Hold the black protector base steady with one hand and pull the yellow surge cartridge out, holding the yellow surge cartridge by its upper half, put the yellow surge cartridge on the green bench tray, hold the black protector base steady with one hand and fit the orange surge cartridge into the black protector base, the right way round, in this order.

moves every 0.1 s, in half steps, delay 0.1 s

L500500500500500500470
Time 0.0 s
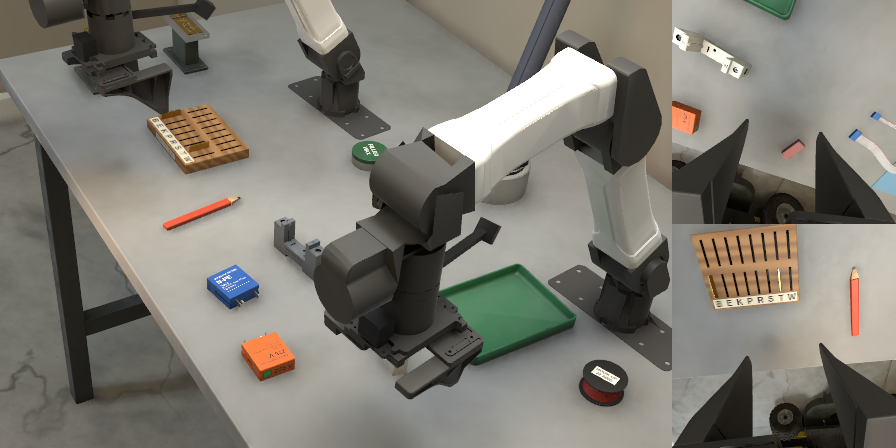C537 R442683562500600499560500420075 L532687444499600500561501421075

L503486497499506502500
L510462491496516505500
L500452511494536504500
L481462548495554502500
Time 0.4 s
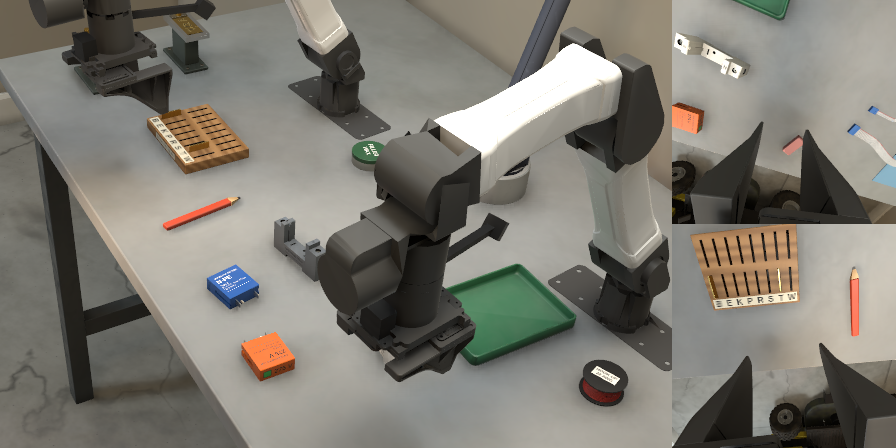C537 R442683562500600499560500420075 L533682444497600498552500415045

L465478583496568500500
L461490605498574499500
L463498617499578497500
L470504621497578497500
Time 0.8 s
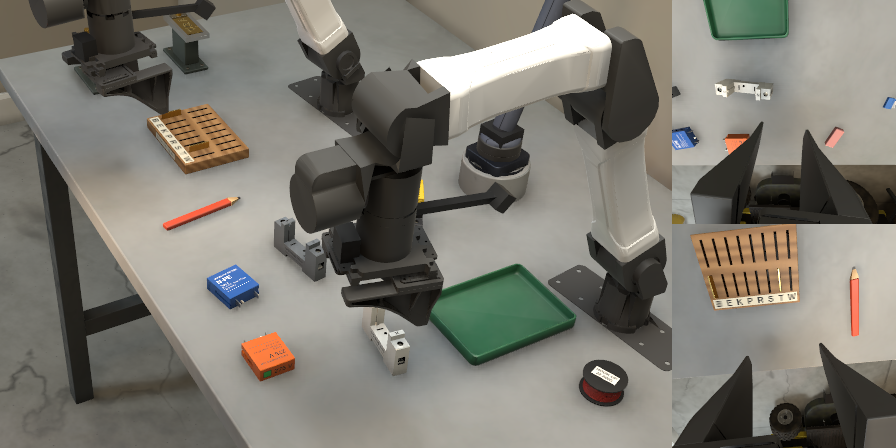C537 R442683562500600499560500420075 L526680463497600499509499400045

L478506622497578497500
L486508623497578497500
L497508623495576496500
L504508622495576496500
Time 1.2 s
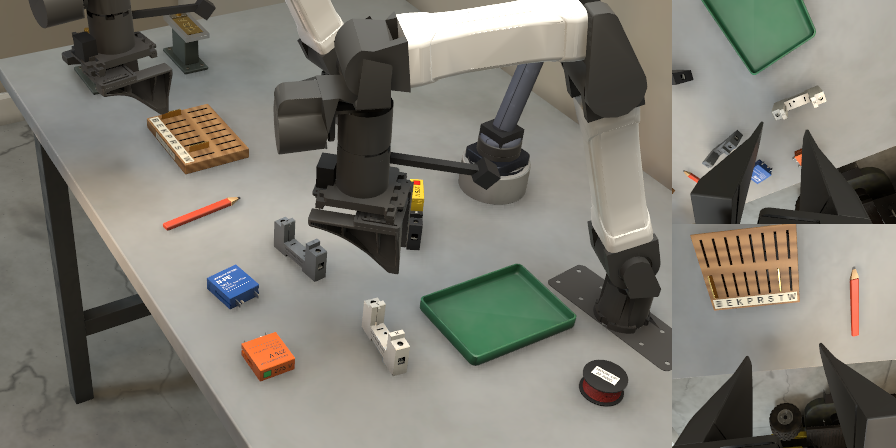C537 R442683562500600499560500420075 L523681486499600499461499408045

L515510622497578497500
L522512618497578497500
L532512616497578497500
L537512613496576499500
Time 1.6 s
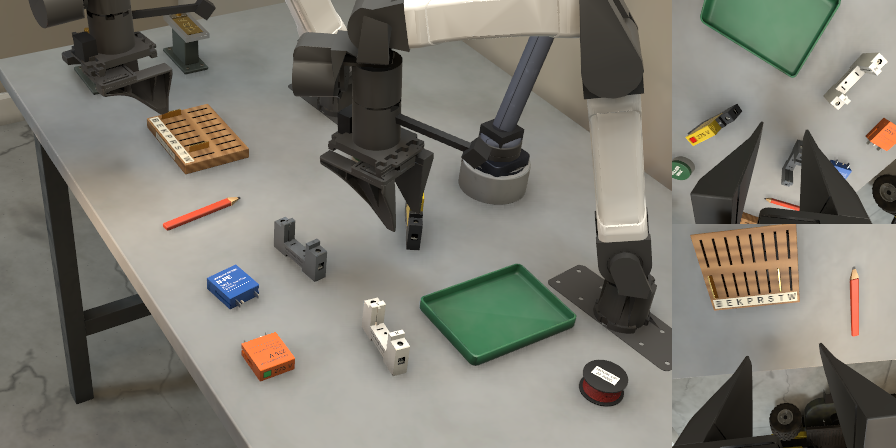C537 R442683562500600499560500420075 L527683509500600498422499438045

L542516613494578498500
L545522610494578498500
L538532605496568499500
L524542598498556499500
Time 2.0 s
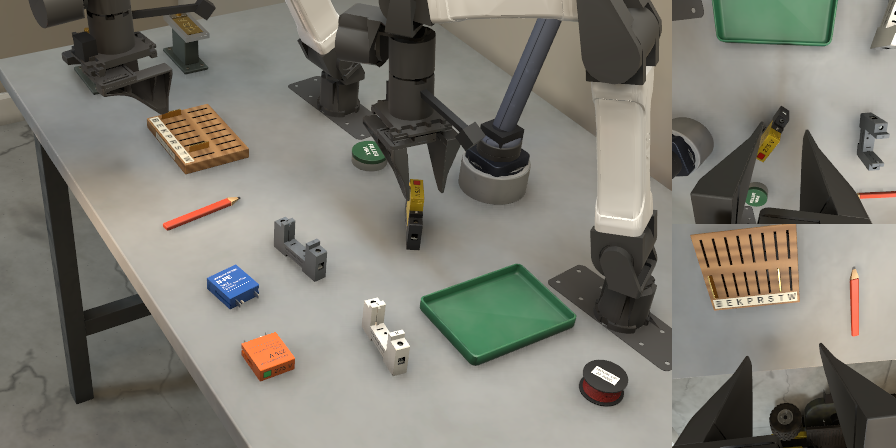C537 R442683562500600499561500420075 L535687530501600496402500482045

L509548581498540499500
L500546560498526499500
L496532537498514499500
L497528529
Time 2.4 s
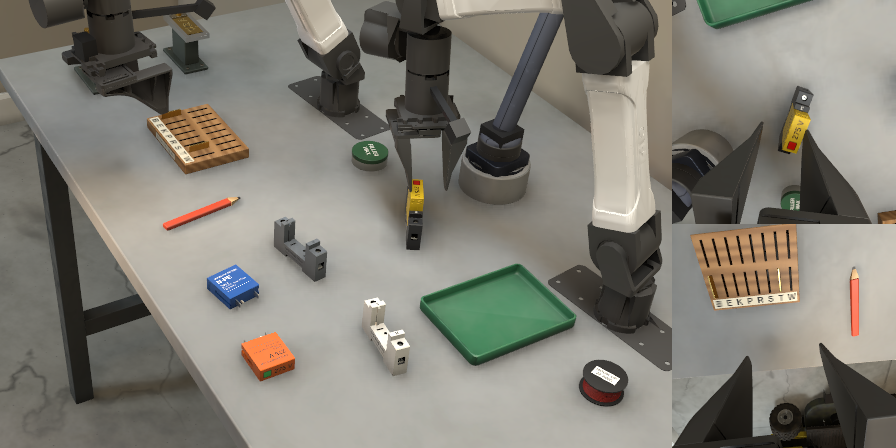C537 R442683562500600499560500420075 L536693539498599490400498500045

L499526530510504495500
hold
hold
hold
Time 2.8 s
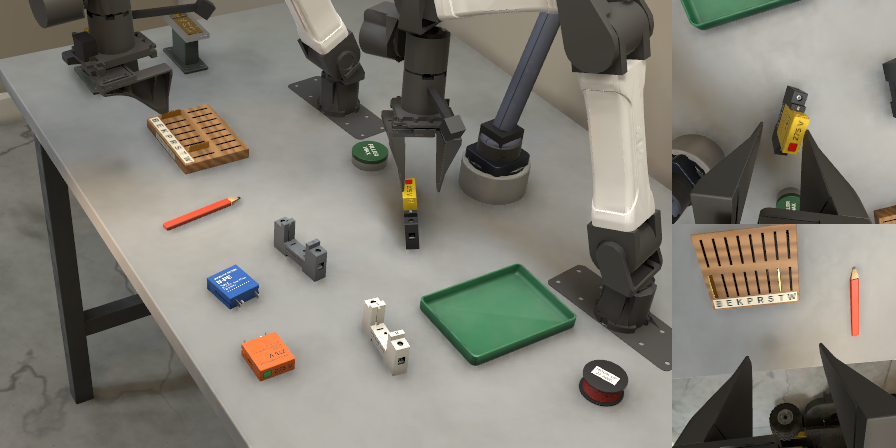C537 R442683562500600499560500420075 L534693540493599486400493506045

hold
hold
L516524541520504478500
L512526556522508470500
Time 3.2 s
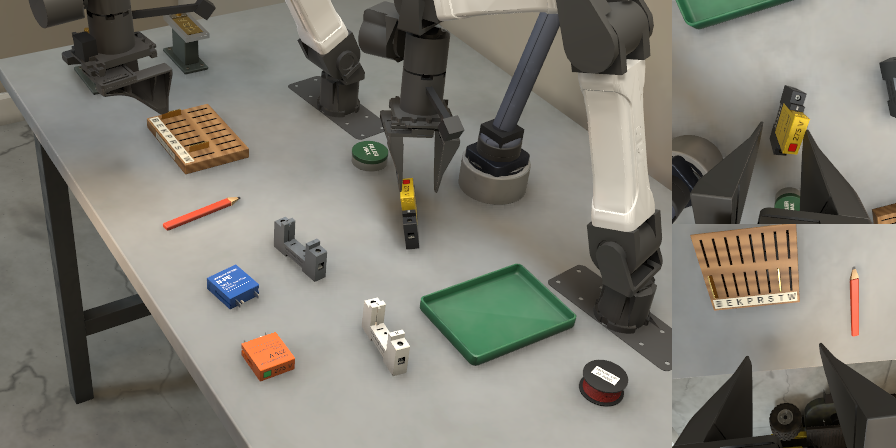C537 R442683562500600499560500420075 L533693540494599488400494502045

L512528573528510462500
L508522578530510462500
L497510557522508472500
L498506538514506480500
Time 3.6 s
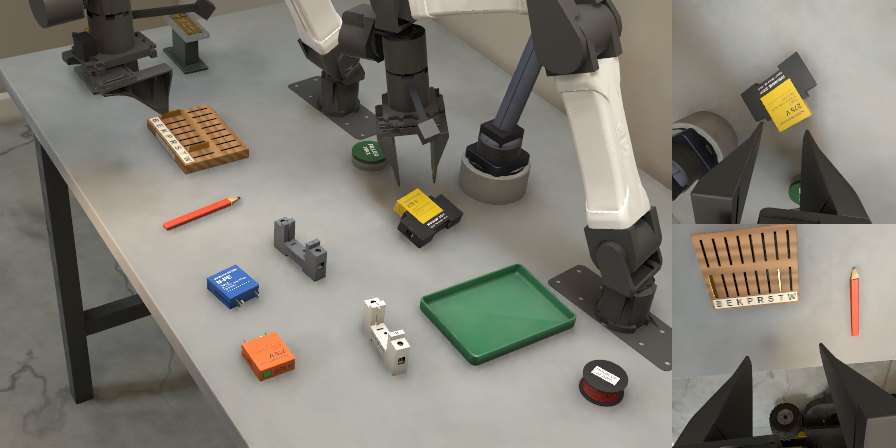C537 R442683562500600499561500420075 L533697551514599501401514509045

L499504519
L501502509504502495500
hold
hold
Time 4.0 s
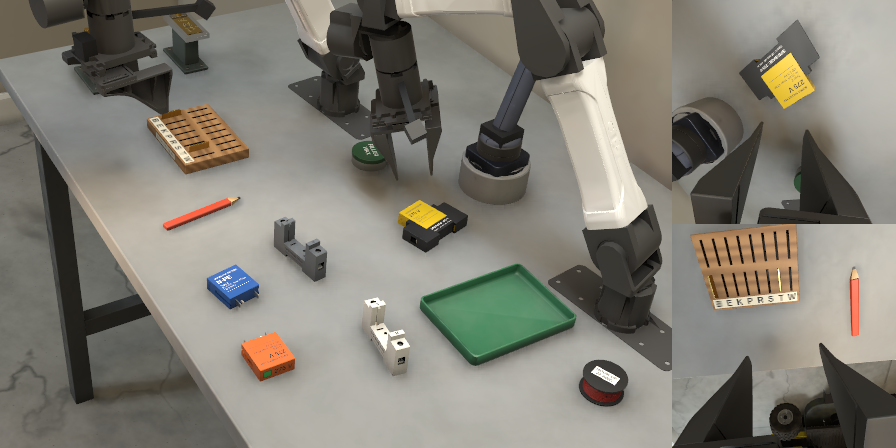C537 R442683562500600499560500420075 L533697554519598505402518510045

L500502496494488500503
L500504489486472499508
L498506484477454499500
L497508481471442504505
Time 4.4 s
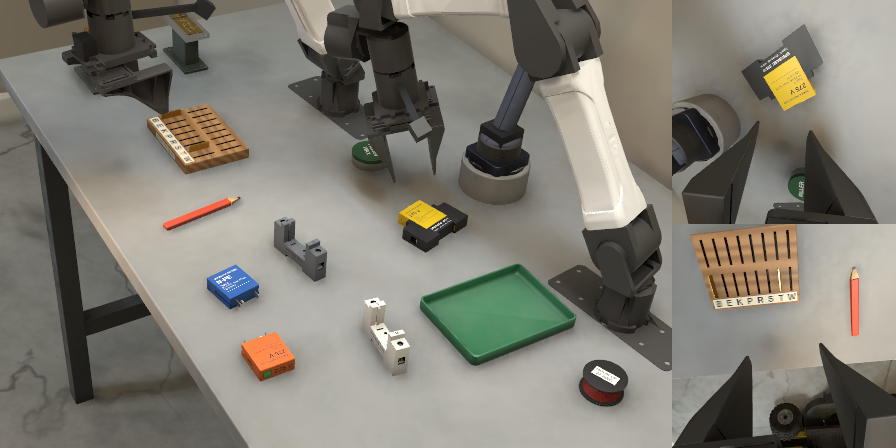C537 R442683562500600499560500420075 L533697552519598500402519494053

L497510481467434507500
L496510483467430508504
L494510487468434509500
L495510490472442511500
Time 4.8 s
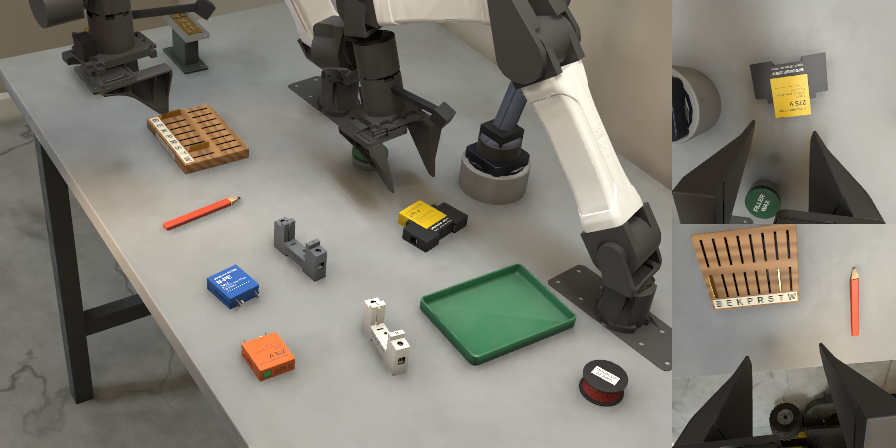C537 R442683562500600499560500420075 L532699549517598488413508451062

L497508492479456509500
L498506495484468507500
L497504497
L499502497496492500503
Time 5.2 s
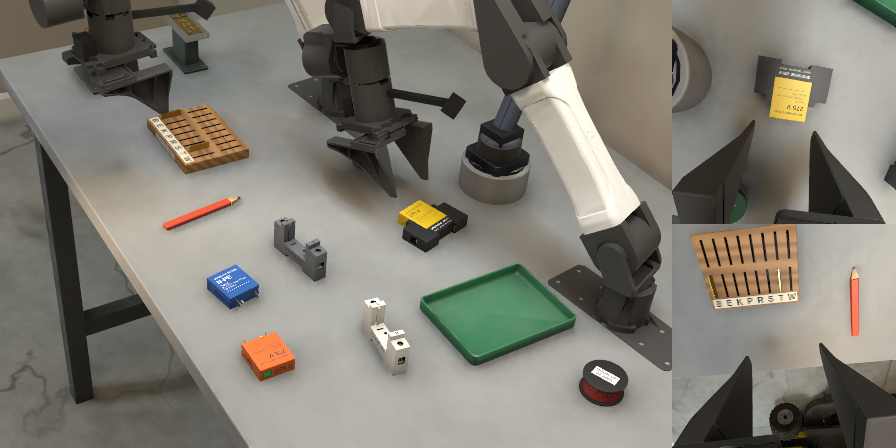C537 R442683562500600499560500420075 L531700549515597481426499433062

hold
hold
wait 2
L500516494497498497500
L502532490496498494500
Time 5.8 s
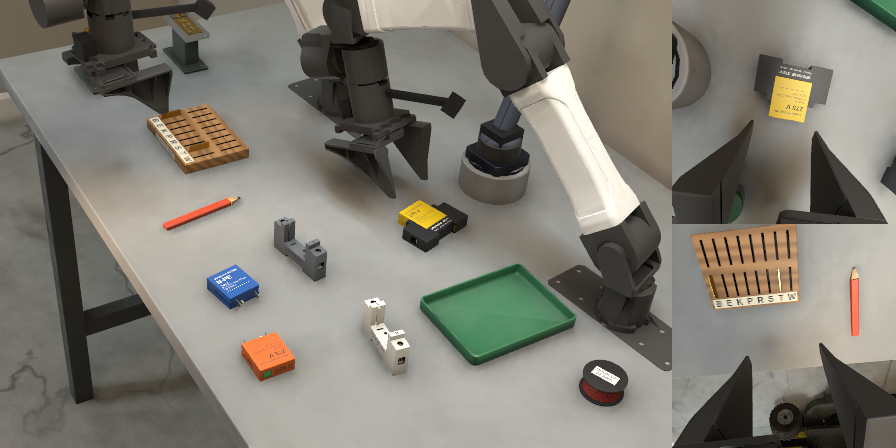C537 R442683562500600499560500420075 L531701549516597481426499432065

L502540490495500491500
L504540491495500491500
L506536491494500493500
L506530491496500494500
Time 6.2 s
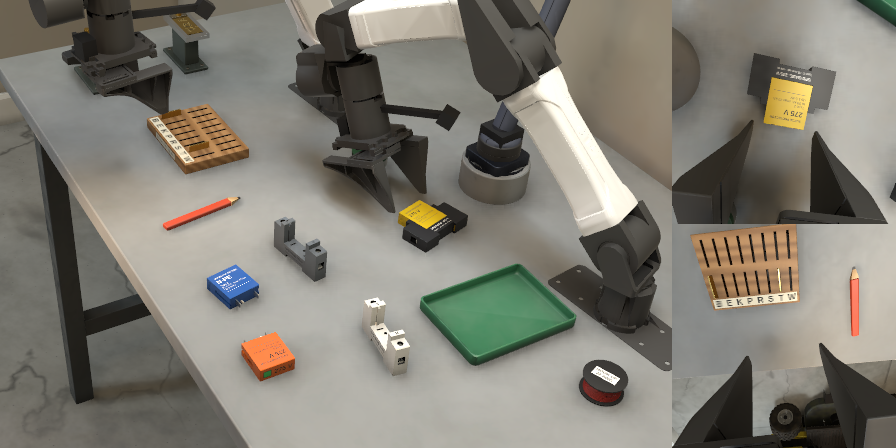C537 R442683562500600499560500420075 L532707547521595478427500432065

L504520495
hold
hold
L498504499
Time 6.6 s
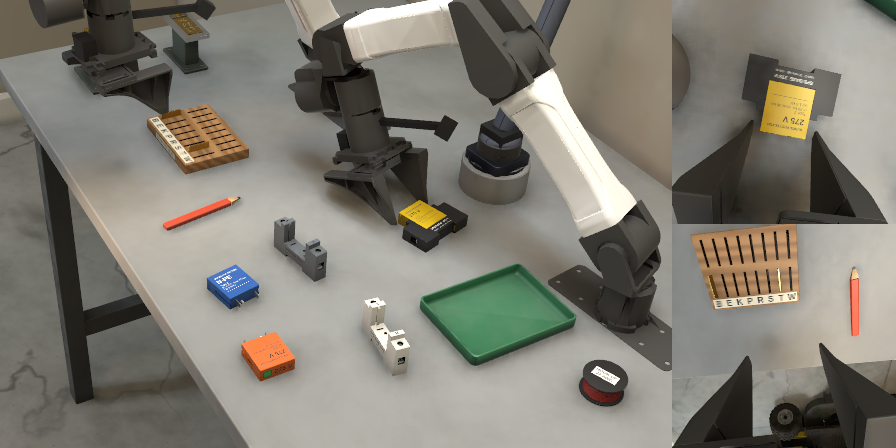C537 R442683562500600499560500420075 L533710546523595476427500432065

hold
L500504500
L502502501502502501500
L504502500
L503500499501502503500
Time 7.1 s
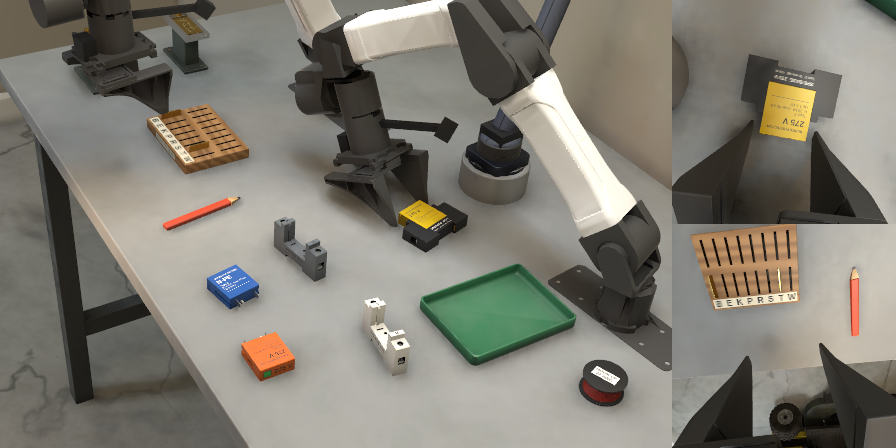C537 R442683562500600499560500420075 L533710546522595477427500432065

L503500499
hold
hold
L503500499500502500460
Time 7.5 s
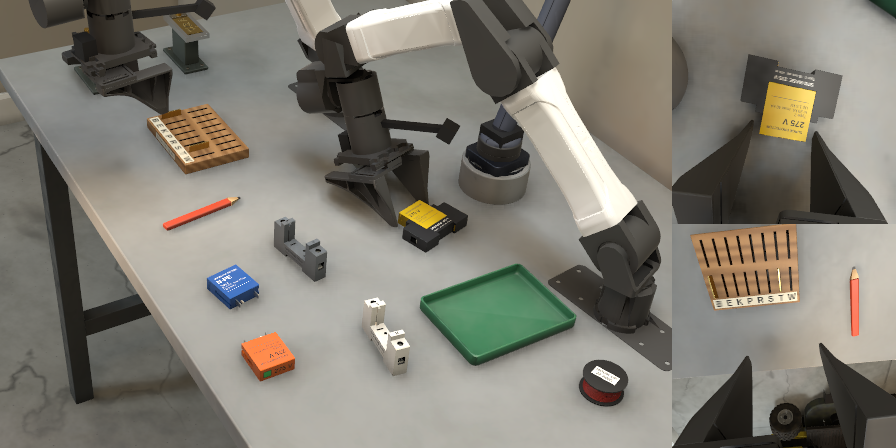C537 R442683562500600499560500420075 L533710546521595477426500432065

L503500499500502500460
L501500498500500500460
L500500500500500500490
L500500500500500500490
L498500499500500500490
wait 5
L500474500505500509500
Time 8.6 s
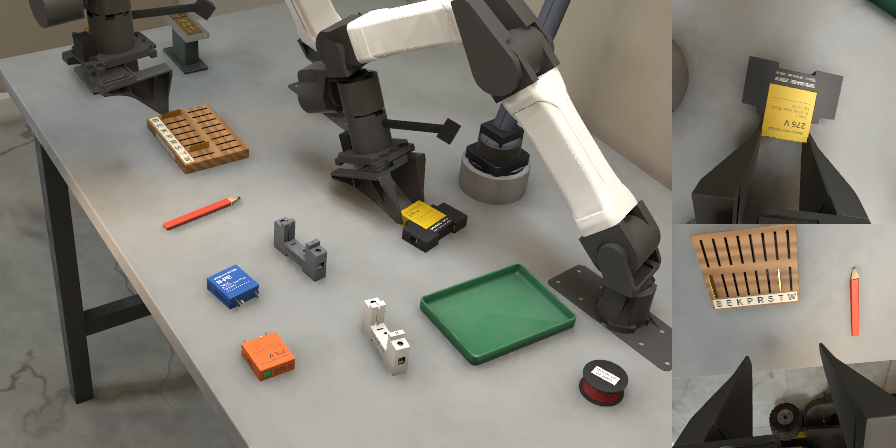C537 R442683562500600499560500420075 L533710546521595477426500432044

L495448502512498520500
L481426505511490532500
L466424510505478541500
L451432515497464546500
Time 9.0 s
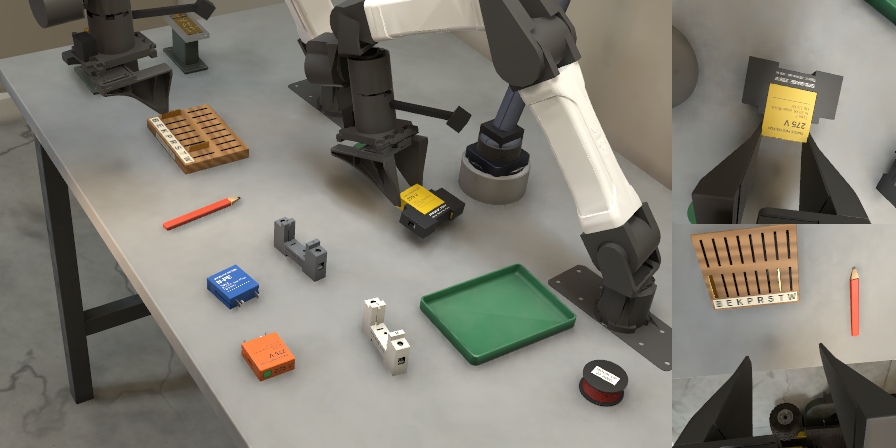C537 R442683562500600499560500420075 L530700547505599484431492428044

L442440516493454551500
L444448510491448550500
L452456503491446550500
L459464495490444548500
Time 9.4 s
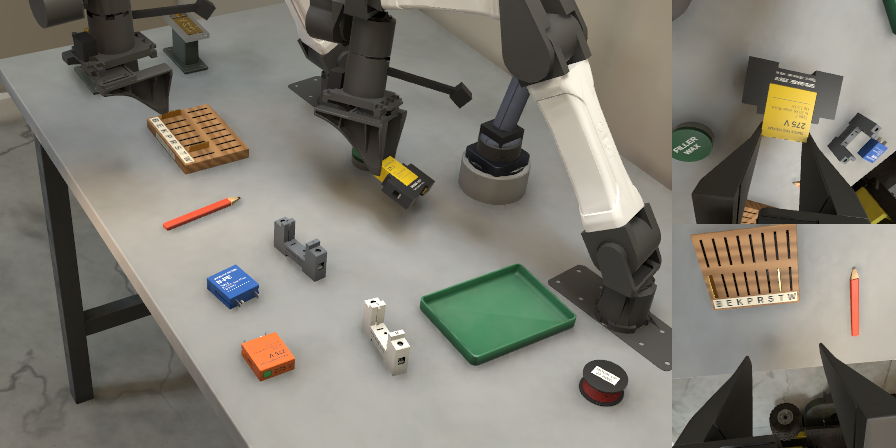C537 R442683562500600499560500420075 L519691550479595477464471412044

L466472489490444548500
L471478482490446548500
L472482478489446549500
L473484475488448551500
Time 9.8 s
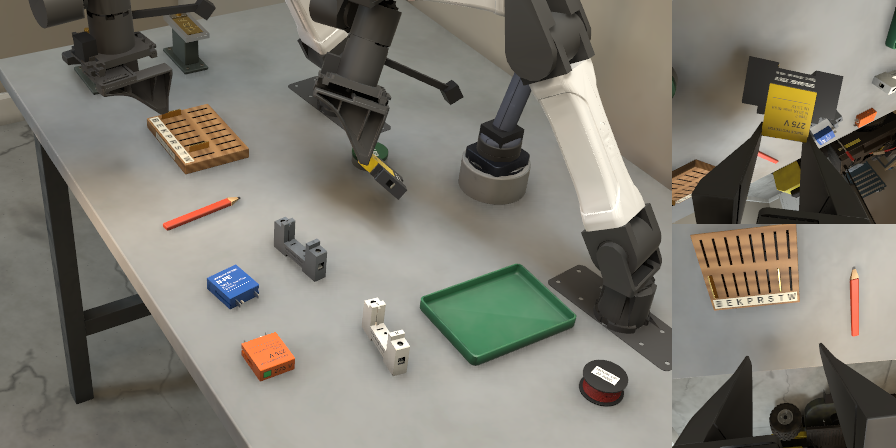C537 R442683562500600499560500420075 L514687547463584461507461408044

L475484471490448554500
L478486468491452557500
L483488466493456557500
L491490462494460560500
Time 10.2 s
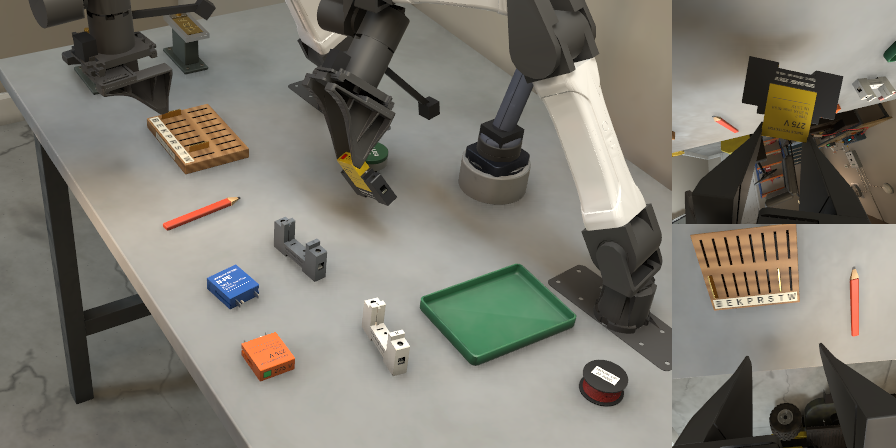C537 R442683562500600499560500420075 L510685542452567443549467419044

L501494460494464564500
L516502453495470562500
L530510452496478559500
L530510456499486547500
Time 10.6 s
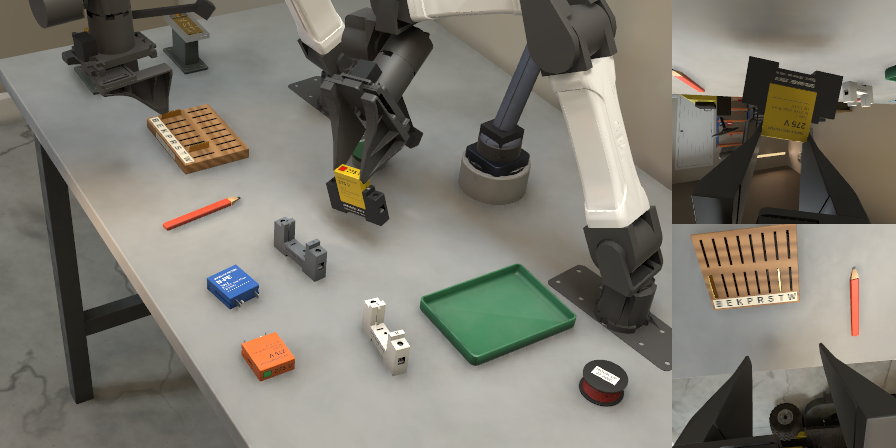C537 R442683562500600499560500420075 L513687534444546431573489433044

L524506466499492536500
L512500479
L504496491497500512500
L497494497
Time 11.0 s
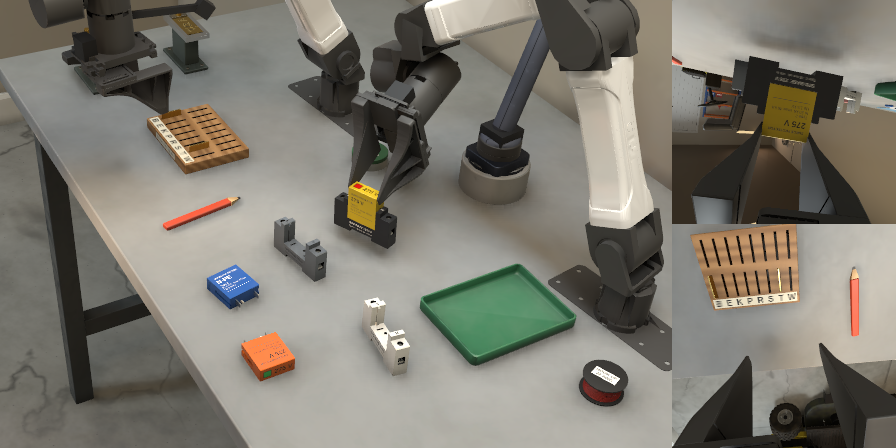C537 R442683562500600499561500420075 L517688530441538429577500436044

hold
hold
hold
L493502502498502506500
L492514503
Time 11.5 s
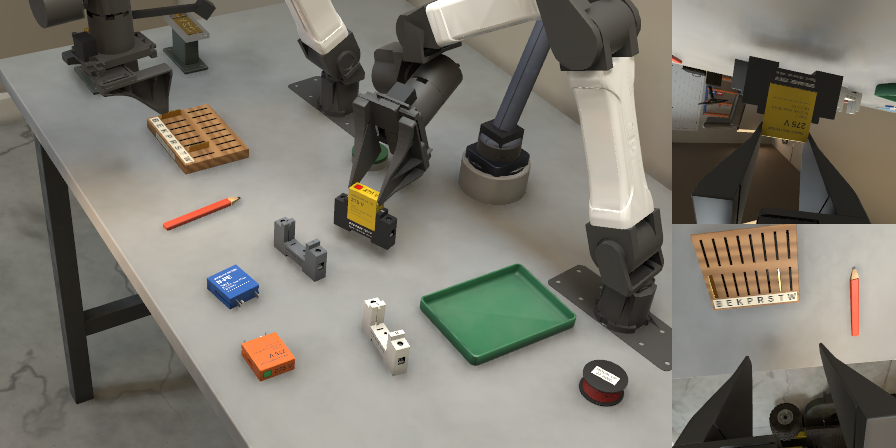C537 R442683562500600499560500420075 L517689530440538429576500436044

L490522505497502507500
L490522505497502507500
L490514503
L494504500499502504500
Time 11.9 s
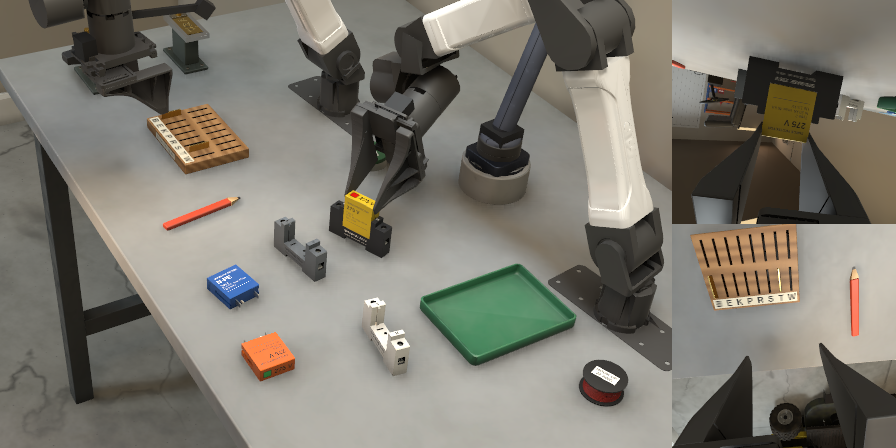C537 R442683562500600499560500420075 L515693531439535429576502435044

hold
hold
L499502502500500500520
hold
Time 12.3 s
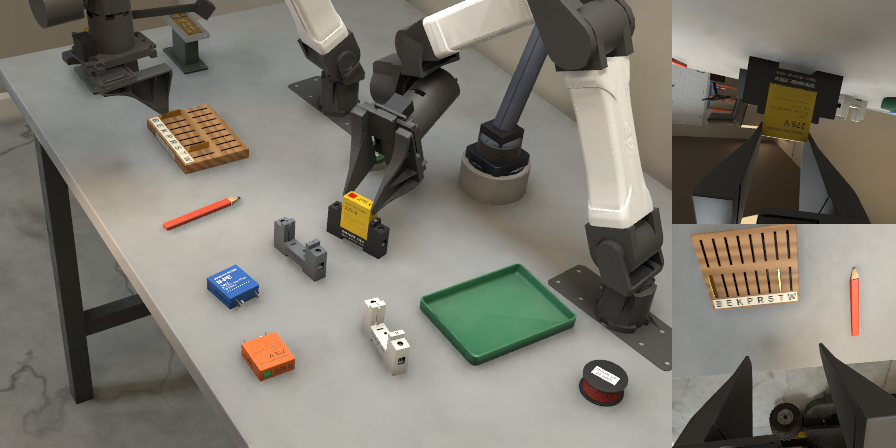C537 R442683562500600499560500420075 L515693530438535430576502435046

hold
L499502502502500501500
hold
hold
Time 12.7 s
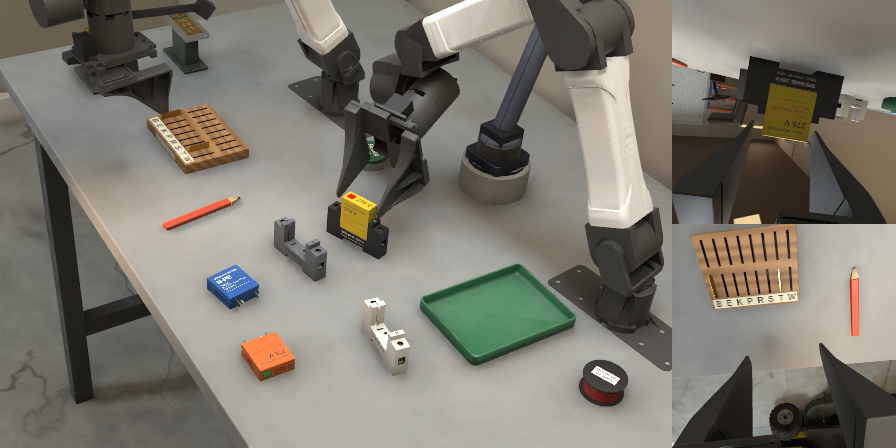C537 R442683562500600499560500420075 L515693531438535430576503435064

hold
L511480515500506500500
L521460528499512497500
L524452531489520483500
L520458525479524466500
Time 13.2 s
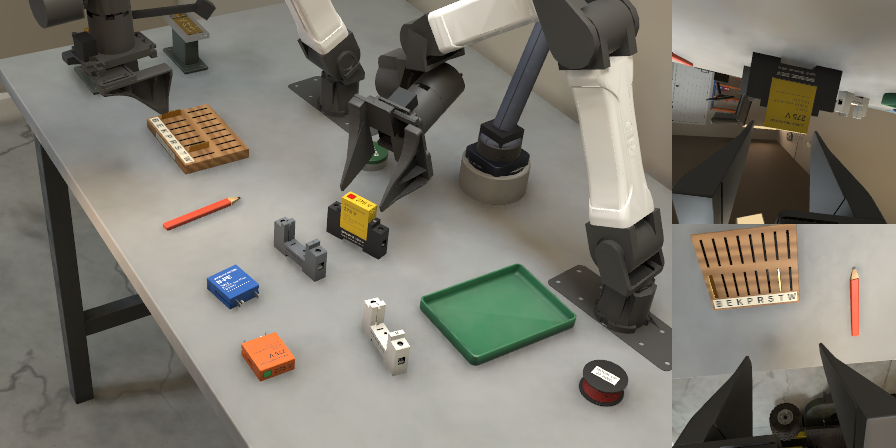C537 R442683562500600499560500420075 L517688534435535432572501431064

L512468518470526452500
R503500497500502500496 L506476511464526445500
R521506485495512496500 L502486505461528442500
R542512469488526491494 L502488501461530442500
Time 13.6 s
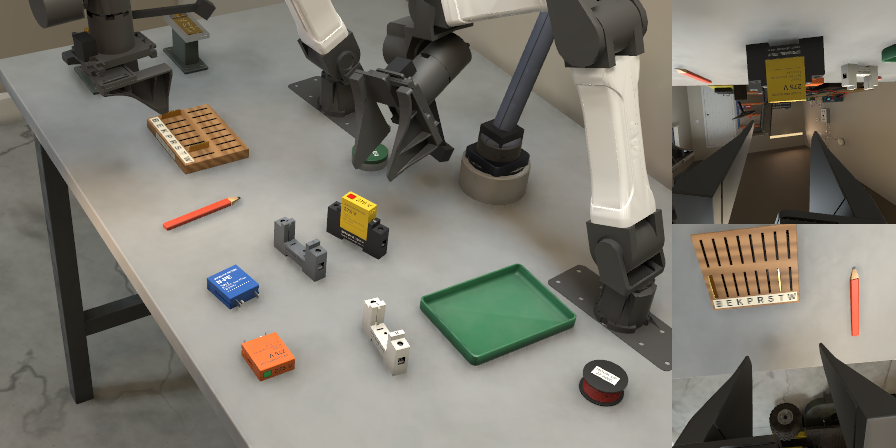C537 R442683562500600499560499420071 L519683537435541436555467423064

R571518450482542485500 L503490497462532442500
R591522439480554479494 L507490494462534442500
R605522436480560475500 L509492493462536442500
R608518439481562471494 L509494493464536443500
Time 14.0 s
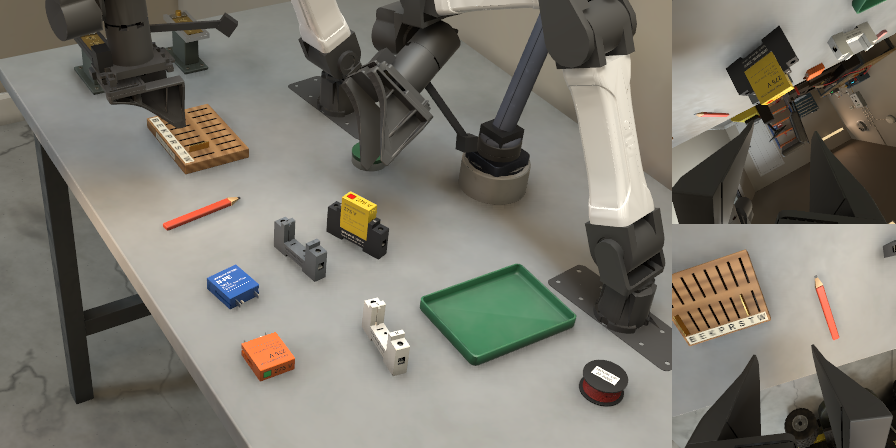C537 R456687552509599487535485407059 L519680536438548438521434428064

R609516446485560466500 L509496493466538444500
R607514452489558461494 L507496492466538444500
R605514457493558457500 L508498490465540446500
R603514463494556455500 L507498492465542446500
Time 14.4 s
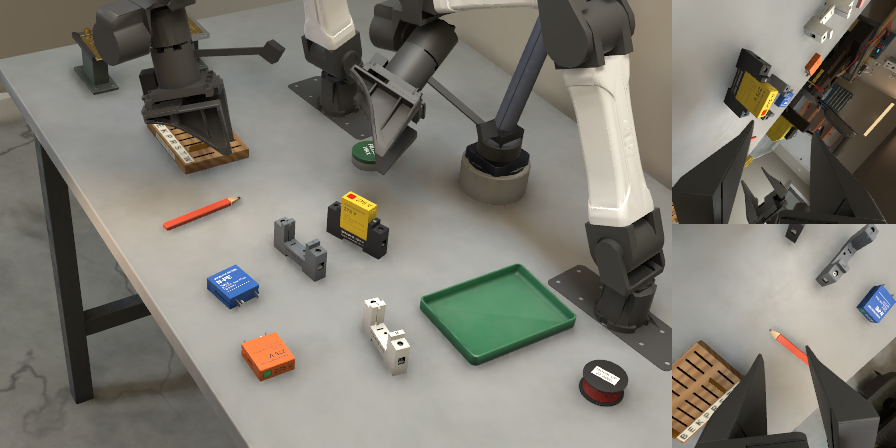C537 R476690542522594473493474404047 L521679535441555441478419445064

R600518468499554452500 L507500492467544446500
R596520473503550449500 L505502493469544447500
R585520480506544451500 L504504495470546450500
R573518488508536458497 L503504499470548450500
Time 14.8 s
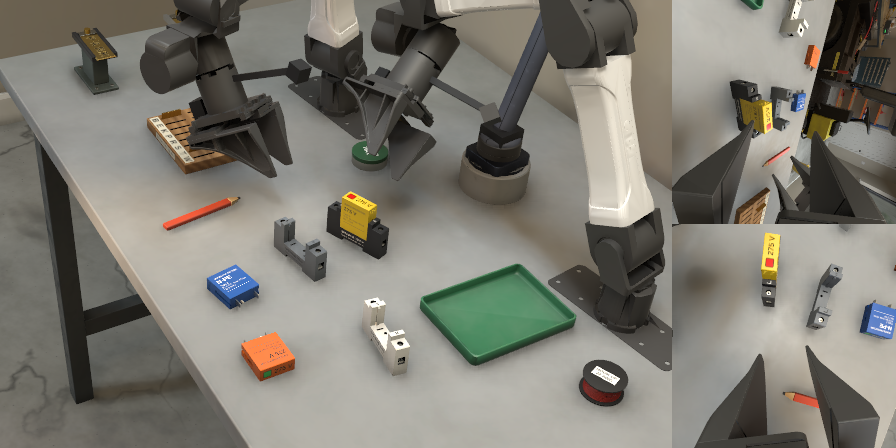C537 R494693536539584462453482413047 L522680533445562444440424475064

R556516494509528467497 L500506500470550450500
R539512498508518475500 L499508502472550450500
R522506500504510484500 L498510506472550450500
L497510507473552453500
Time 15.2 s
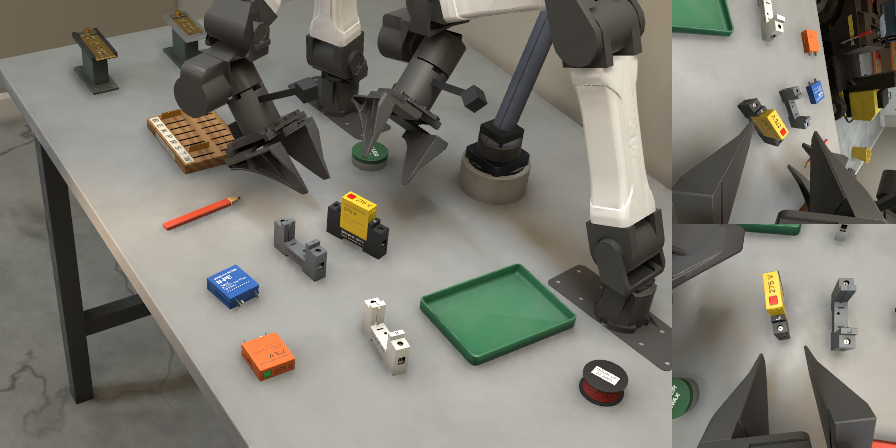C537 R504696535549577459438498422044 L522681533449568448417446511064

L496514509473554453500
R503498499 L497516512475554454500
L497516514477550459500
L499514514482544465500
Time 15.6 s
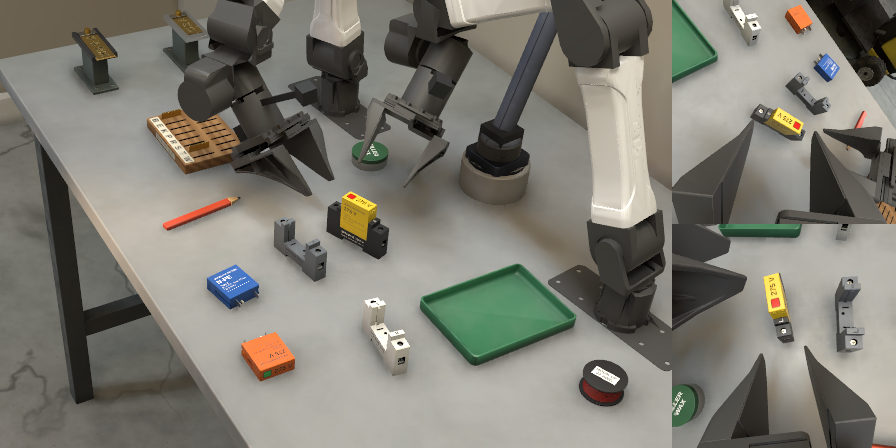C537 R504697535549577459437499422044 L521683535453574452415477548064

L499512513487534473500
L501510509491526479500
L500506506
L500504504498506495500
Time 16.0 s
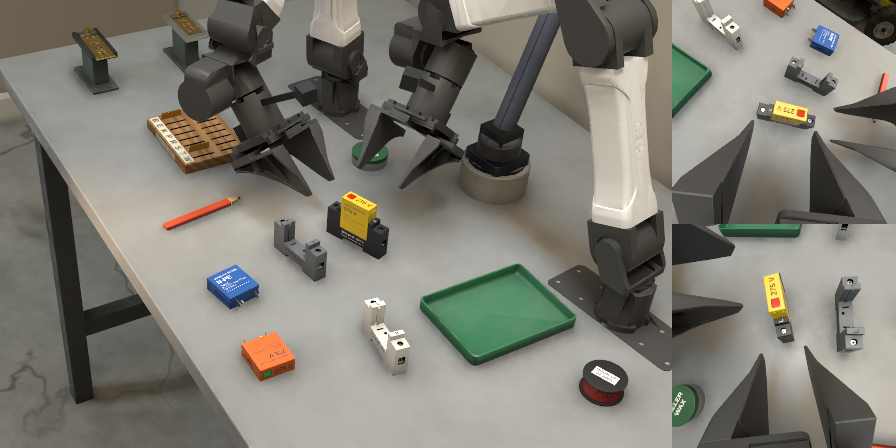C537 R504697535549577459437499422044 L521685537455577455425495566064

hold
hold
R511510489496500500500
R521522478494498500496
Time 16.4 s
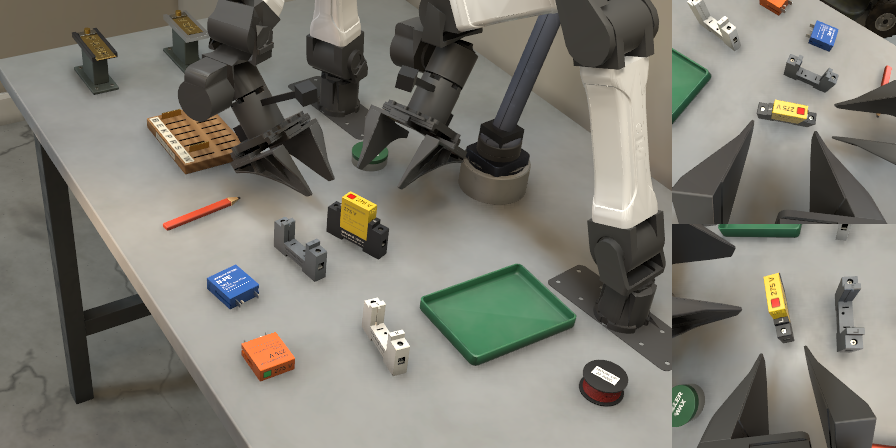C537 R505697535549577458437498422044 L521685537456577455425496566064

R525530475494498500500
R524530477496498499495
R523528481
R519524484499500497500
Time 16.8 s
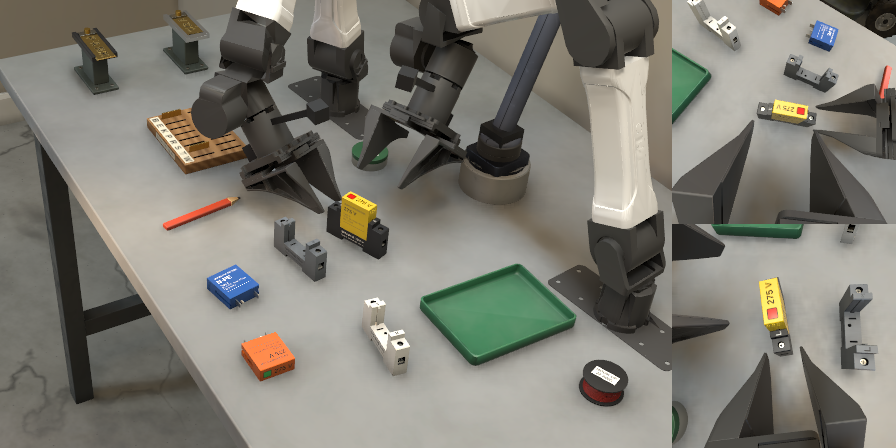C537 R509703530550575457438496422035 L521685537456577455425496566064

R513516490
R506508496
hold
hold
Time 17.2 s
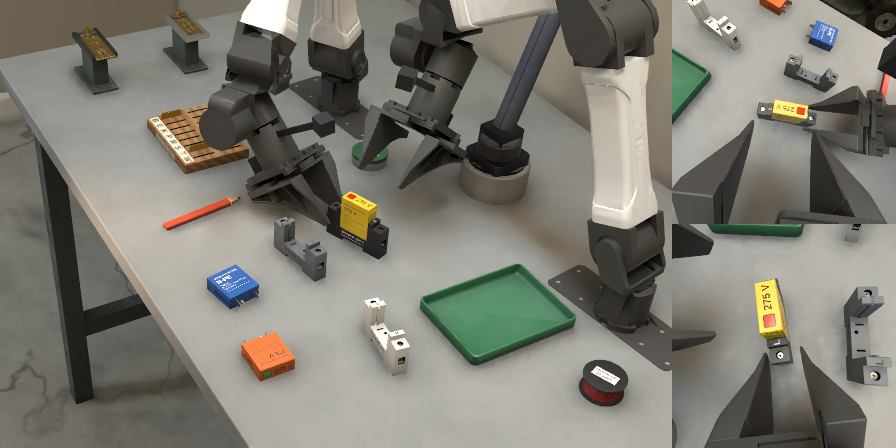C537 R511705529550575456438496422035 L521685537456577455425496566064

R502500501501500498465
hold
hold
hold
hold
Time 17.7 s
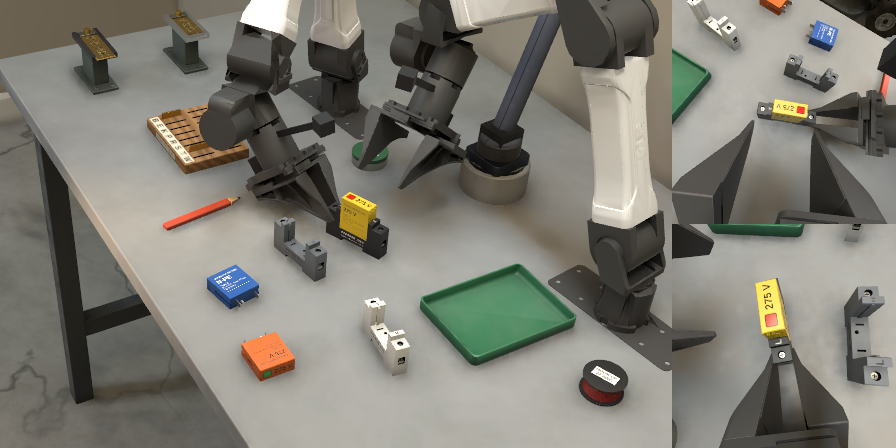C537 R511705529550575457438496422017 L521685537456577455425496566064

hold
L487514495501500498500
L472526489503498497500
L471534486
L474536485
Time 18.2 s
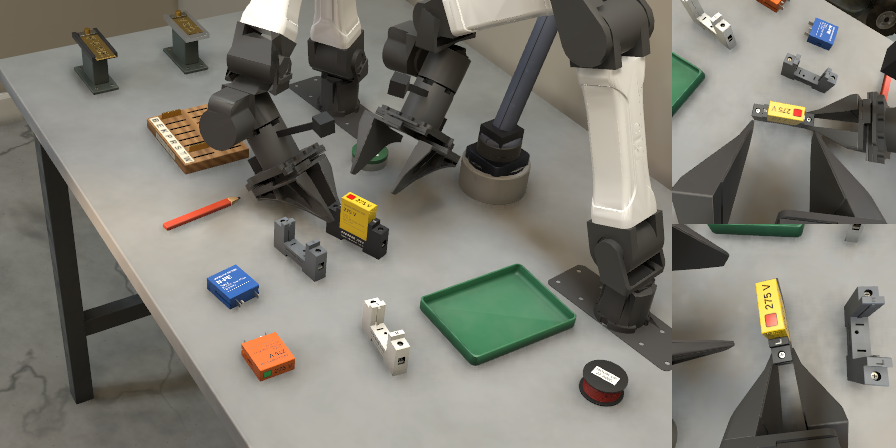C537 R511705529550575457438496422017 L517689535457578455425495565064

L481536484
L484532485
L491522490
L495512496
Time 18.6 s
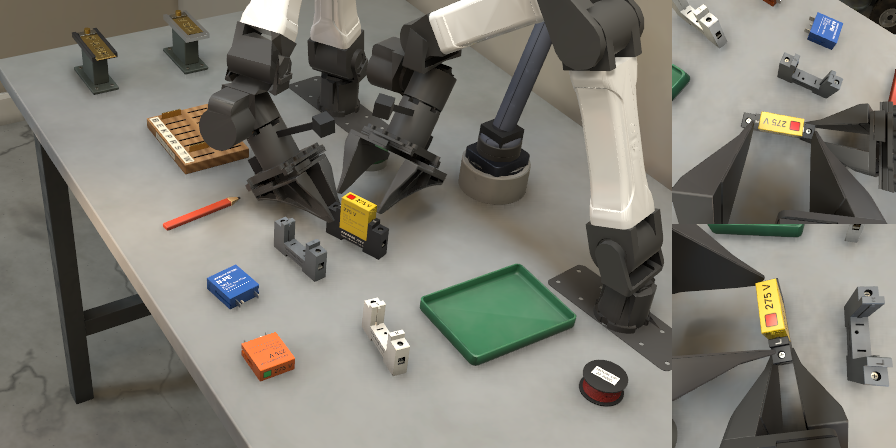C537 R511705529550575457438496422017 L514694533457578455425495565064

hold
hold
L500504500501500498460
L500504500501500498460
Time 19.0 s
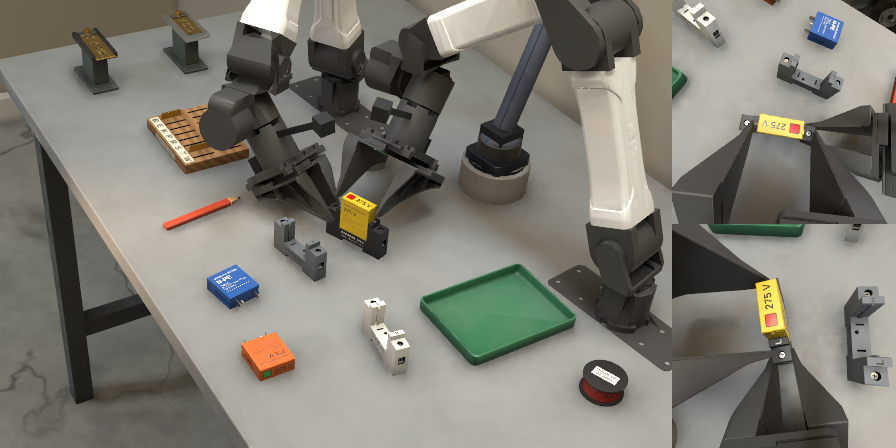C537 R511705529550575457438496422017 L514694532457578455424496565051

L499504502501502498460
L496504505502502501490
L496504505502502501490
L496502505503502499490
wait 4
R490526515513504510500 L495490496497500503500
R481552531525506518500 L494478487491500507500
R472570545535508527500 L494460478482500512500
R465584555543508534500 L490444470476500518500
R456598569551510539500 L487428463470500522500
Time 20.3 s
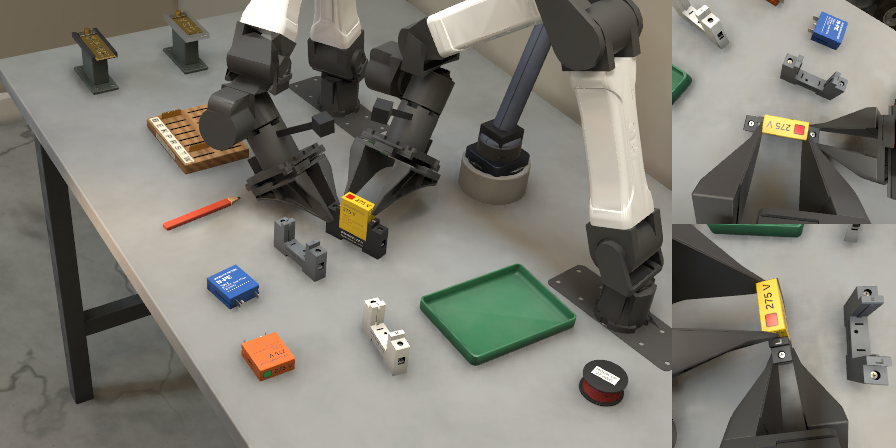C537 R511706530550576458438497422017 L515694531458578454424497565044

R446608578559512547500 L484414457463500528500
R440612586563512553500 L484402453457500533500
R436614593565510558500 L482390448453500537500
R432618596567510560500 L480378443449500542500
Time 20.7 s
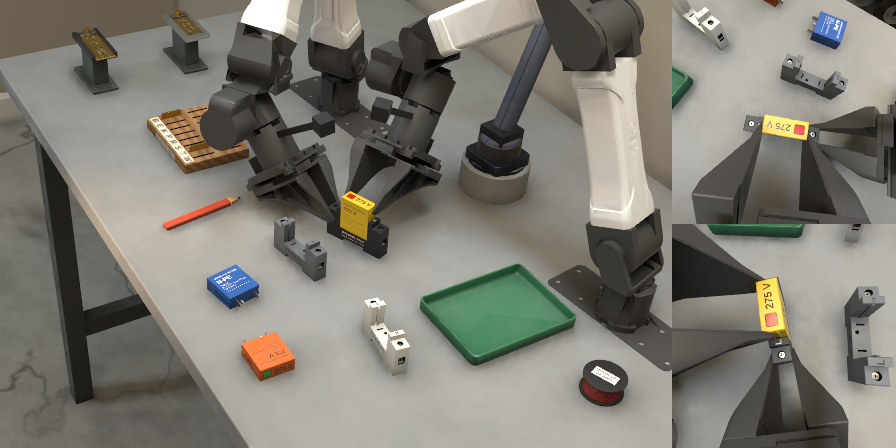C537 R511707531550577460437500422017 L515693531458578453425499566044

R429622599568510561500 L478368440446496545500
R426622600 L478362440442496548500
L477358437442494550500
L479368438
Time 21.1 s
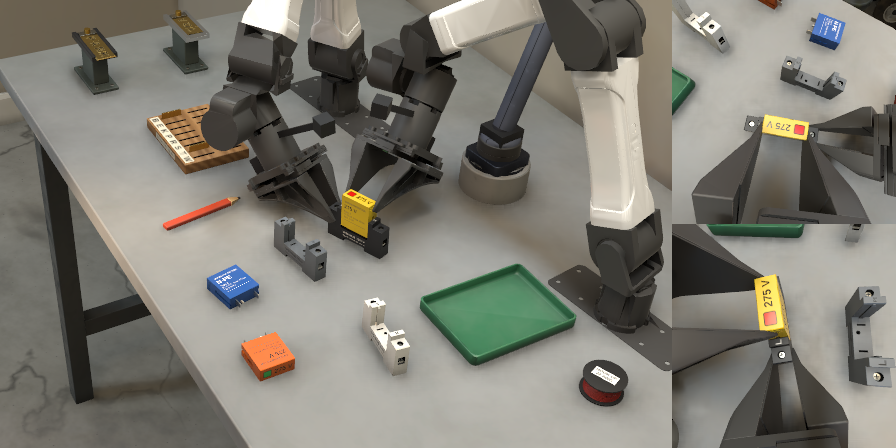C537 R510707531549577459437500423017 L514689530455574450425499566044

R436620608 L485396445451496537500
hold
hold
R446608593563506553500 L519484507494496504500
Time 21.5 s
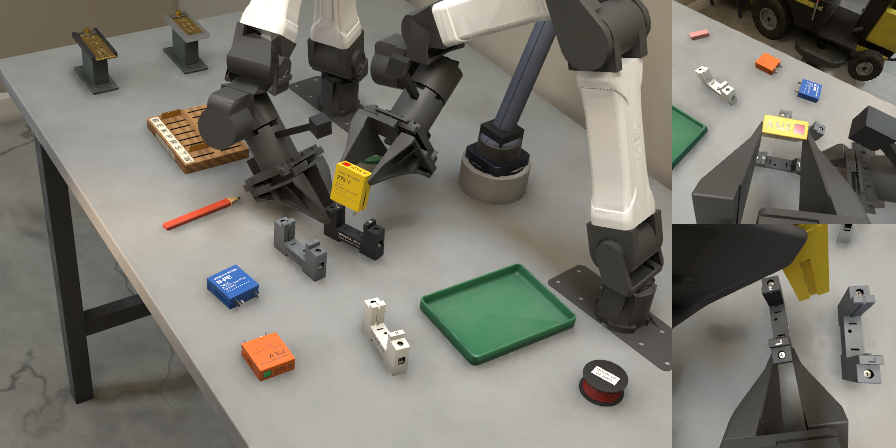C537 R510707530549577458436499423017 L512676524446555436424500565044

R455594577553504546500 L537492515501490498500
R464574559541504538500 L540504470510476485500
R474554539530502527500 L535516415520462471500
R483538528521502519500 L539522380531452465500
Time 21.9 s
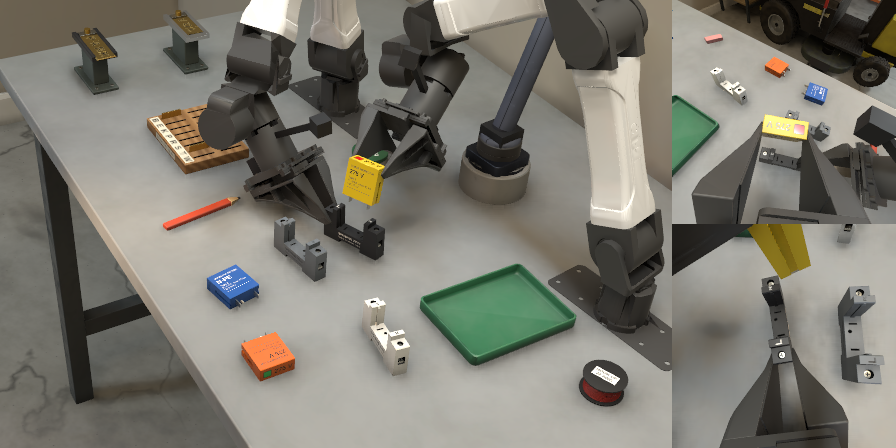C537 R510706529549576457437497423017 L517676521456560434418503558044

R492526520515500512500 L549522369538448463500
R496518516510500508500 L562522376544450466500
R499512513509498506500 L571524386549450468500
R499512513509498506500 L577526408553454474500
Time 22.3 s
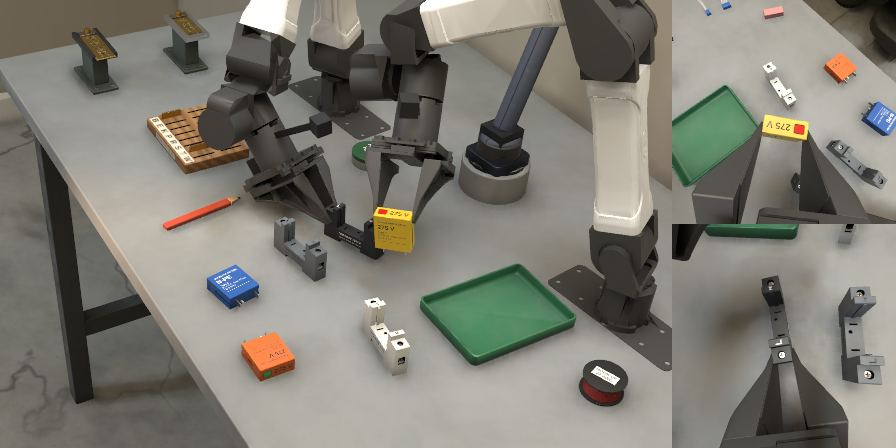C537 R510705528549575455437495423017 L526681498492582443405511530044

L583528425558454478500
L581528446560456485500
L580528460563456493500
L572528476564458501500
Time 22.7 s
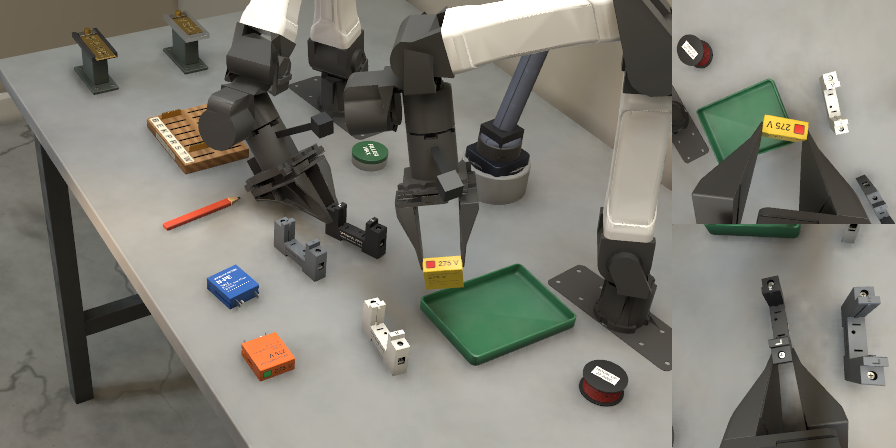C537 R510705529550575456438495422017 L540686485514597479401516506044

L565528489564458508500
L551530501562458518500
L539528509559458525500
L526524510555460535500
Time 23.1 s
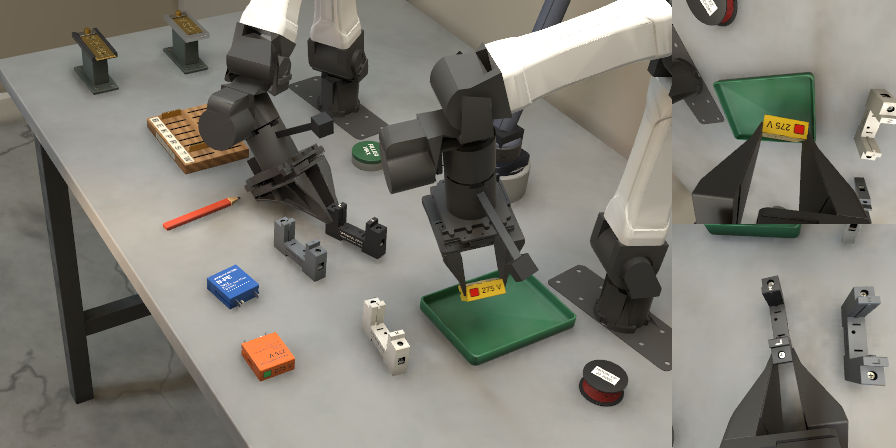C537 R510705529550575456438495422017 L551692482508597522402511484044

L513518511550460541500
L505520509543464543500
L498524506535468542500
L497538503521480528500
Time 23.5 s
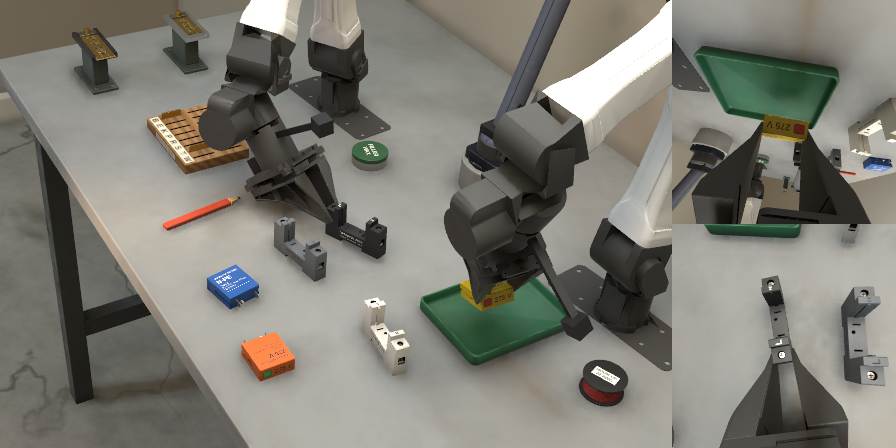C537 R510705529550575456438495422017 L554696483476584548408496461044

L495550502511490515500
L497548503
L497536503
L497520503501500503500
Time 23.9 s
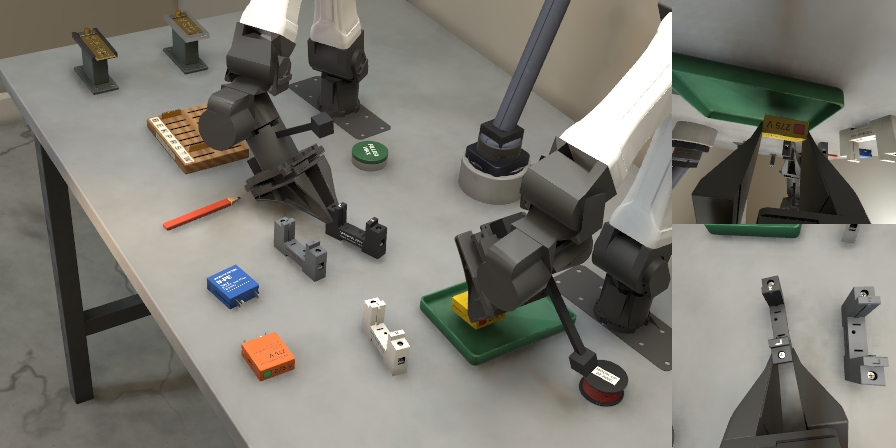C537 R510705529550575456438495422017 L554704484466578552412491454044

R498512510
L499502502
hold
hold
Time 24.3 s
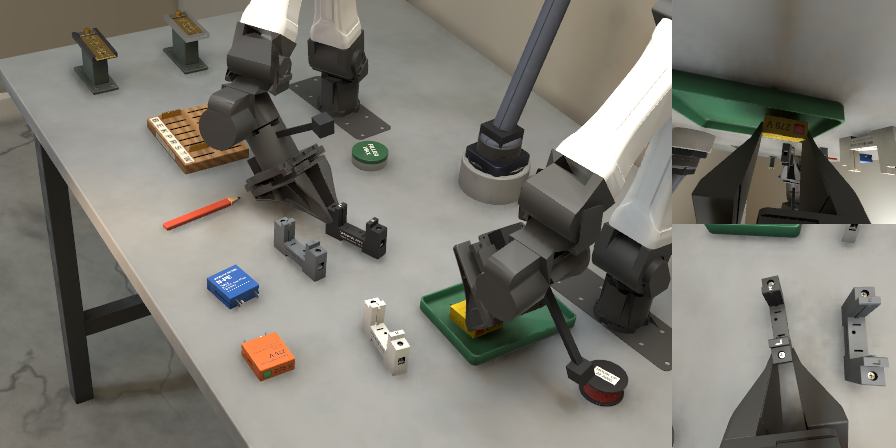C537 R510705529549575456438495422017 L554706484465578551412491454044

L497504503
L499506504
L497506503
hold
L500502500
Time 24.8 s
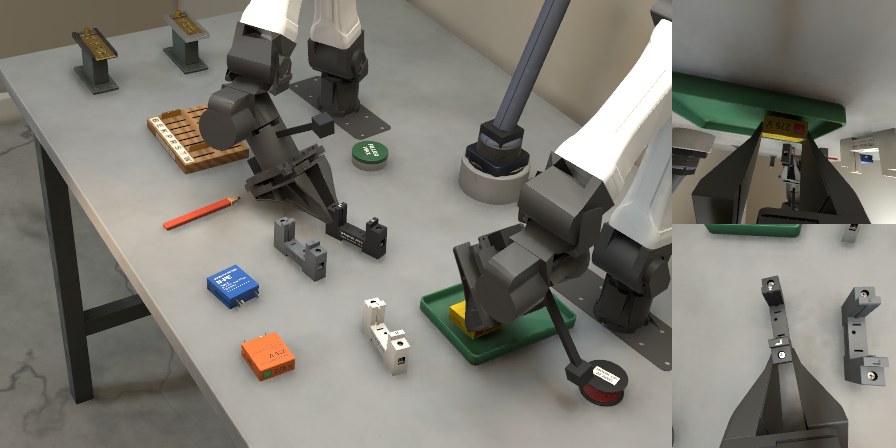C537 R510705529549575456438495422017 L554707484465578552412491454044

L501502498
L499502497500500500511
hold
hold
hold
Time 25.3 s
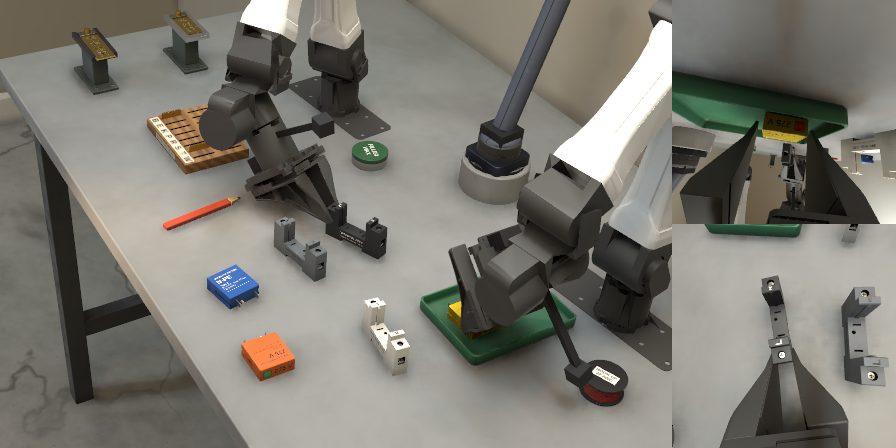C537 R510705529549575456438495422017 L554707484465577553412491454055

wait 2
L503472493
L503446486500498500500
L501434481504484489500
L495440479511466477503
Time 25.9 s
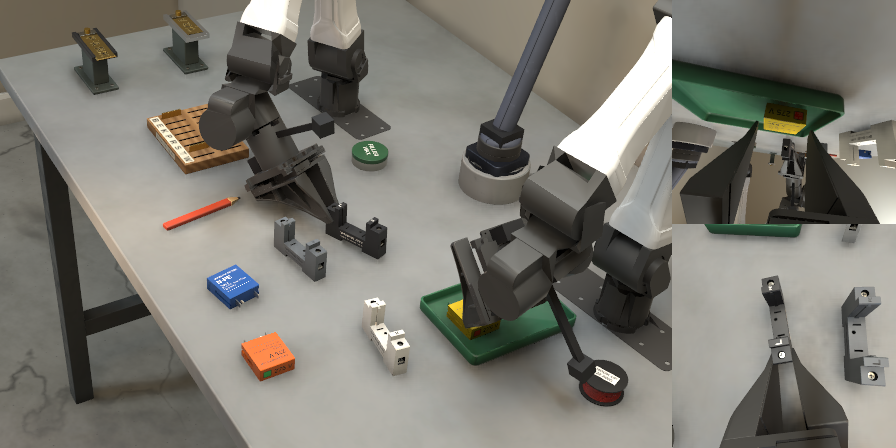C537 R510705529549575456438495422017 L554701483464577552412492453055

L491450479518452466500
L486462480522444461500
L483468483523440458500
L481472484523440458500
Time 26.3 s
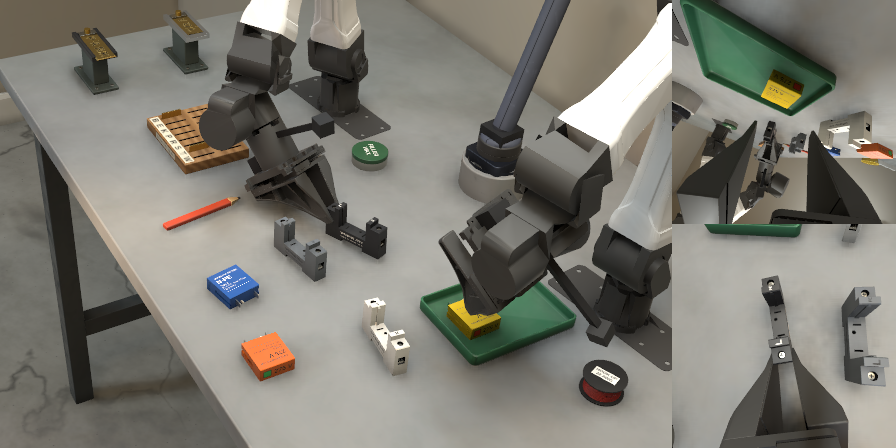C537 R510705529549575456438495422017 L551692479465579550431515429058

L475472486522440459500
L474472485521440459504
L468474488521438459500
L466476489521438459503
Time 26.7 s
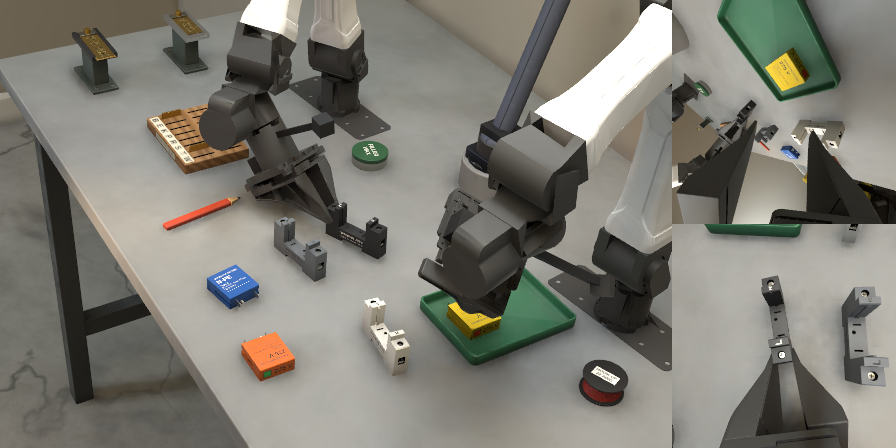C537 R510705529549575456438495422017 L547687476467581548470539413062

L459480490522438461500
L457484490521438463500
L451490489522436461500
L448494490520436460500
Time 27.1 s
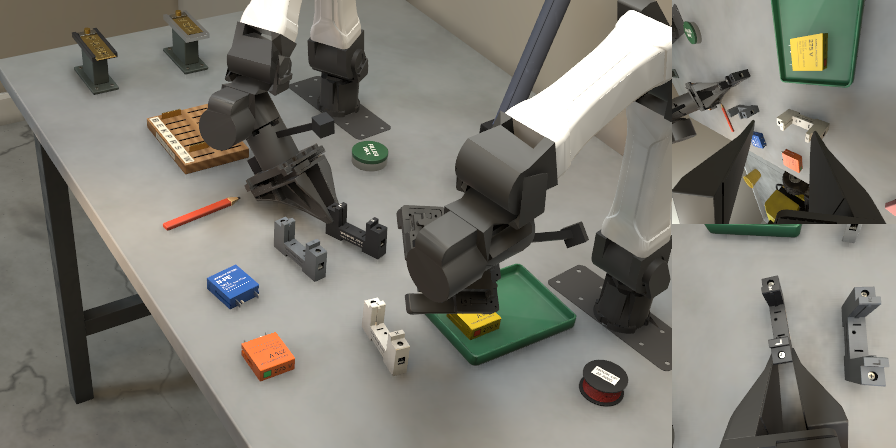C537 R510705529549575456438495422017 L539684474468583546516553417063

L444498489519436462500
L443502486518436464500
L437508484518436464500
L434514483518436464500
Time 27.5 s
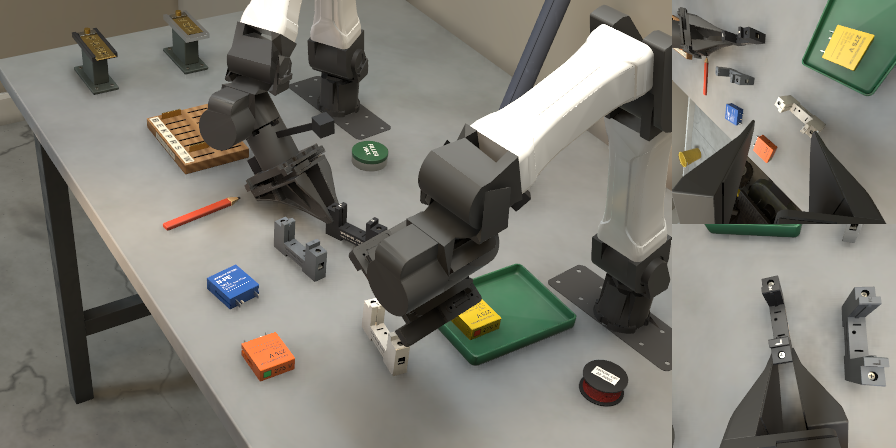C537 R510705529549575456438495422017 L528684472469585543559553439063

L432520482518436464500
L433526480518434466500
L432530477518434466500
L430534475518434466500
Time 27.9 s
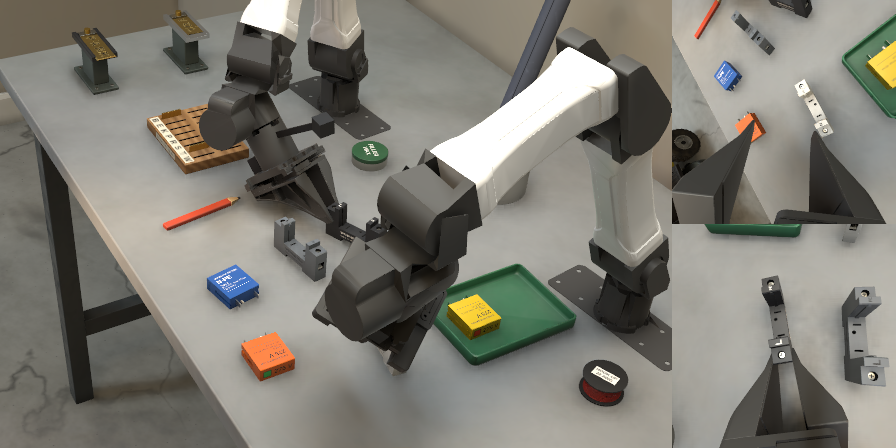C537 R510705529549575456438495422017 L515687469471586541588541477063

L429540474518434466500
L429544472517434468500
L436542473515440472500
L444538474514446475500
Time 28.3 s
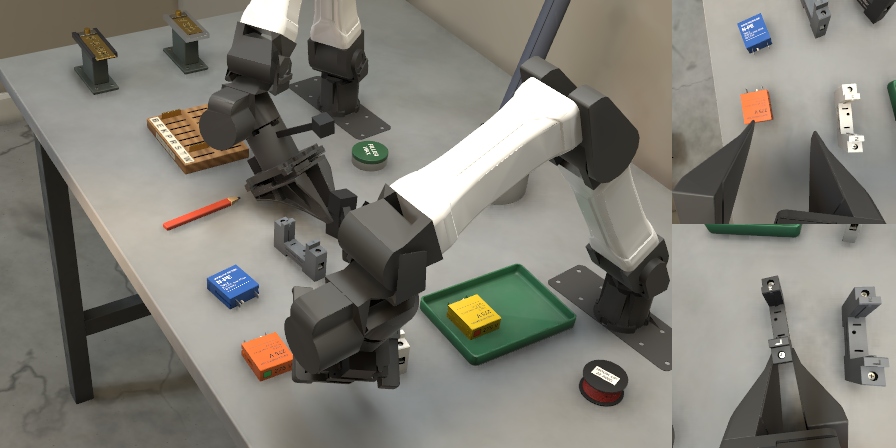C537 R510705529549575456438495422017 L502694464472588539596522520063

L457532479510458480500
L470524484506470485500
L482514491504482491500
hold
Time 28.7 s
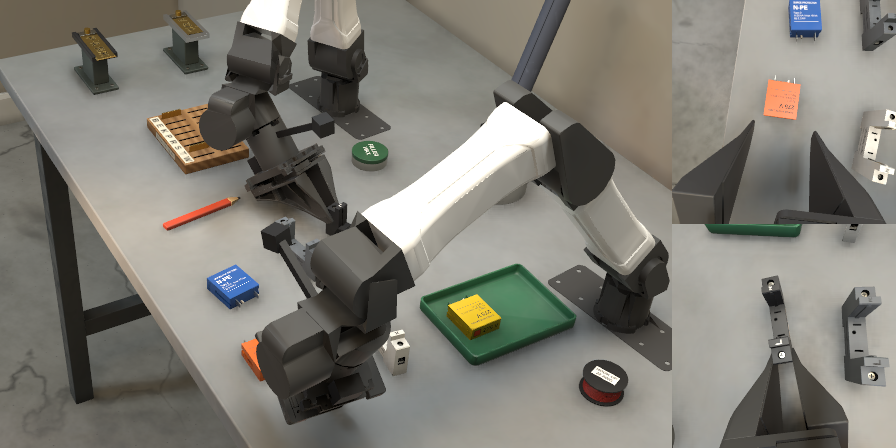C537 R510705529549575456438495422017 L495699460472589537589510544063

hold
hold
L496522505500500496500
L492542510500502494500
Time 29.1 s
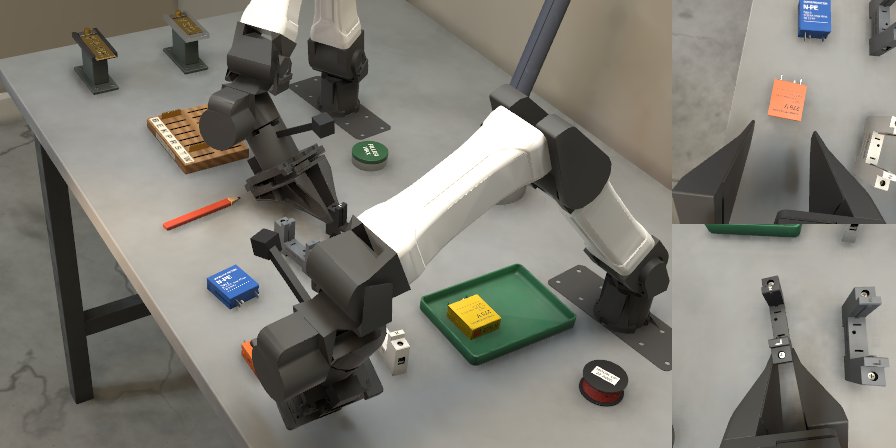C537 R510705529549575456438495422017 L494701461473589537589508545063

L490550513
L490546513
L490542513499498497500
L491538512
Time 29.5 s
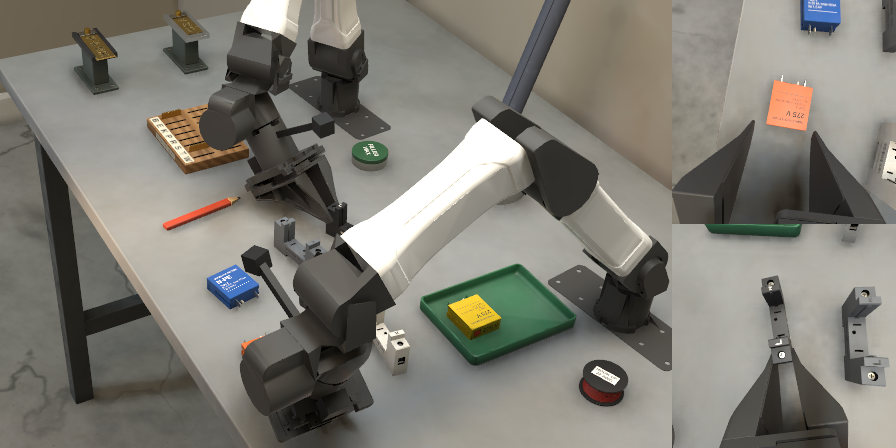C537 R510705529549575456438495422017 L492709463475589538589506545063

L495526507
hold
hold
L500506500499500497460
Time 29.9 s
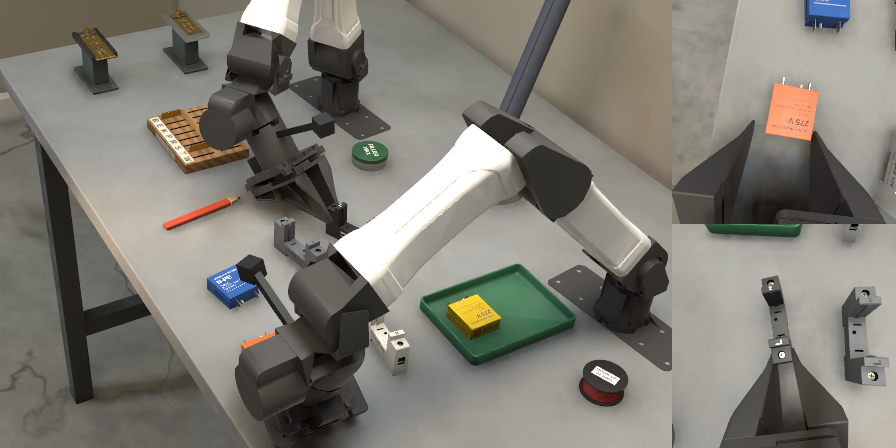C537 R510705529549575456438495422017 L492711464475589538589506545063

L500506500499500497460
L502506501501500498460
L503506499501500498490
L503506499499500497490
L503506499499500497490
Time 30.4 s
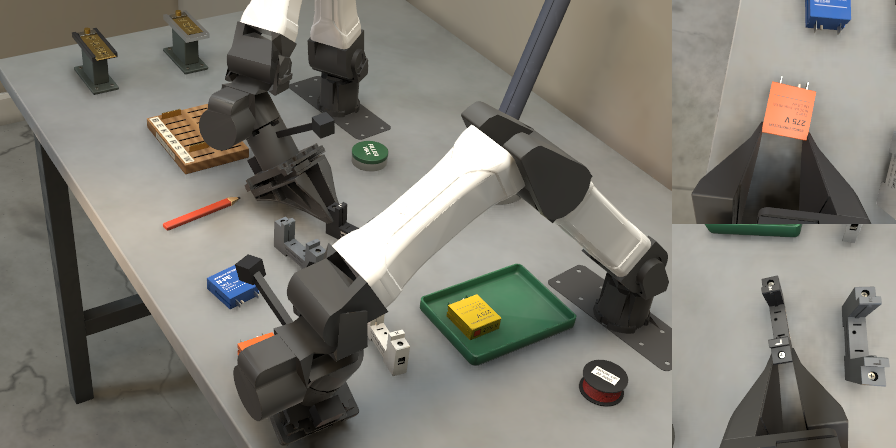C537 R510705529549575456438495422017 L491711464475589538589506545044

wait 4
L503478499
L503446497
L511414483496500500500
L521396469491502505500
L536384456488506508500
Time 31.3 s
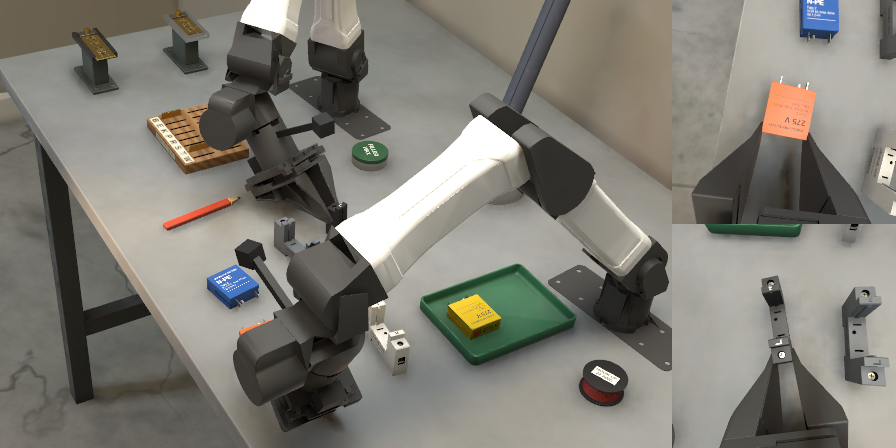C537 R510705529549575456438495422017 L493701462475590537589506545044

L550382460483508506500
L559396504472516494500
L562416556460524482500
L560444599448528473500
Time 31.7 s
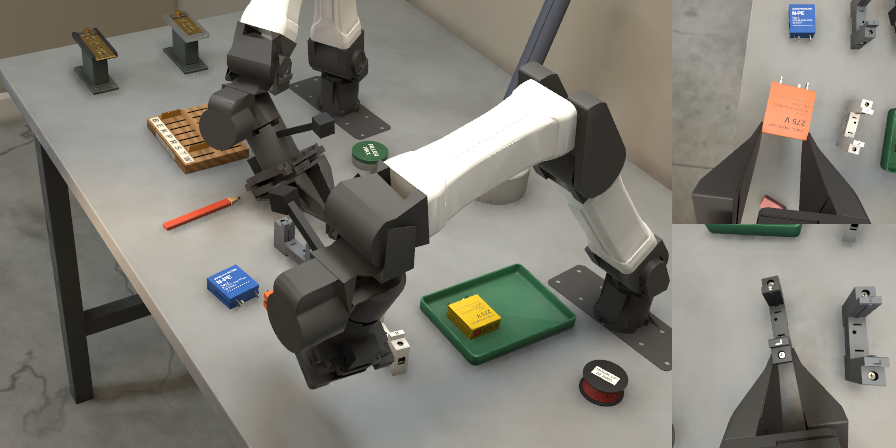C537 R510705529549575456438495422017 L501681459478594526592511537044

L558466615443530471500
L558478615437530475500
L557480606431530484500
L556478593429530496500
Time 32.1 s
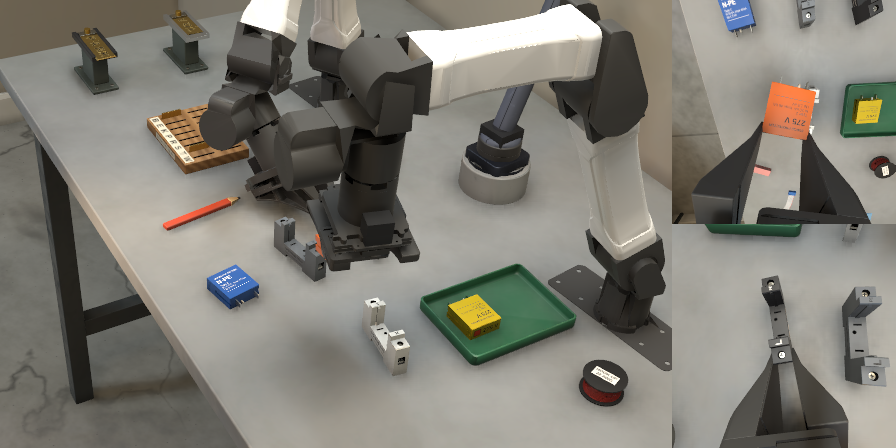C537 R511705529549575456438495422017 L512675480497600492599505515044

L551474582429532506500
L545466571432532521500
L540460563434534530500
L532454560440534537500
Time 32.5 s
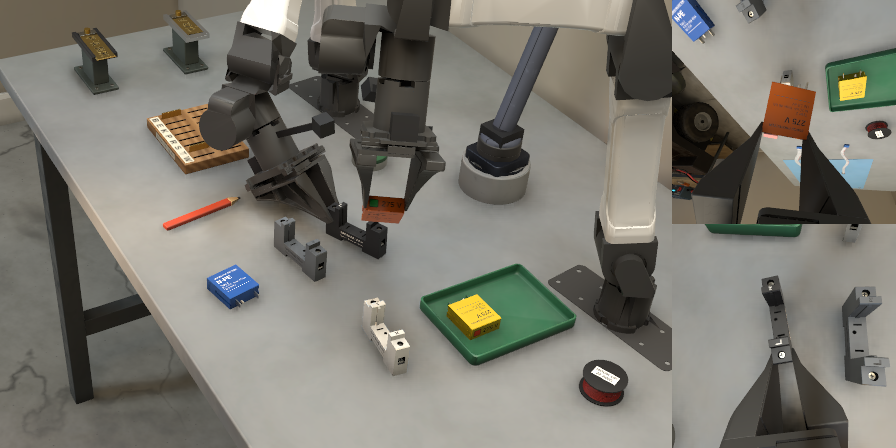C537 R510705529549575456438495422017 L522670496486586451599511491044

L523452561445538541500
L513450570450542545500
L505458581455546545500
L487486600462544530500
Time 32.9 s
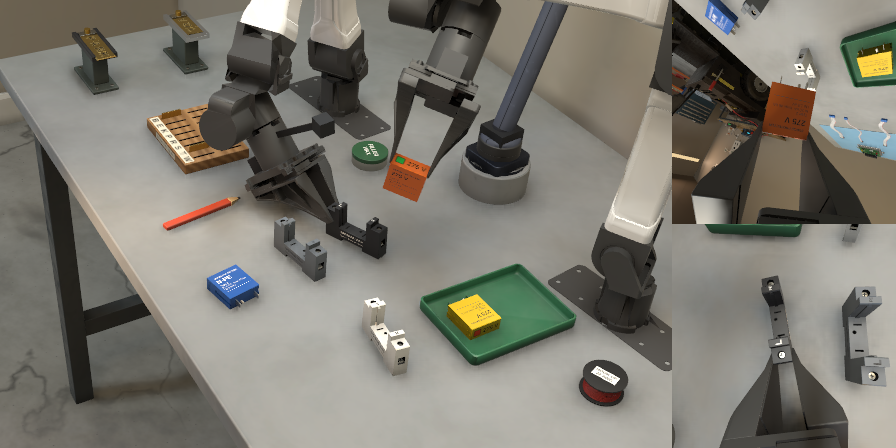C537 R510705529549575456438495422017 L528662508453558433588526461044

L471520613468538509500
L461560605473526487500
L459586587478514474500
L460590553482508474500
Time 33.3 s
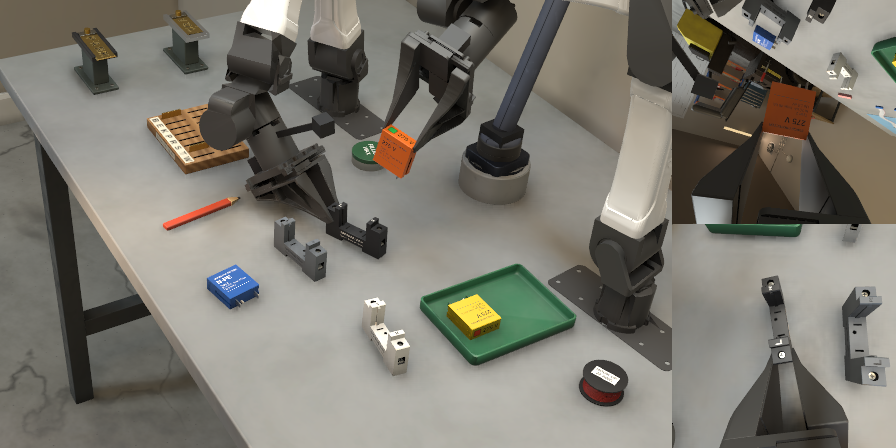C537 R511705529549575456438495422017 L523667527437544436576518438044

L463576524487504478500
L465550495
L467528481
L478514480
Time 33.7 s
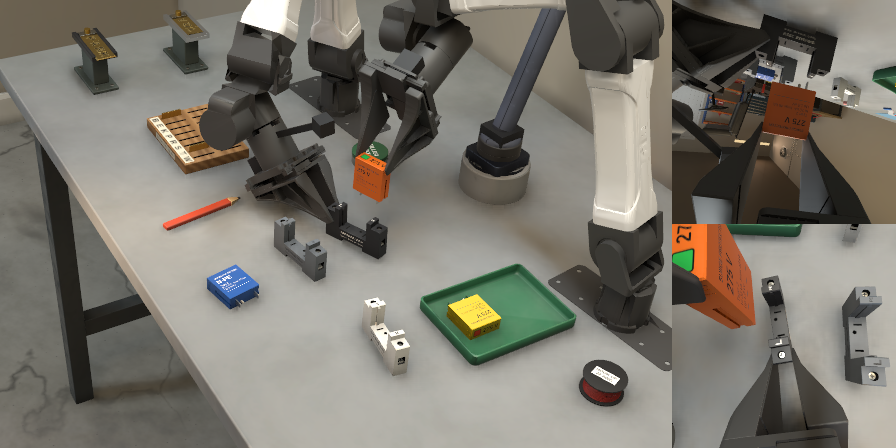C537 R510705529549575456438496422017 L516679531441547434576505435044

hold
hold
hold
L498504499499500497500
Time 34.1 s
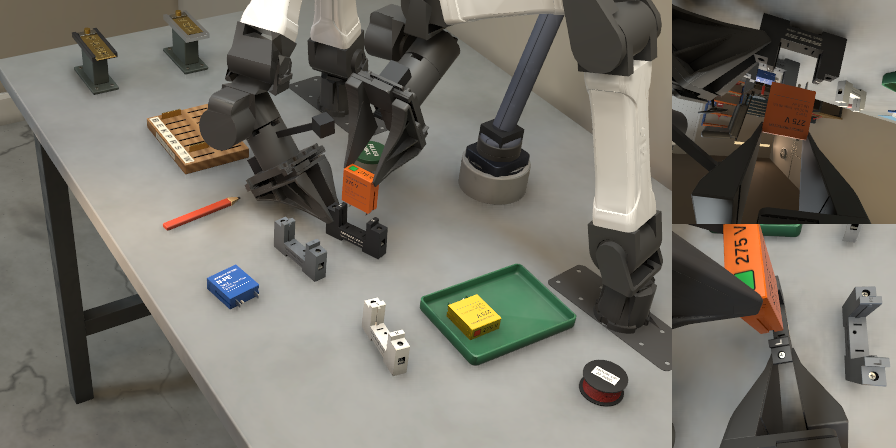C537 R510705529549575456438496422017 L514681529441547434576505435044

L497510501498500495500
L495514502496500494500
L496514500496498494500
hold
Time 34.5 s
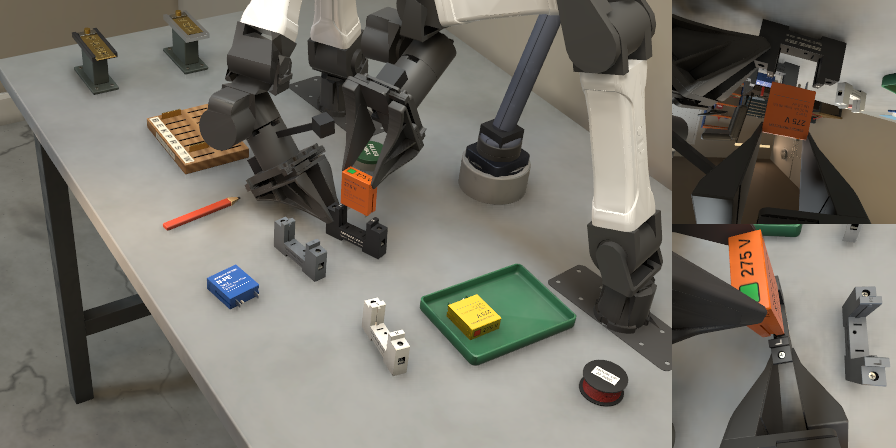C537 R511705529549575456438496422017 L513683529443547433576501435044

L500504500499500497500
L500502500
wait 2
L501504498502498501500
L499508497
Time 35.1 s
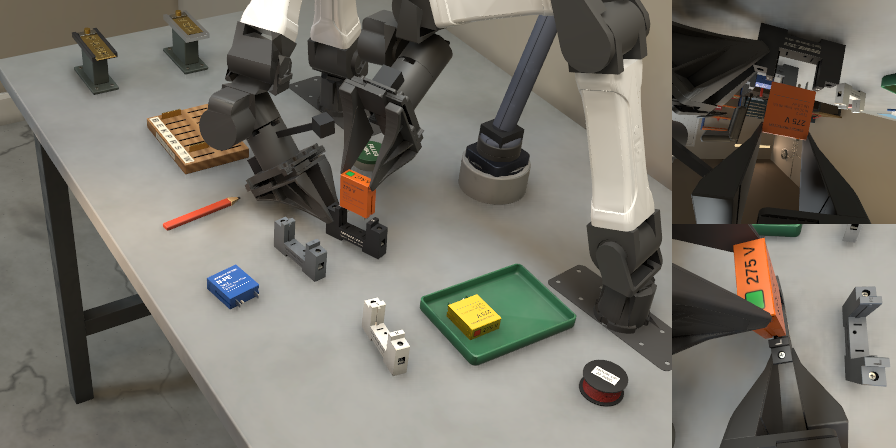C537 R511705529549575456438496422017 L513683529443548433577500436044

L498510499
L500510500
L500512500
L500514500
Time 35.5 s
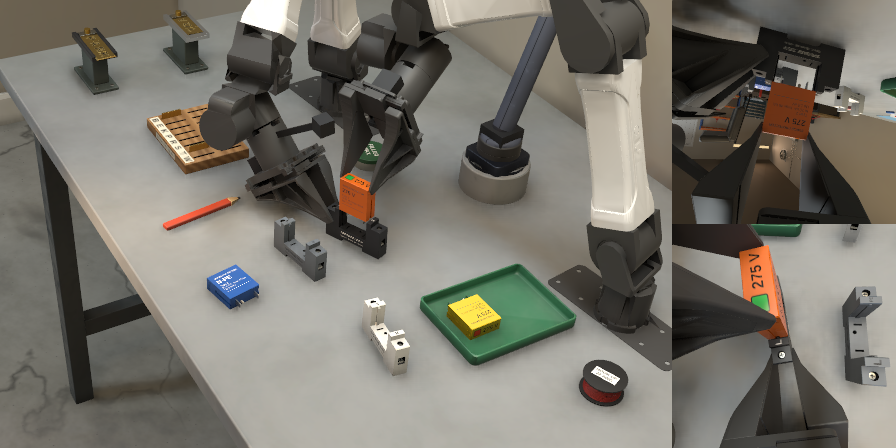C537 R511705529549575456438496422017 L513685529443548433577501436044

L500516500
L500516500
hold
hold
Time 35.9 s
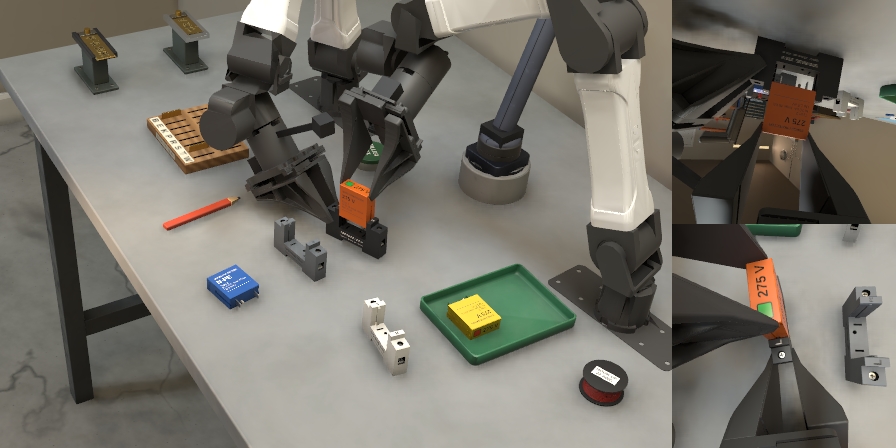C537 R511705529549575456438496422017 L513687529443548433577501436044

hold
L502510501
L503520503503500497500
L510534508507498492500
L516544515512498485500
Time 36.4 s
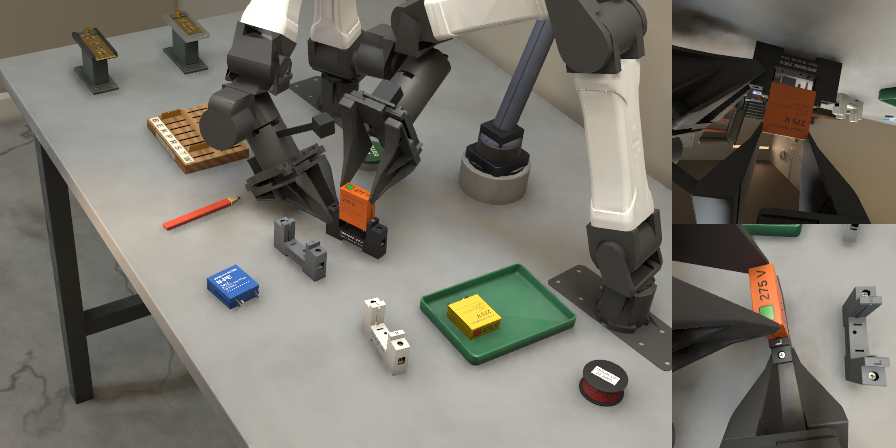C537 R511705529549575456438495422017 L514689529444548433577501436044

L525554518519496479500
L535564527523496475500
L544574535530494467500
L553582540535494460500
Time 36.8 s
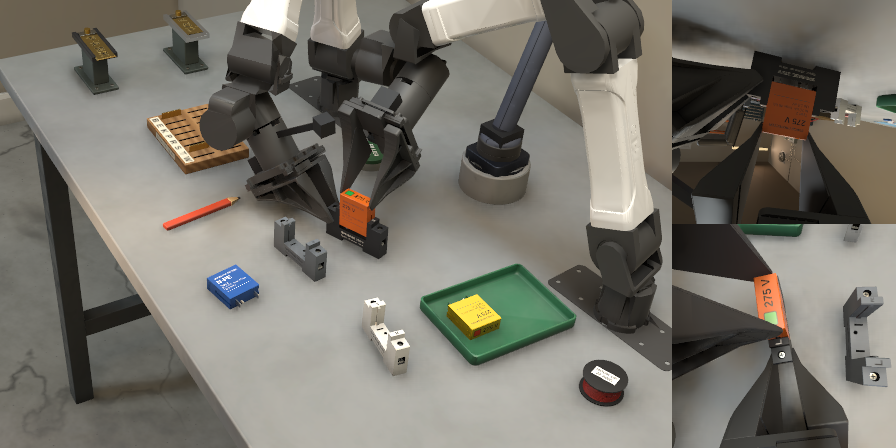C537 R511705529549575457438495422017 L514692530444550434577501436044

L561592547540494453500
L567598554543492450500
L571596560548492450500
L575598562548492448500
L575600562549492446500
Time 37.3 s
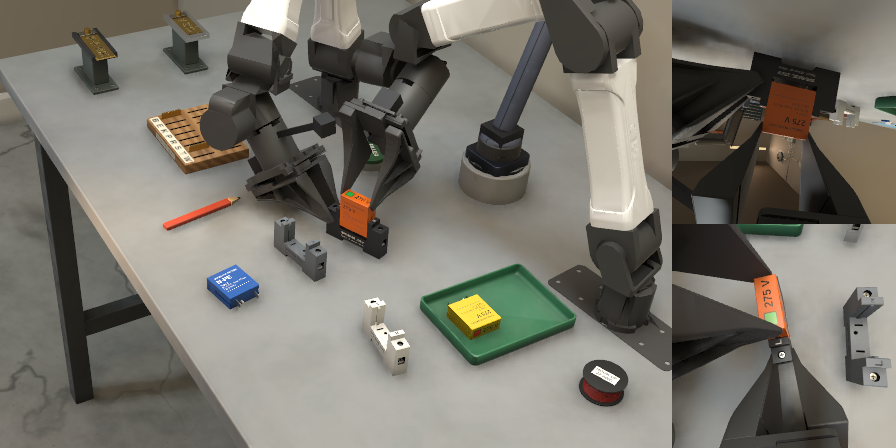C537 R511705529549575457438495422017 L515694530445551434577501437044

L574600563
hold
L574598563
R496512509
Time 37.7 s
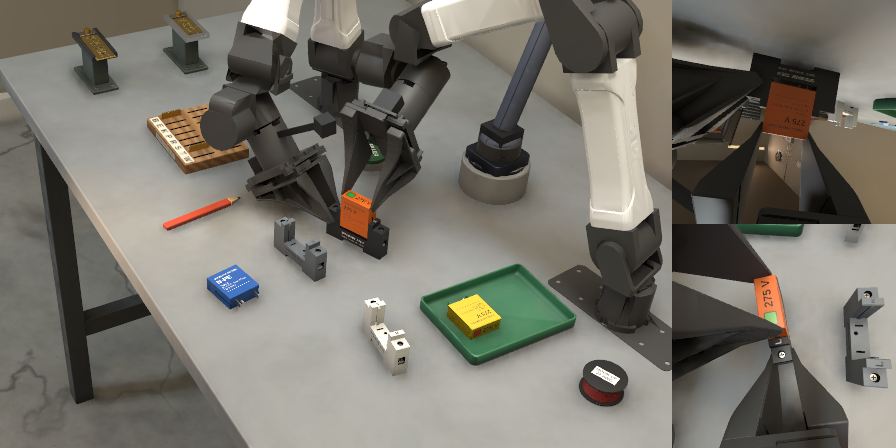C537 R511705529549575456438495422017 L515694530445551433578501437044

hold
L572598563550492444500
L571598565551490447500
L573600567553488448500
L573600567553490448500
L573598567553492448500
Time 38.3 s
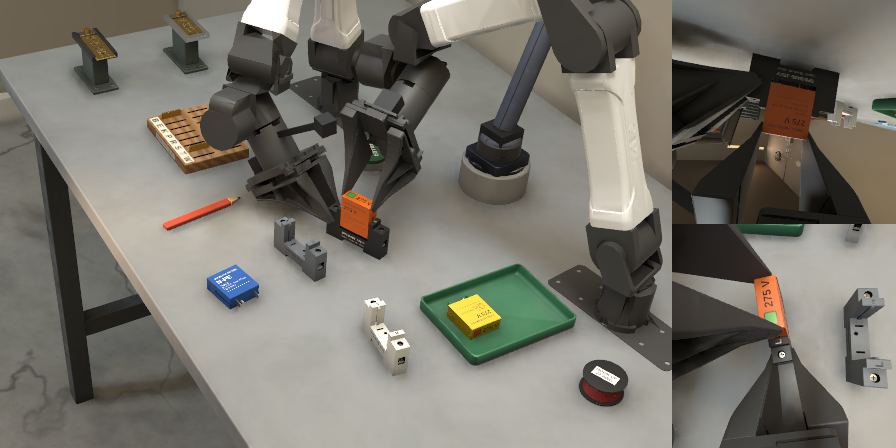C537 R510705529549575456438495421017 L515694530446551433578501438044

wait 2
L568602574555492448500
L566604578558490450500
L566604578558492450500
L566604578558494450500
hold
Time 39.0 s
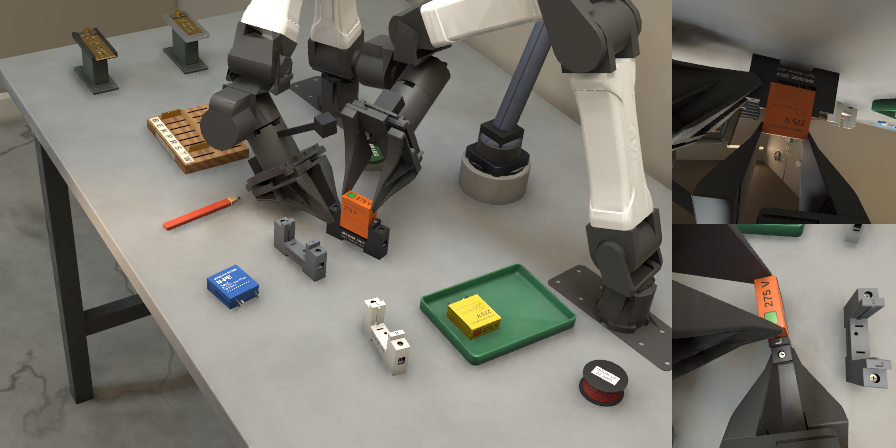C537 R510705529549575456438495421017 L515695530446551433578502438044

hold
R497510507506502500500 L553574557544496453500
L540550539531498460500
R499512508507502503500 L528534526521500469500
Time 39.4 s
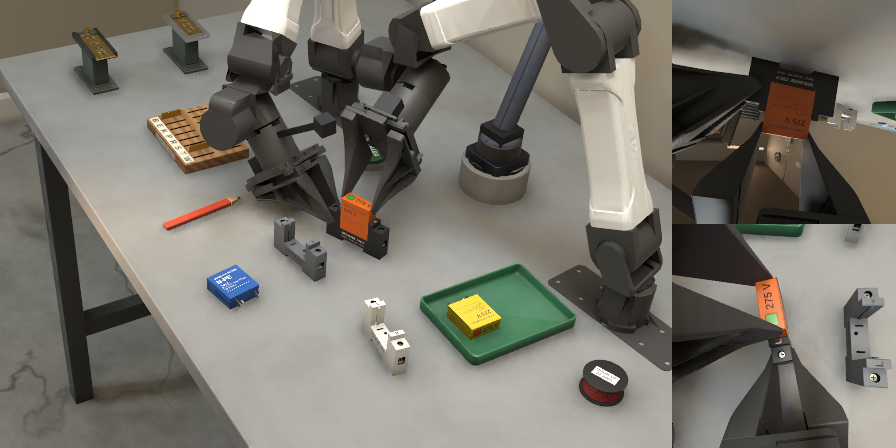C537 R510705529550575456438495422017 L514694530446551433578502438044

R496518511509502506500 L516522513510502480500
R492524516512504507500 L507506505504504489500
R491528518515504510500 L496494499497504497500
R490530520 L491482494493504502500
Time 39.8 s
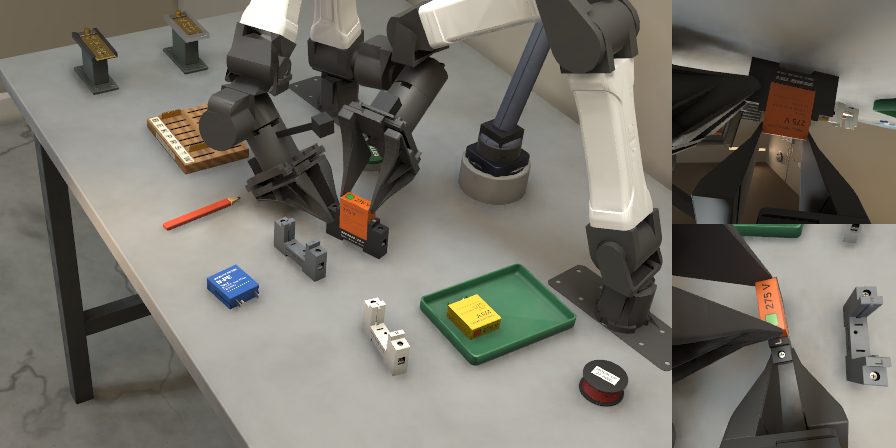C537 R511705529550575457438496422017 L514692529445549432578500437044

L488476493491504505500
R494518510510502508500 L493486497495504502500
R497504503503500503500 L497498501500502500500
R497502501 L499500502501502498500
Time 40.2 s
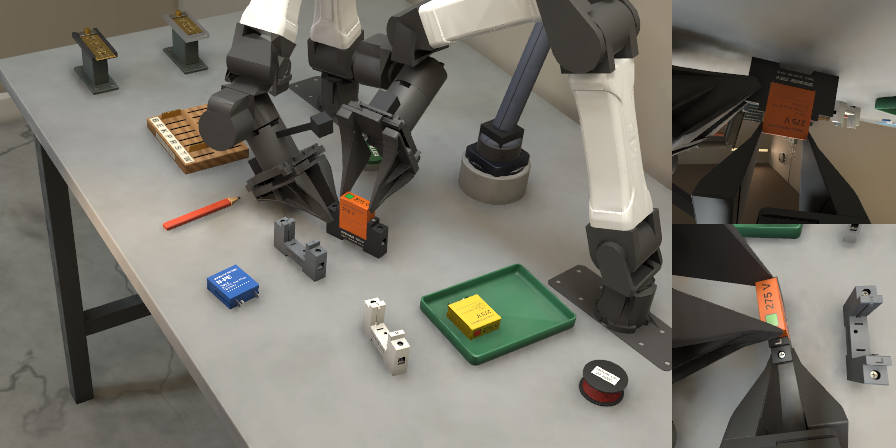C537 R511705529550574456437496422017 L514692529445549433577499437044

R497504503503498503500
hold
hold
R499504502501500503523
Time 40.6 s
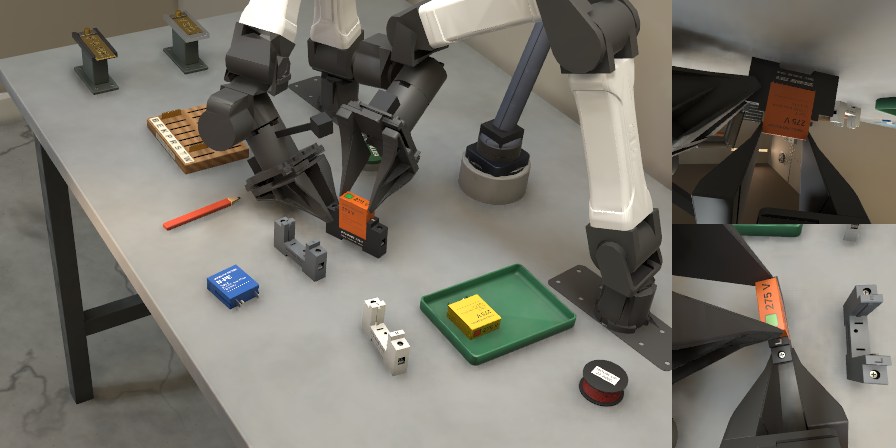C537 R510705529550575457438497422017 L514692529445549433577500437044

hold
hold
hold
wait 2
R490476509
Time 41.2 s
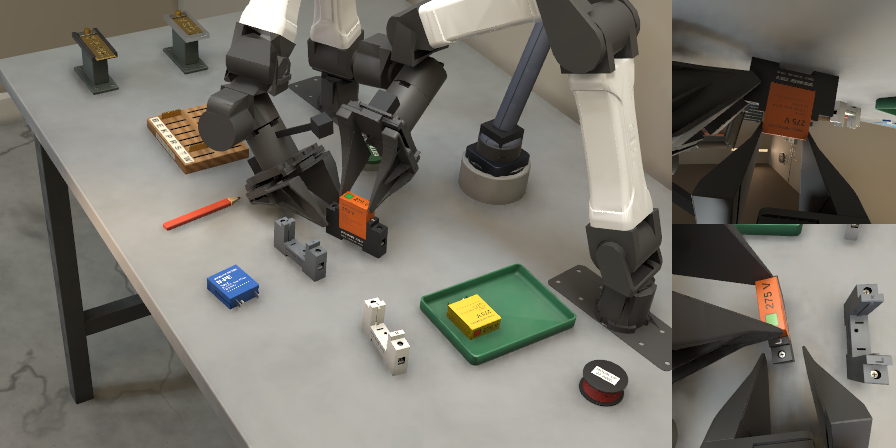C537 R510705529550575457438497422040 L514692529445549433577500437044

R477450515500500504500
R458428514501498509500
R439424508502498516500 L502496501500502500500
R418430500506498524500 L504480501500510500500
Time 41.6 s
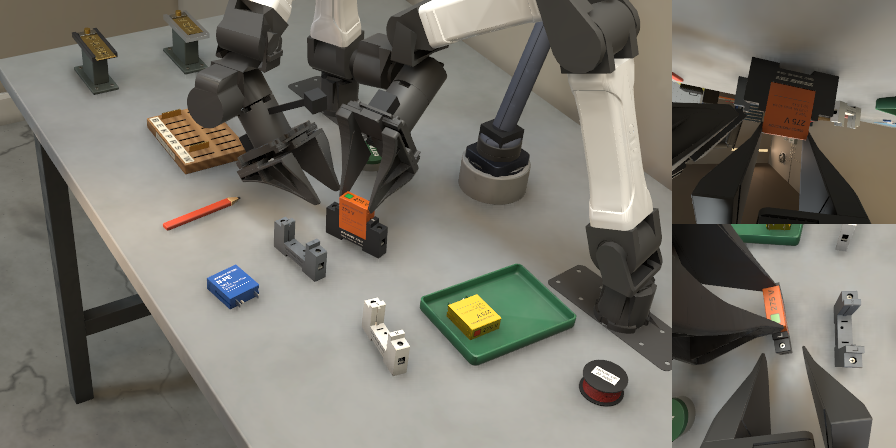C537 R504694531547578458438494421040 L514692530445549433577500436044

R403442494509498532500 L506466500500520500500
R414458494508498529500 L512464498501534503500
R435472500508498523500 L517474500500546504500
R464486503 L524484505500552504500
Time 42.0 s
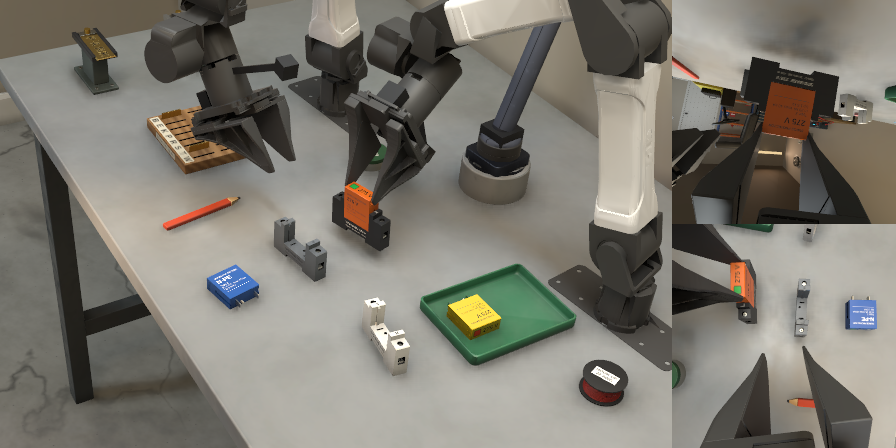C537 R488685531533586462441488420040 L516687529433549445564501423044

L527490513500552504500
L533496519499552504500
L540500524499550504500
L545504526499550504500
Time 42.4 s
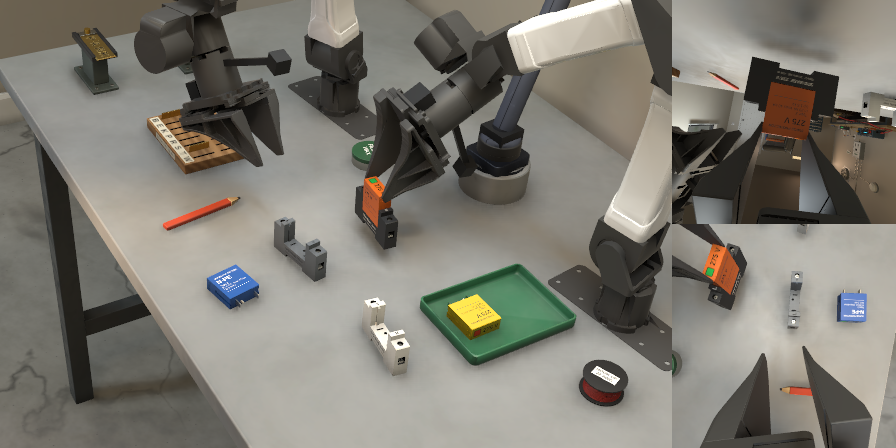C537 R486684531532587463441487420040 L522686532417547469535501406044

L548508530499546504500
L542506529499538502500
L532504523500530500500
L518500515502518501500
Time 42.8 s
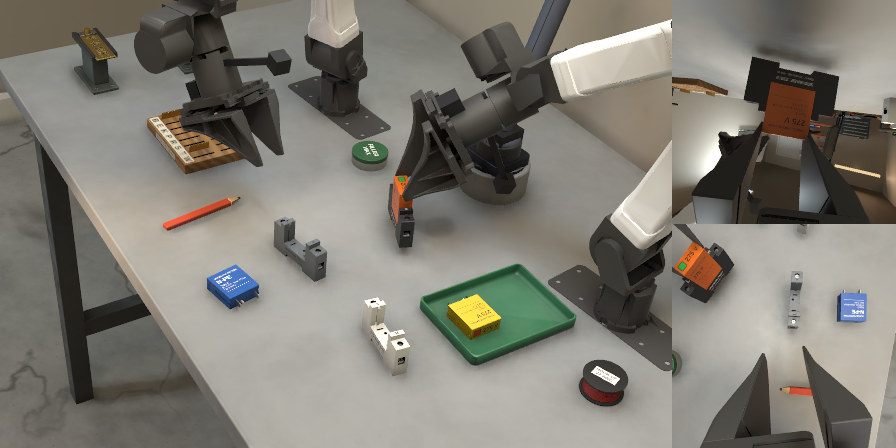C537 R486684531532587463441487420040 L530687537412546491510500401044

hold
L500496504501502503500
L499496504
hold
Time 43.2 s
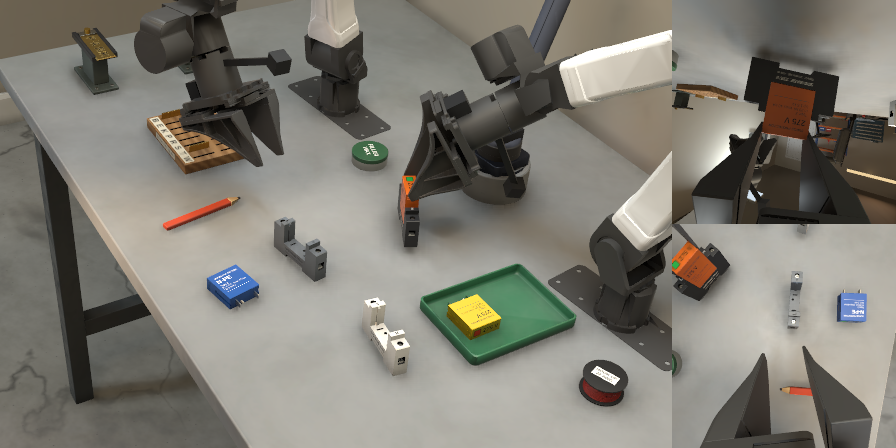C537 R486684531532587463441487420040 L532688537412547494507500400044

hold
R499502502502498501500 L496504505504500506500
L496512505505500509500
L497512503505500509500
hold
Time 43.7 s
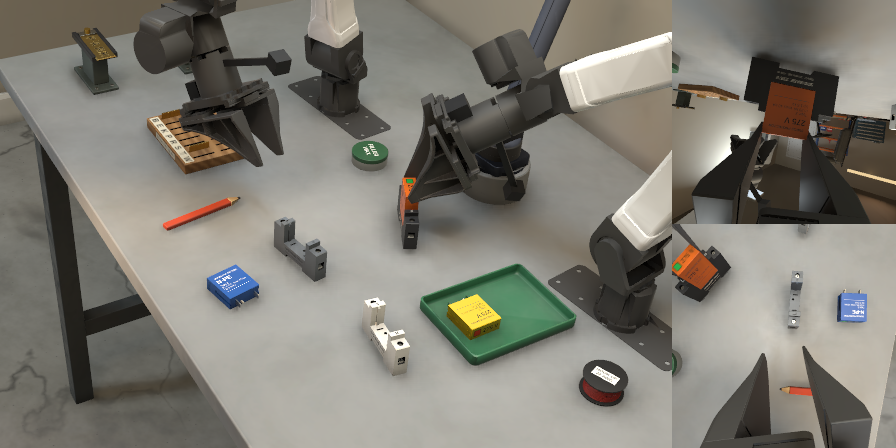C537 R486684531532587463442488420040 L532690538411545495506502400044

hold
hold
L499502502
L499504502
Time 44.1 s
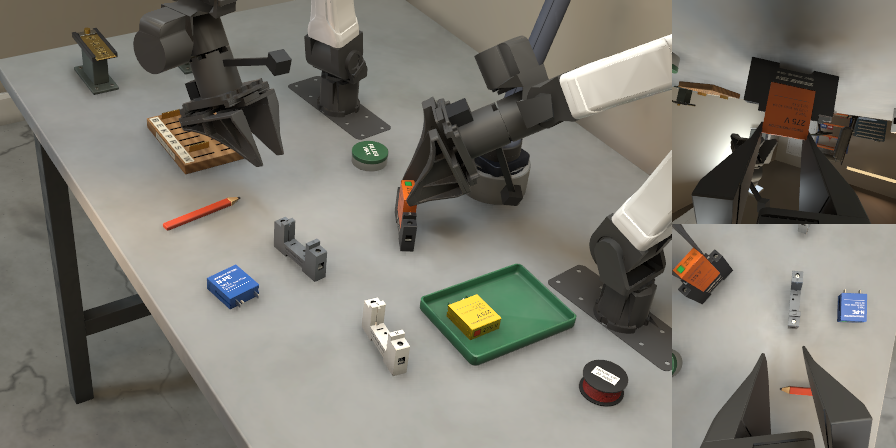C537 R486684531532587463442488420040 L531690538410543495507503400044

L499506502
hold
hold
hold
L501506503501500498522
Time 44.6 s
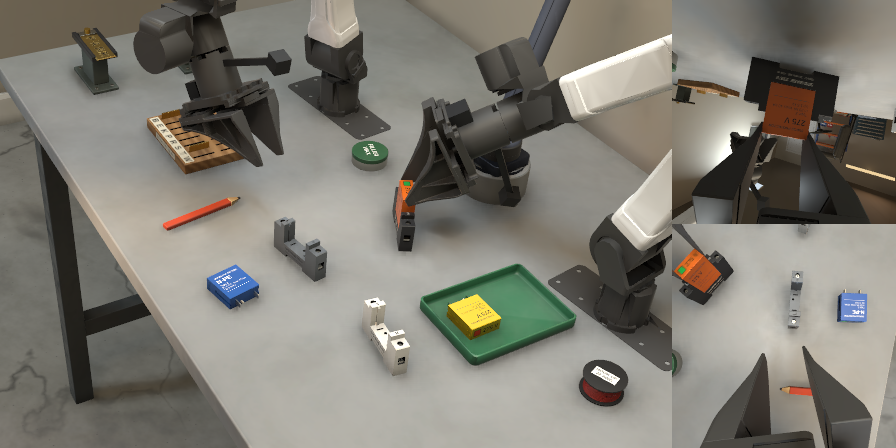C537 R486684531532587463442488420040 L531690538409542495507503400044

hold
hold
hold
hold
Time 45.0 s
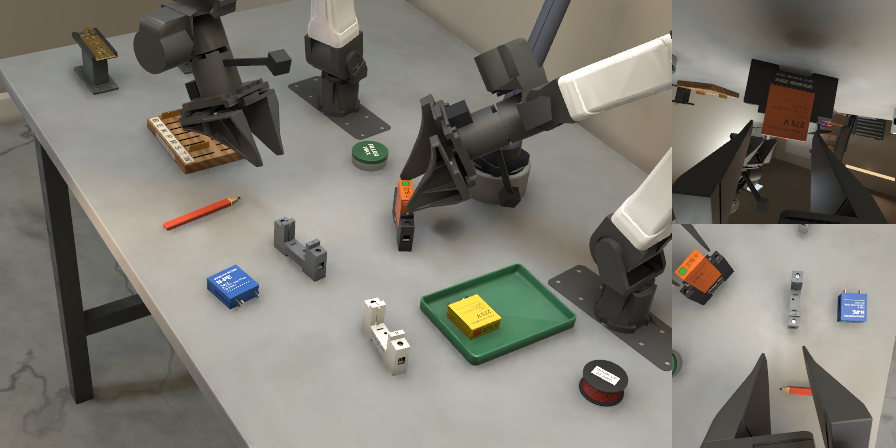C537 R486684531532587463442488420040 L531690538410543494507503400066

hold
L508492501
L521476502
L525458501
L526444499500500500500
L521428491
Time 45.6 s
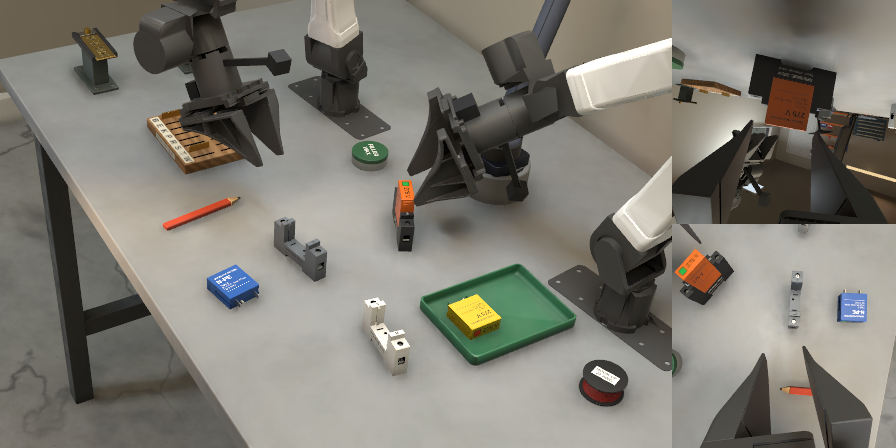C537 R486684531532587463442488420040 L534686538410543495507503400066

L514408482
L510400474
L512404468
L515422467
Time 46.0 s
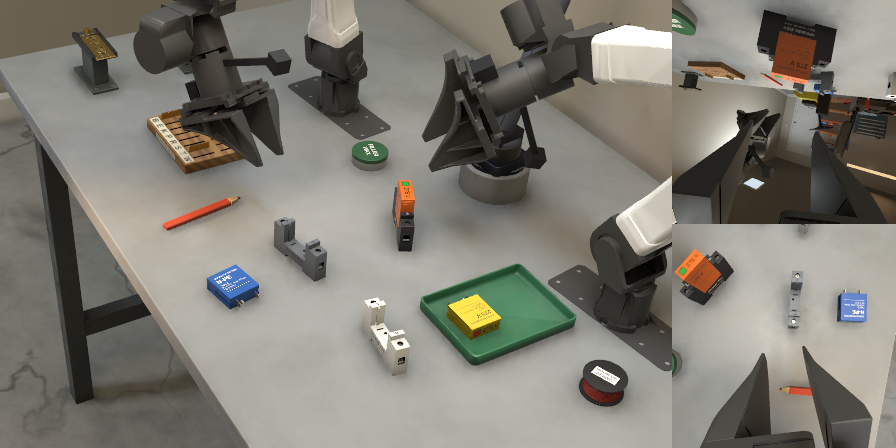C537 R486684531532587463442488420040 L537669535410543495507504400066

L515440474
L512462481
L506482490
hold
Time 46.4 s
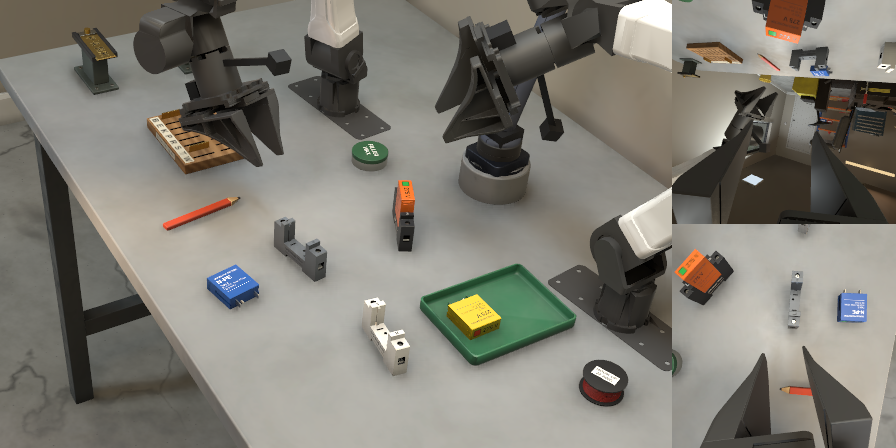C537 R486684531532587463442488420040 L539659531410543495507503400066

hold
hold
hold
hold
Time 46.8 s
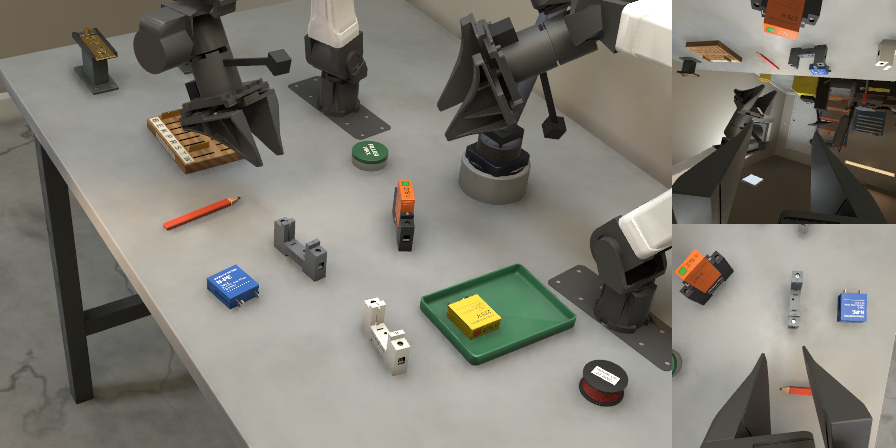C537 R486684531532587463442488420040 L539658531410543495507503400066

hold
hold
hold
hold
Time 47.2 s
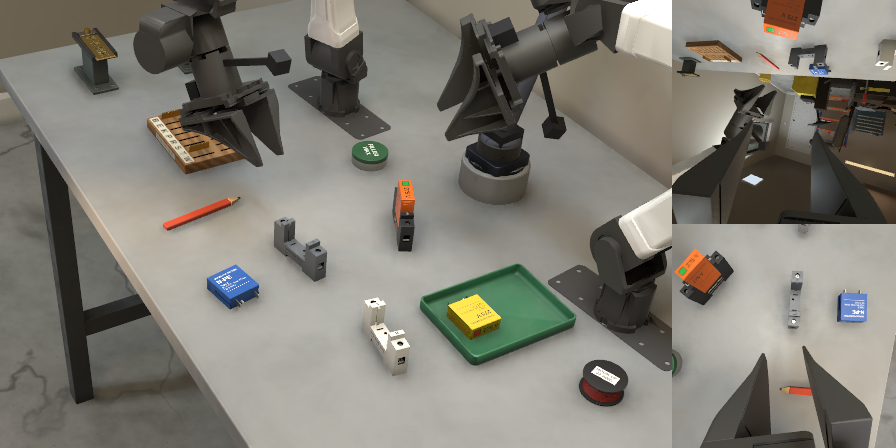C537 R486684531532587463442488420040 L539658531410543495507503400066

done
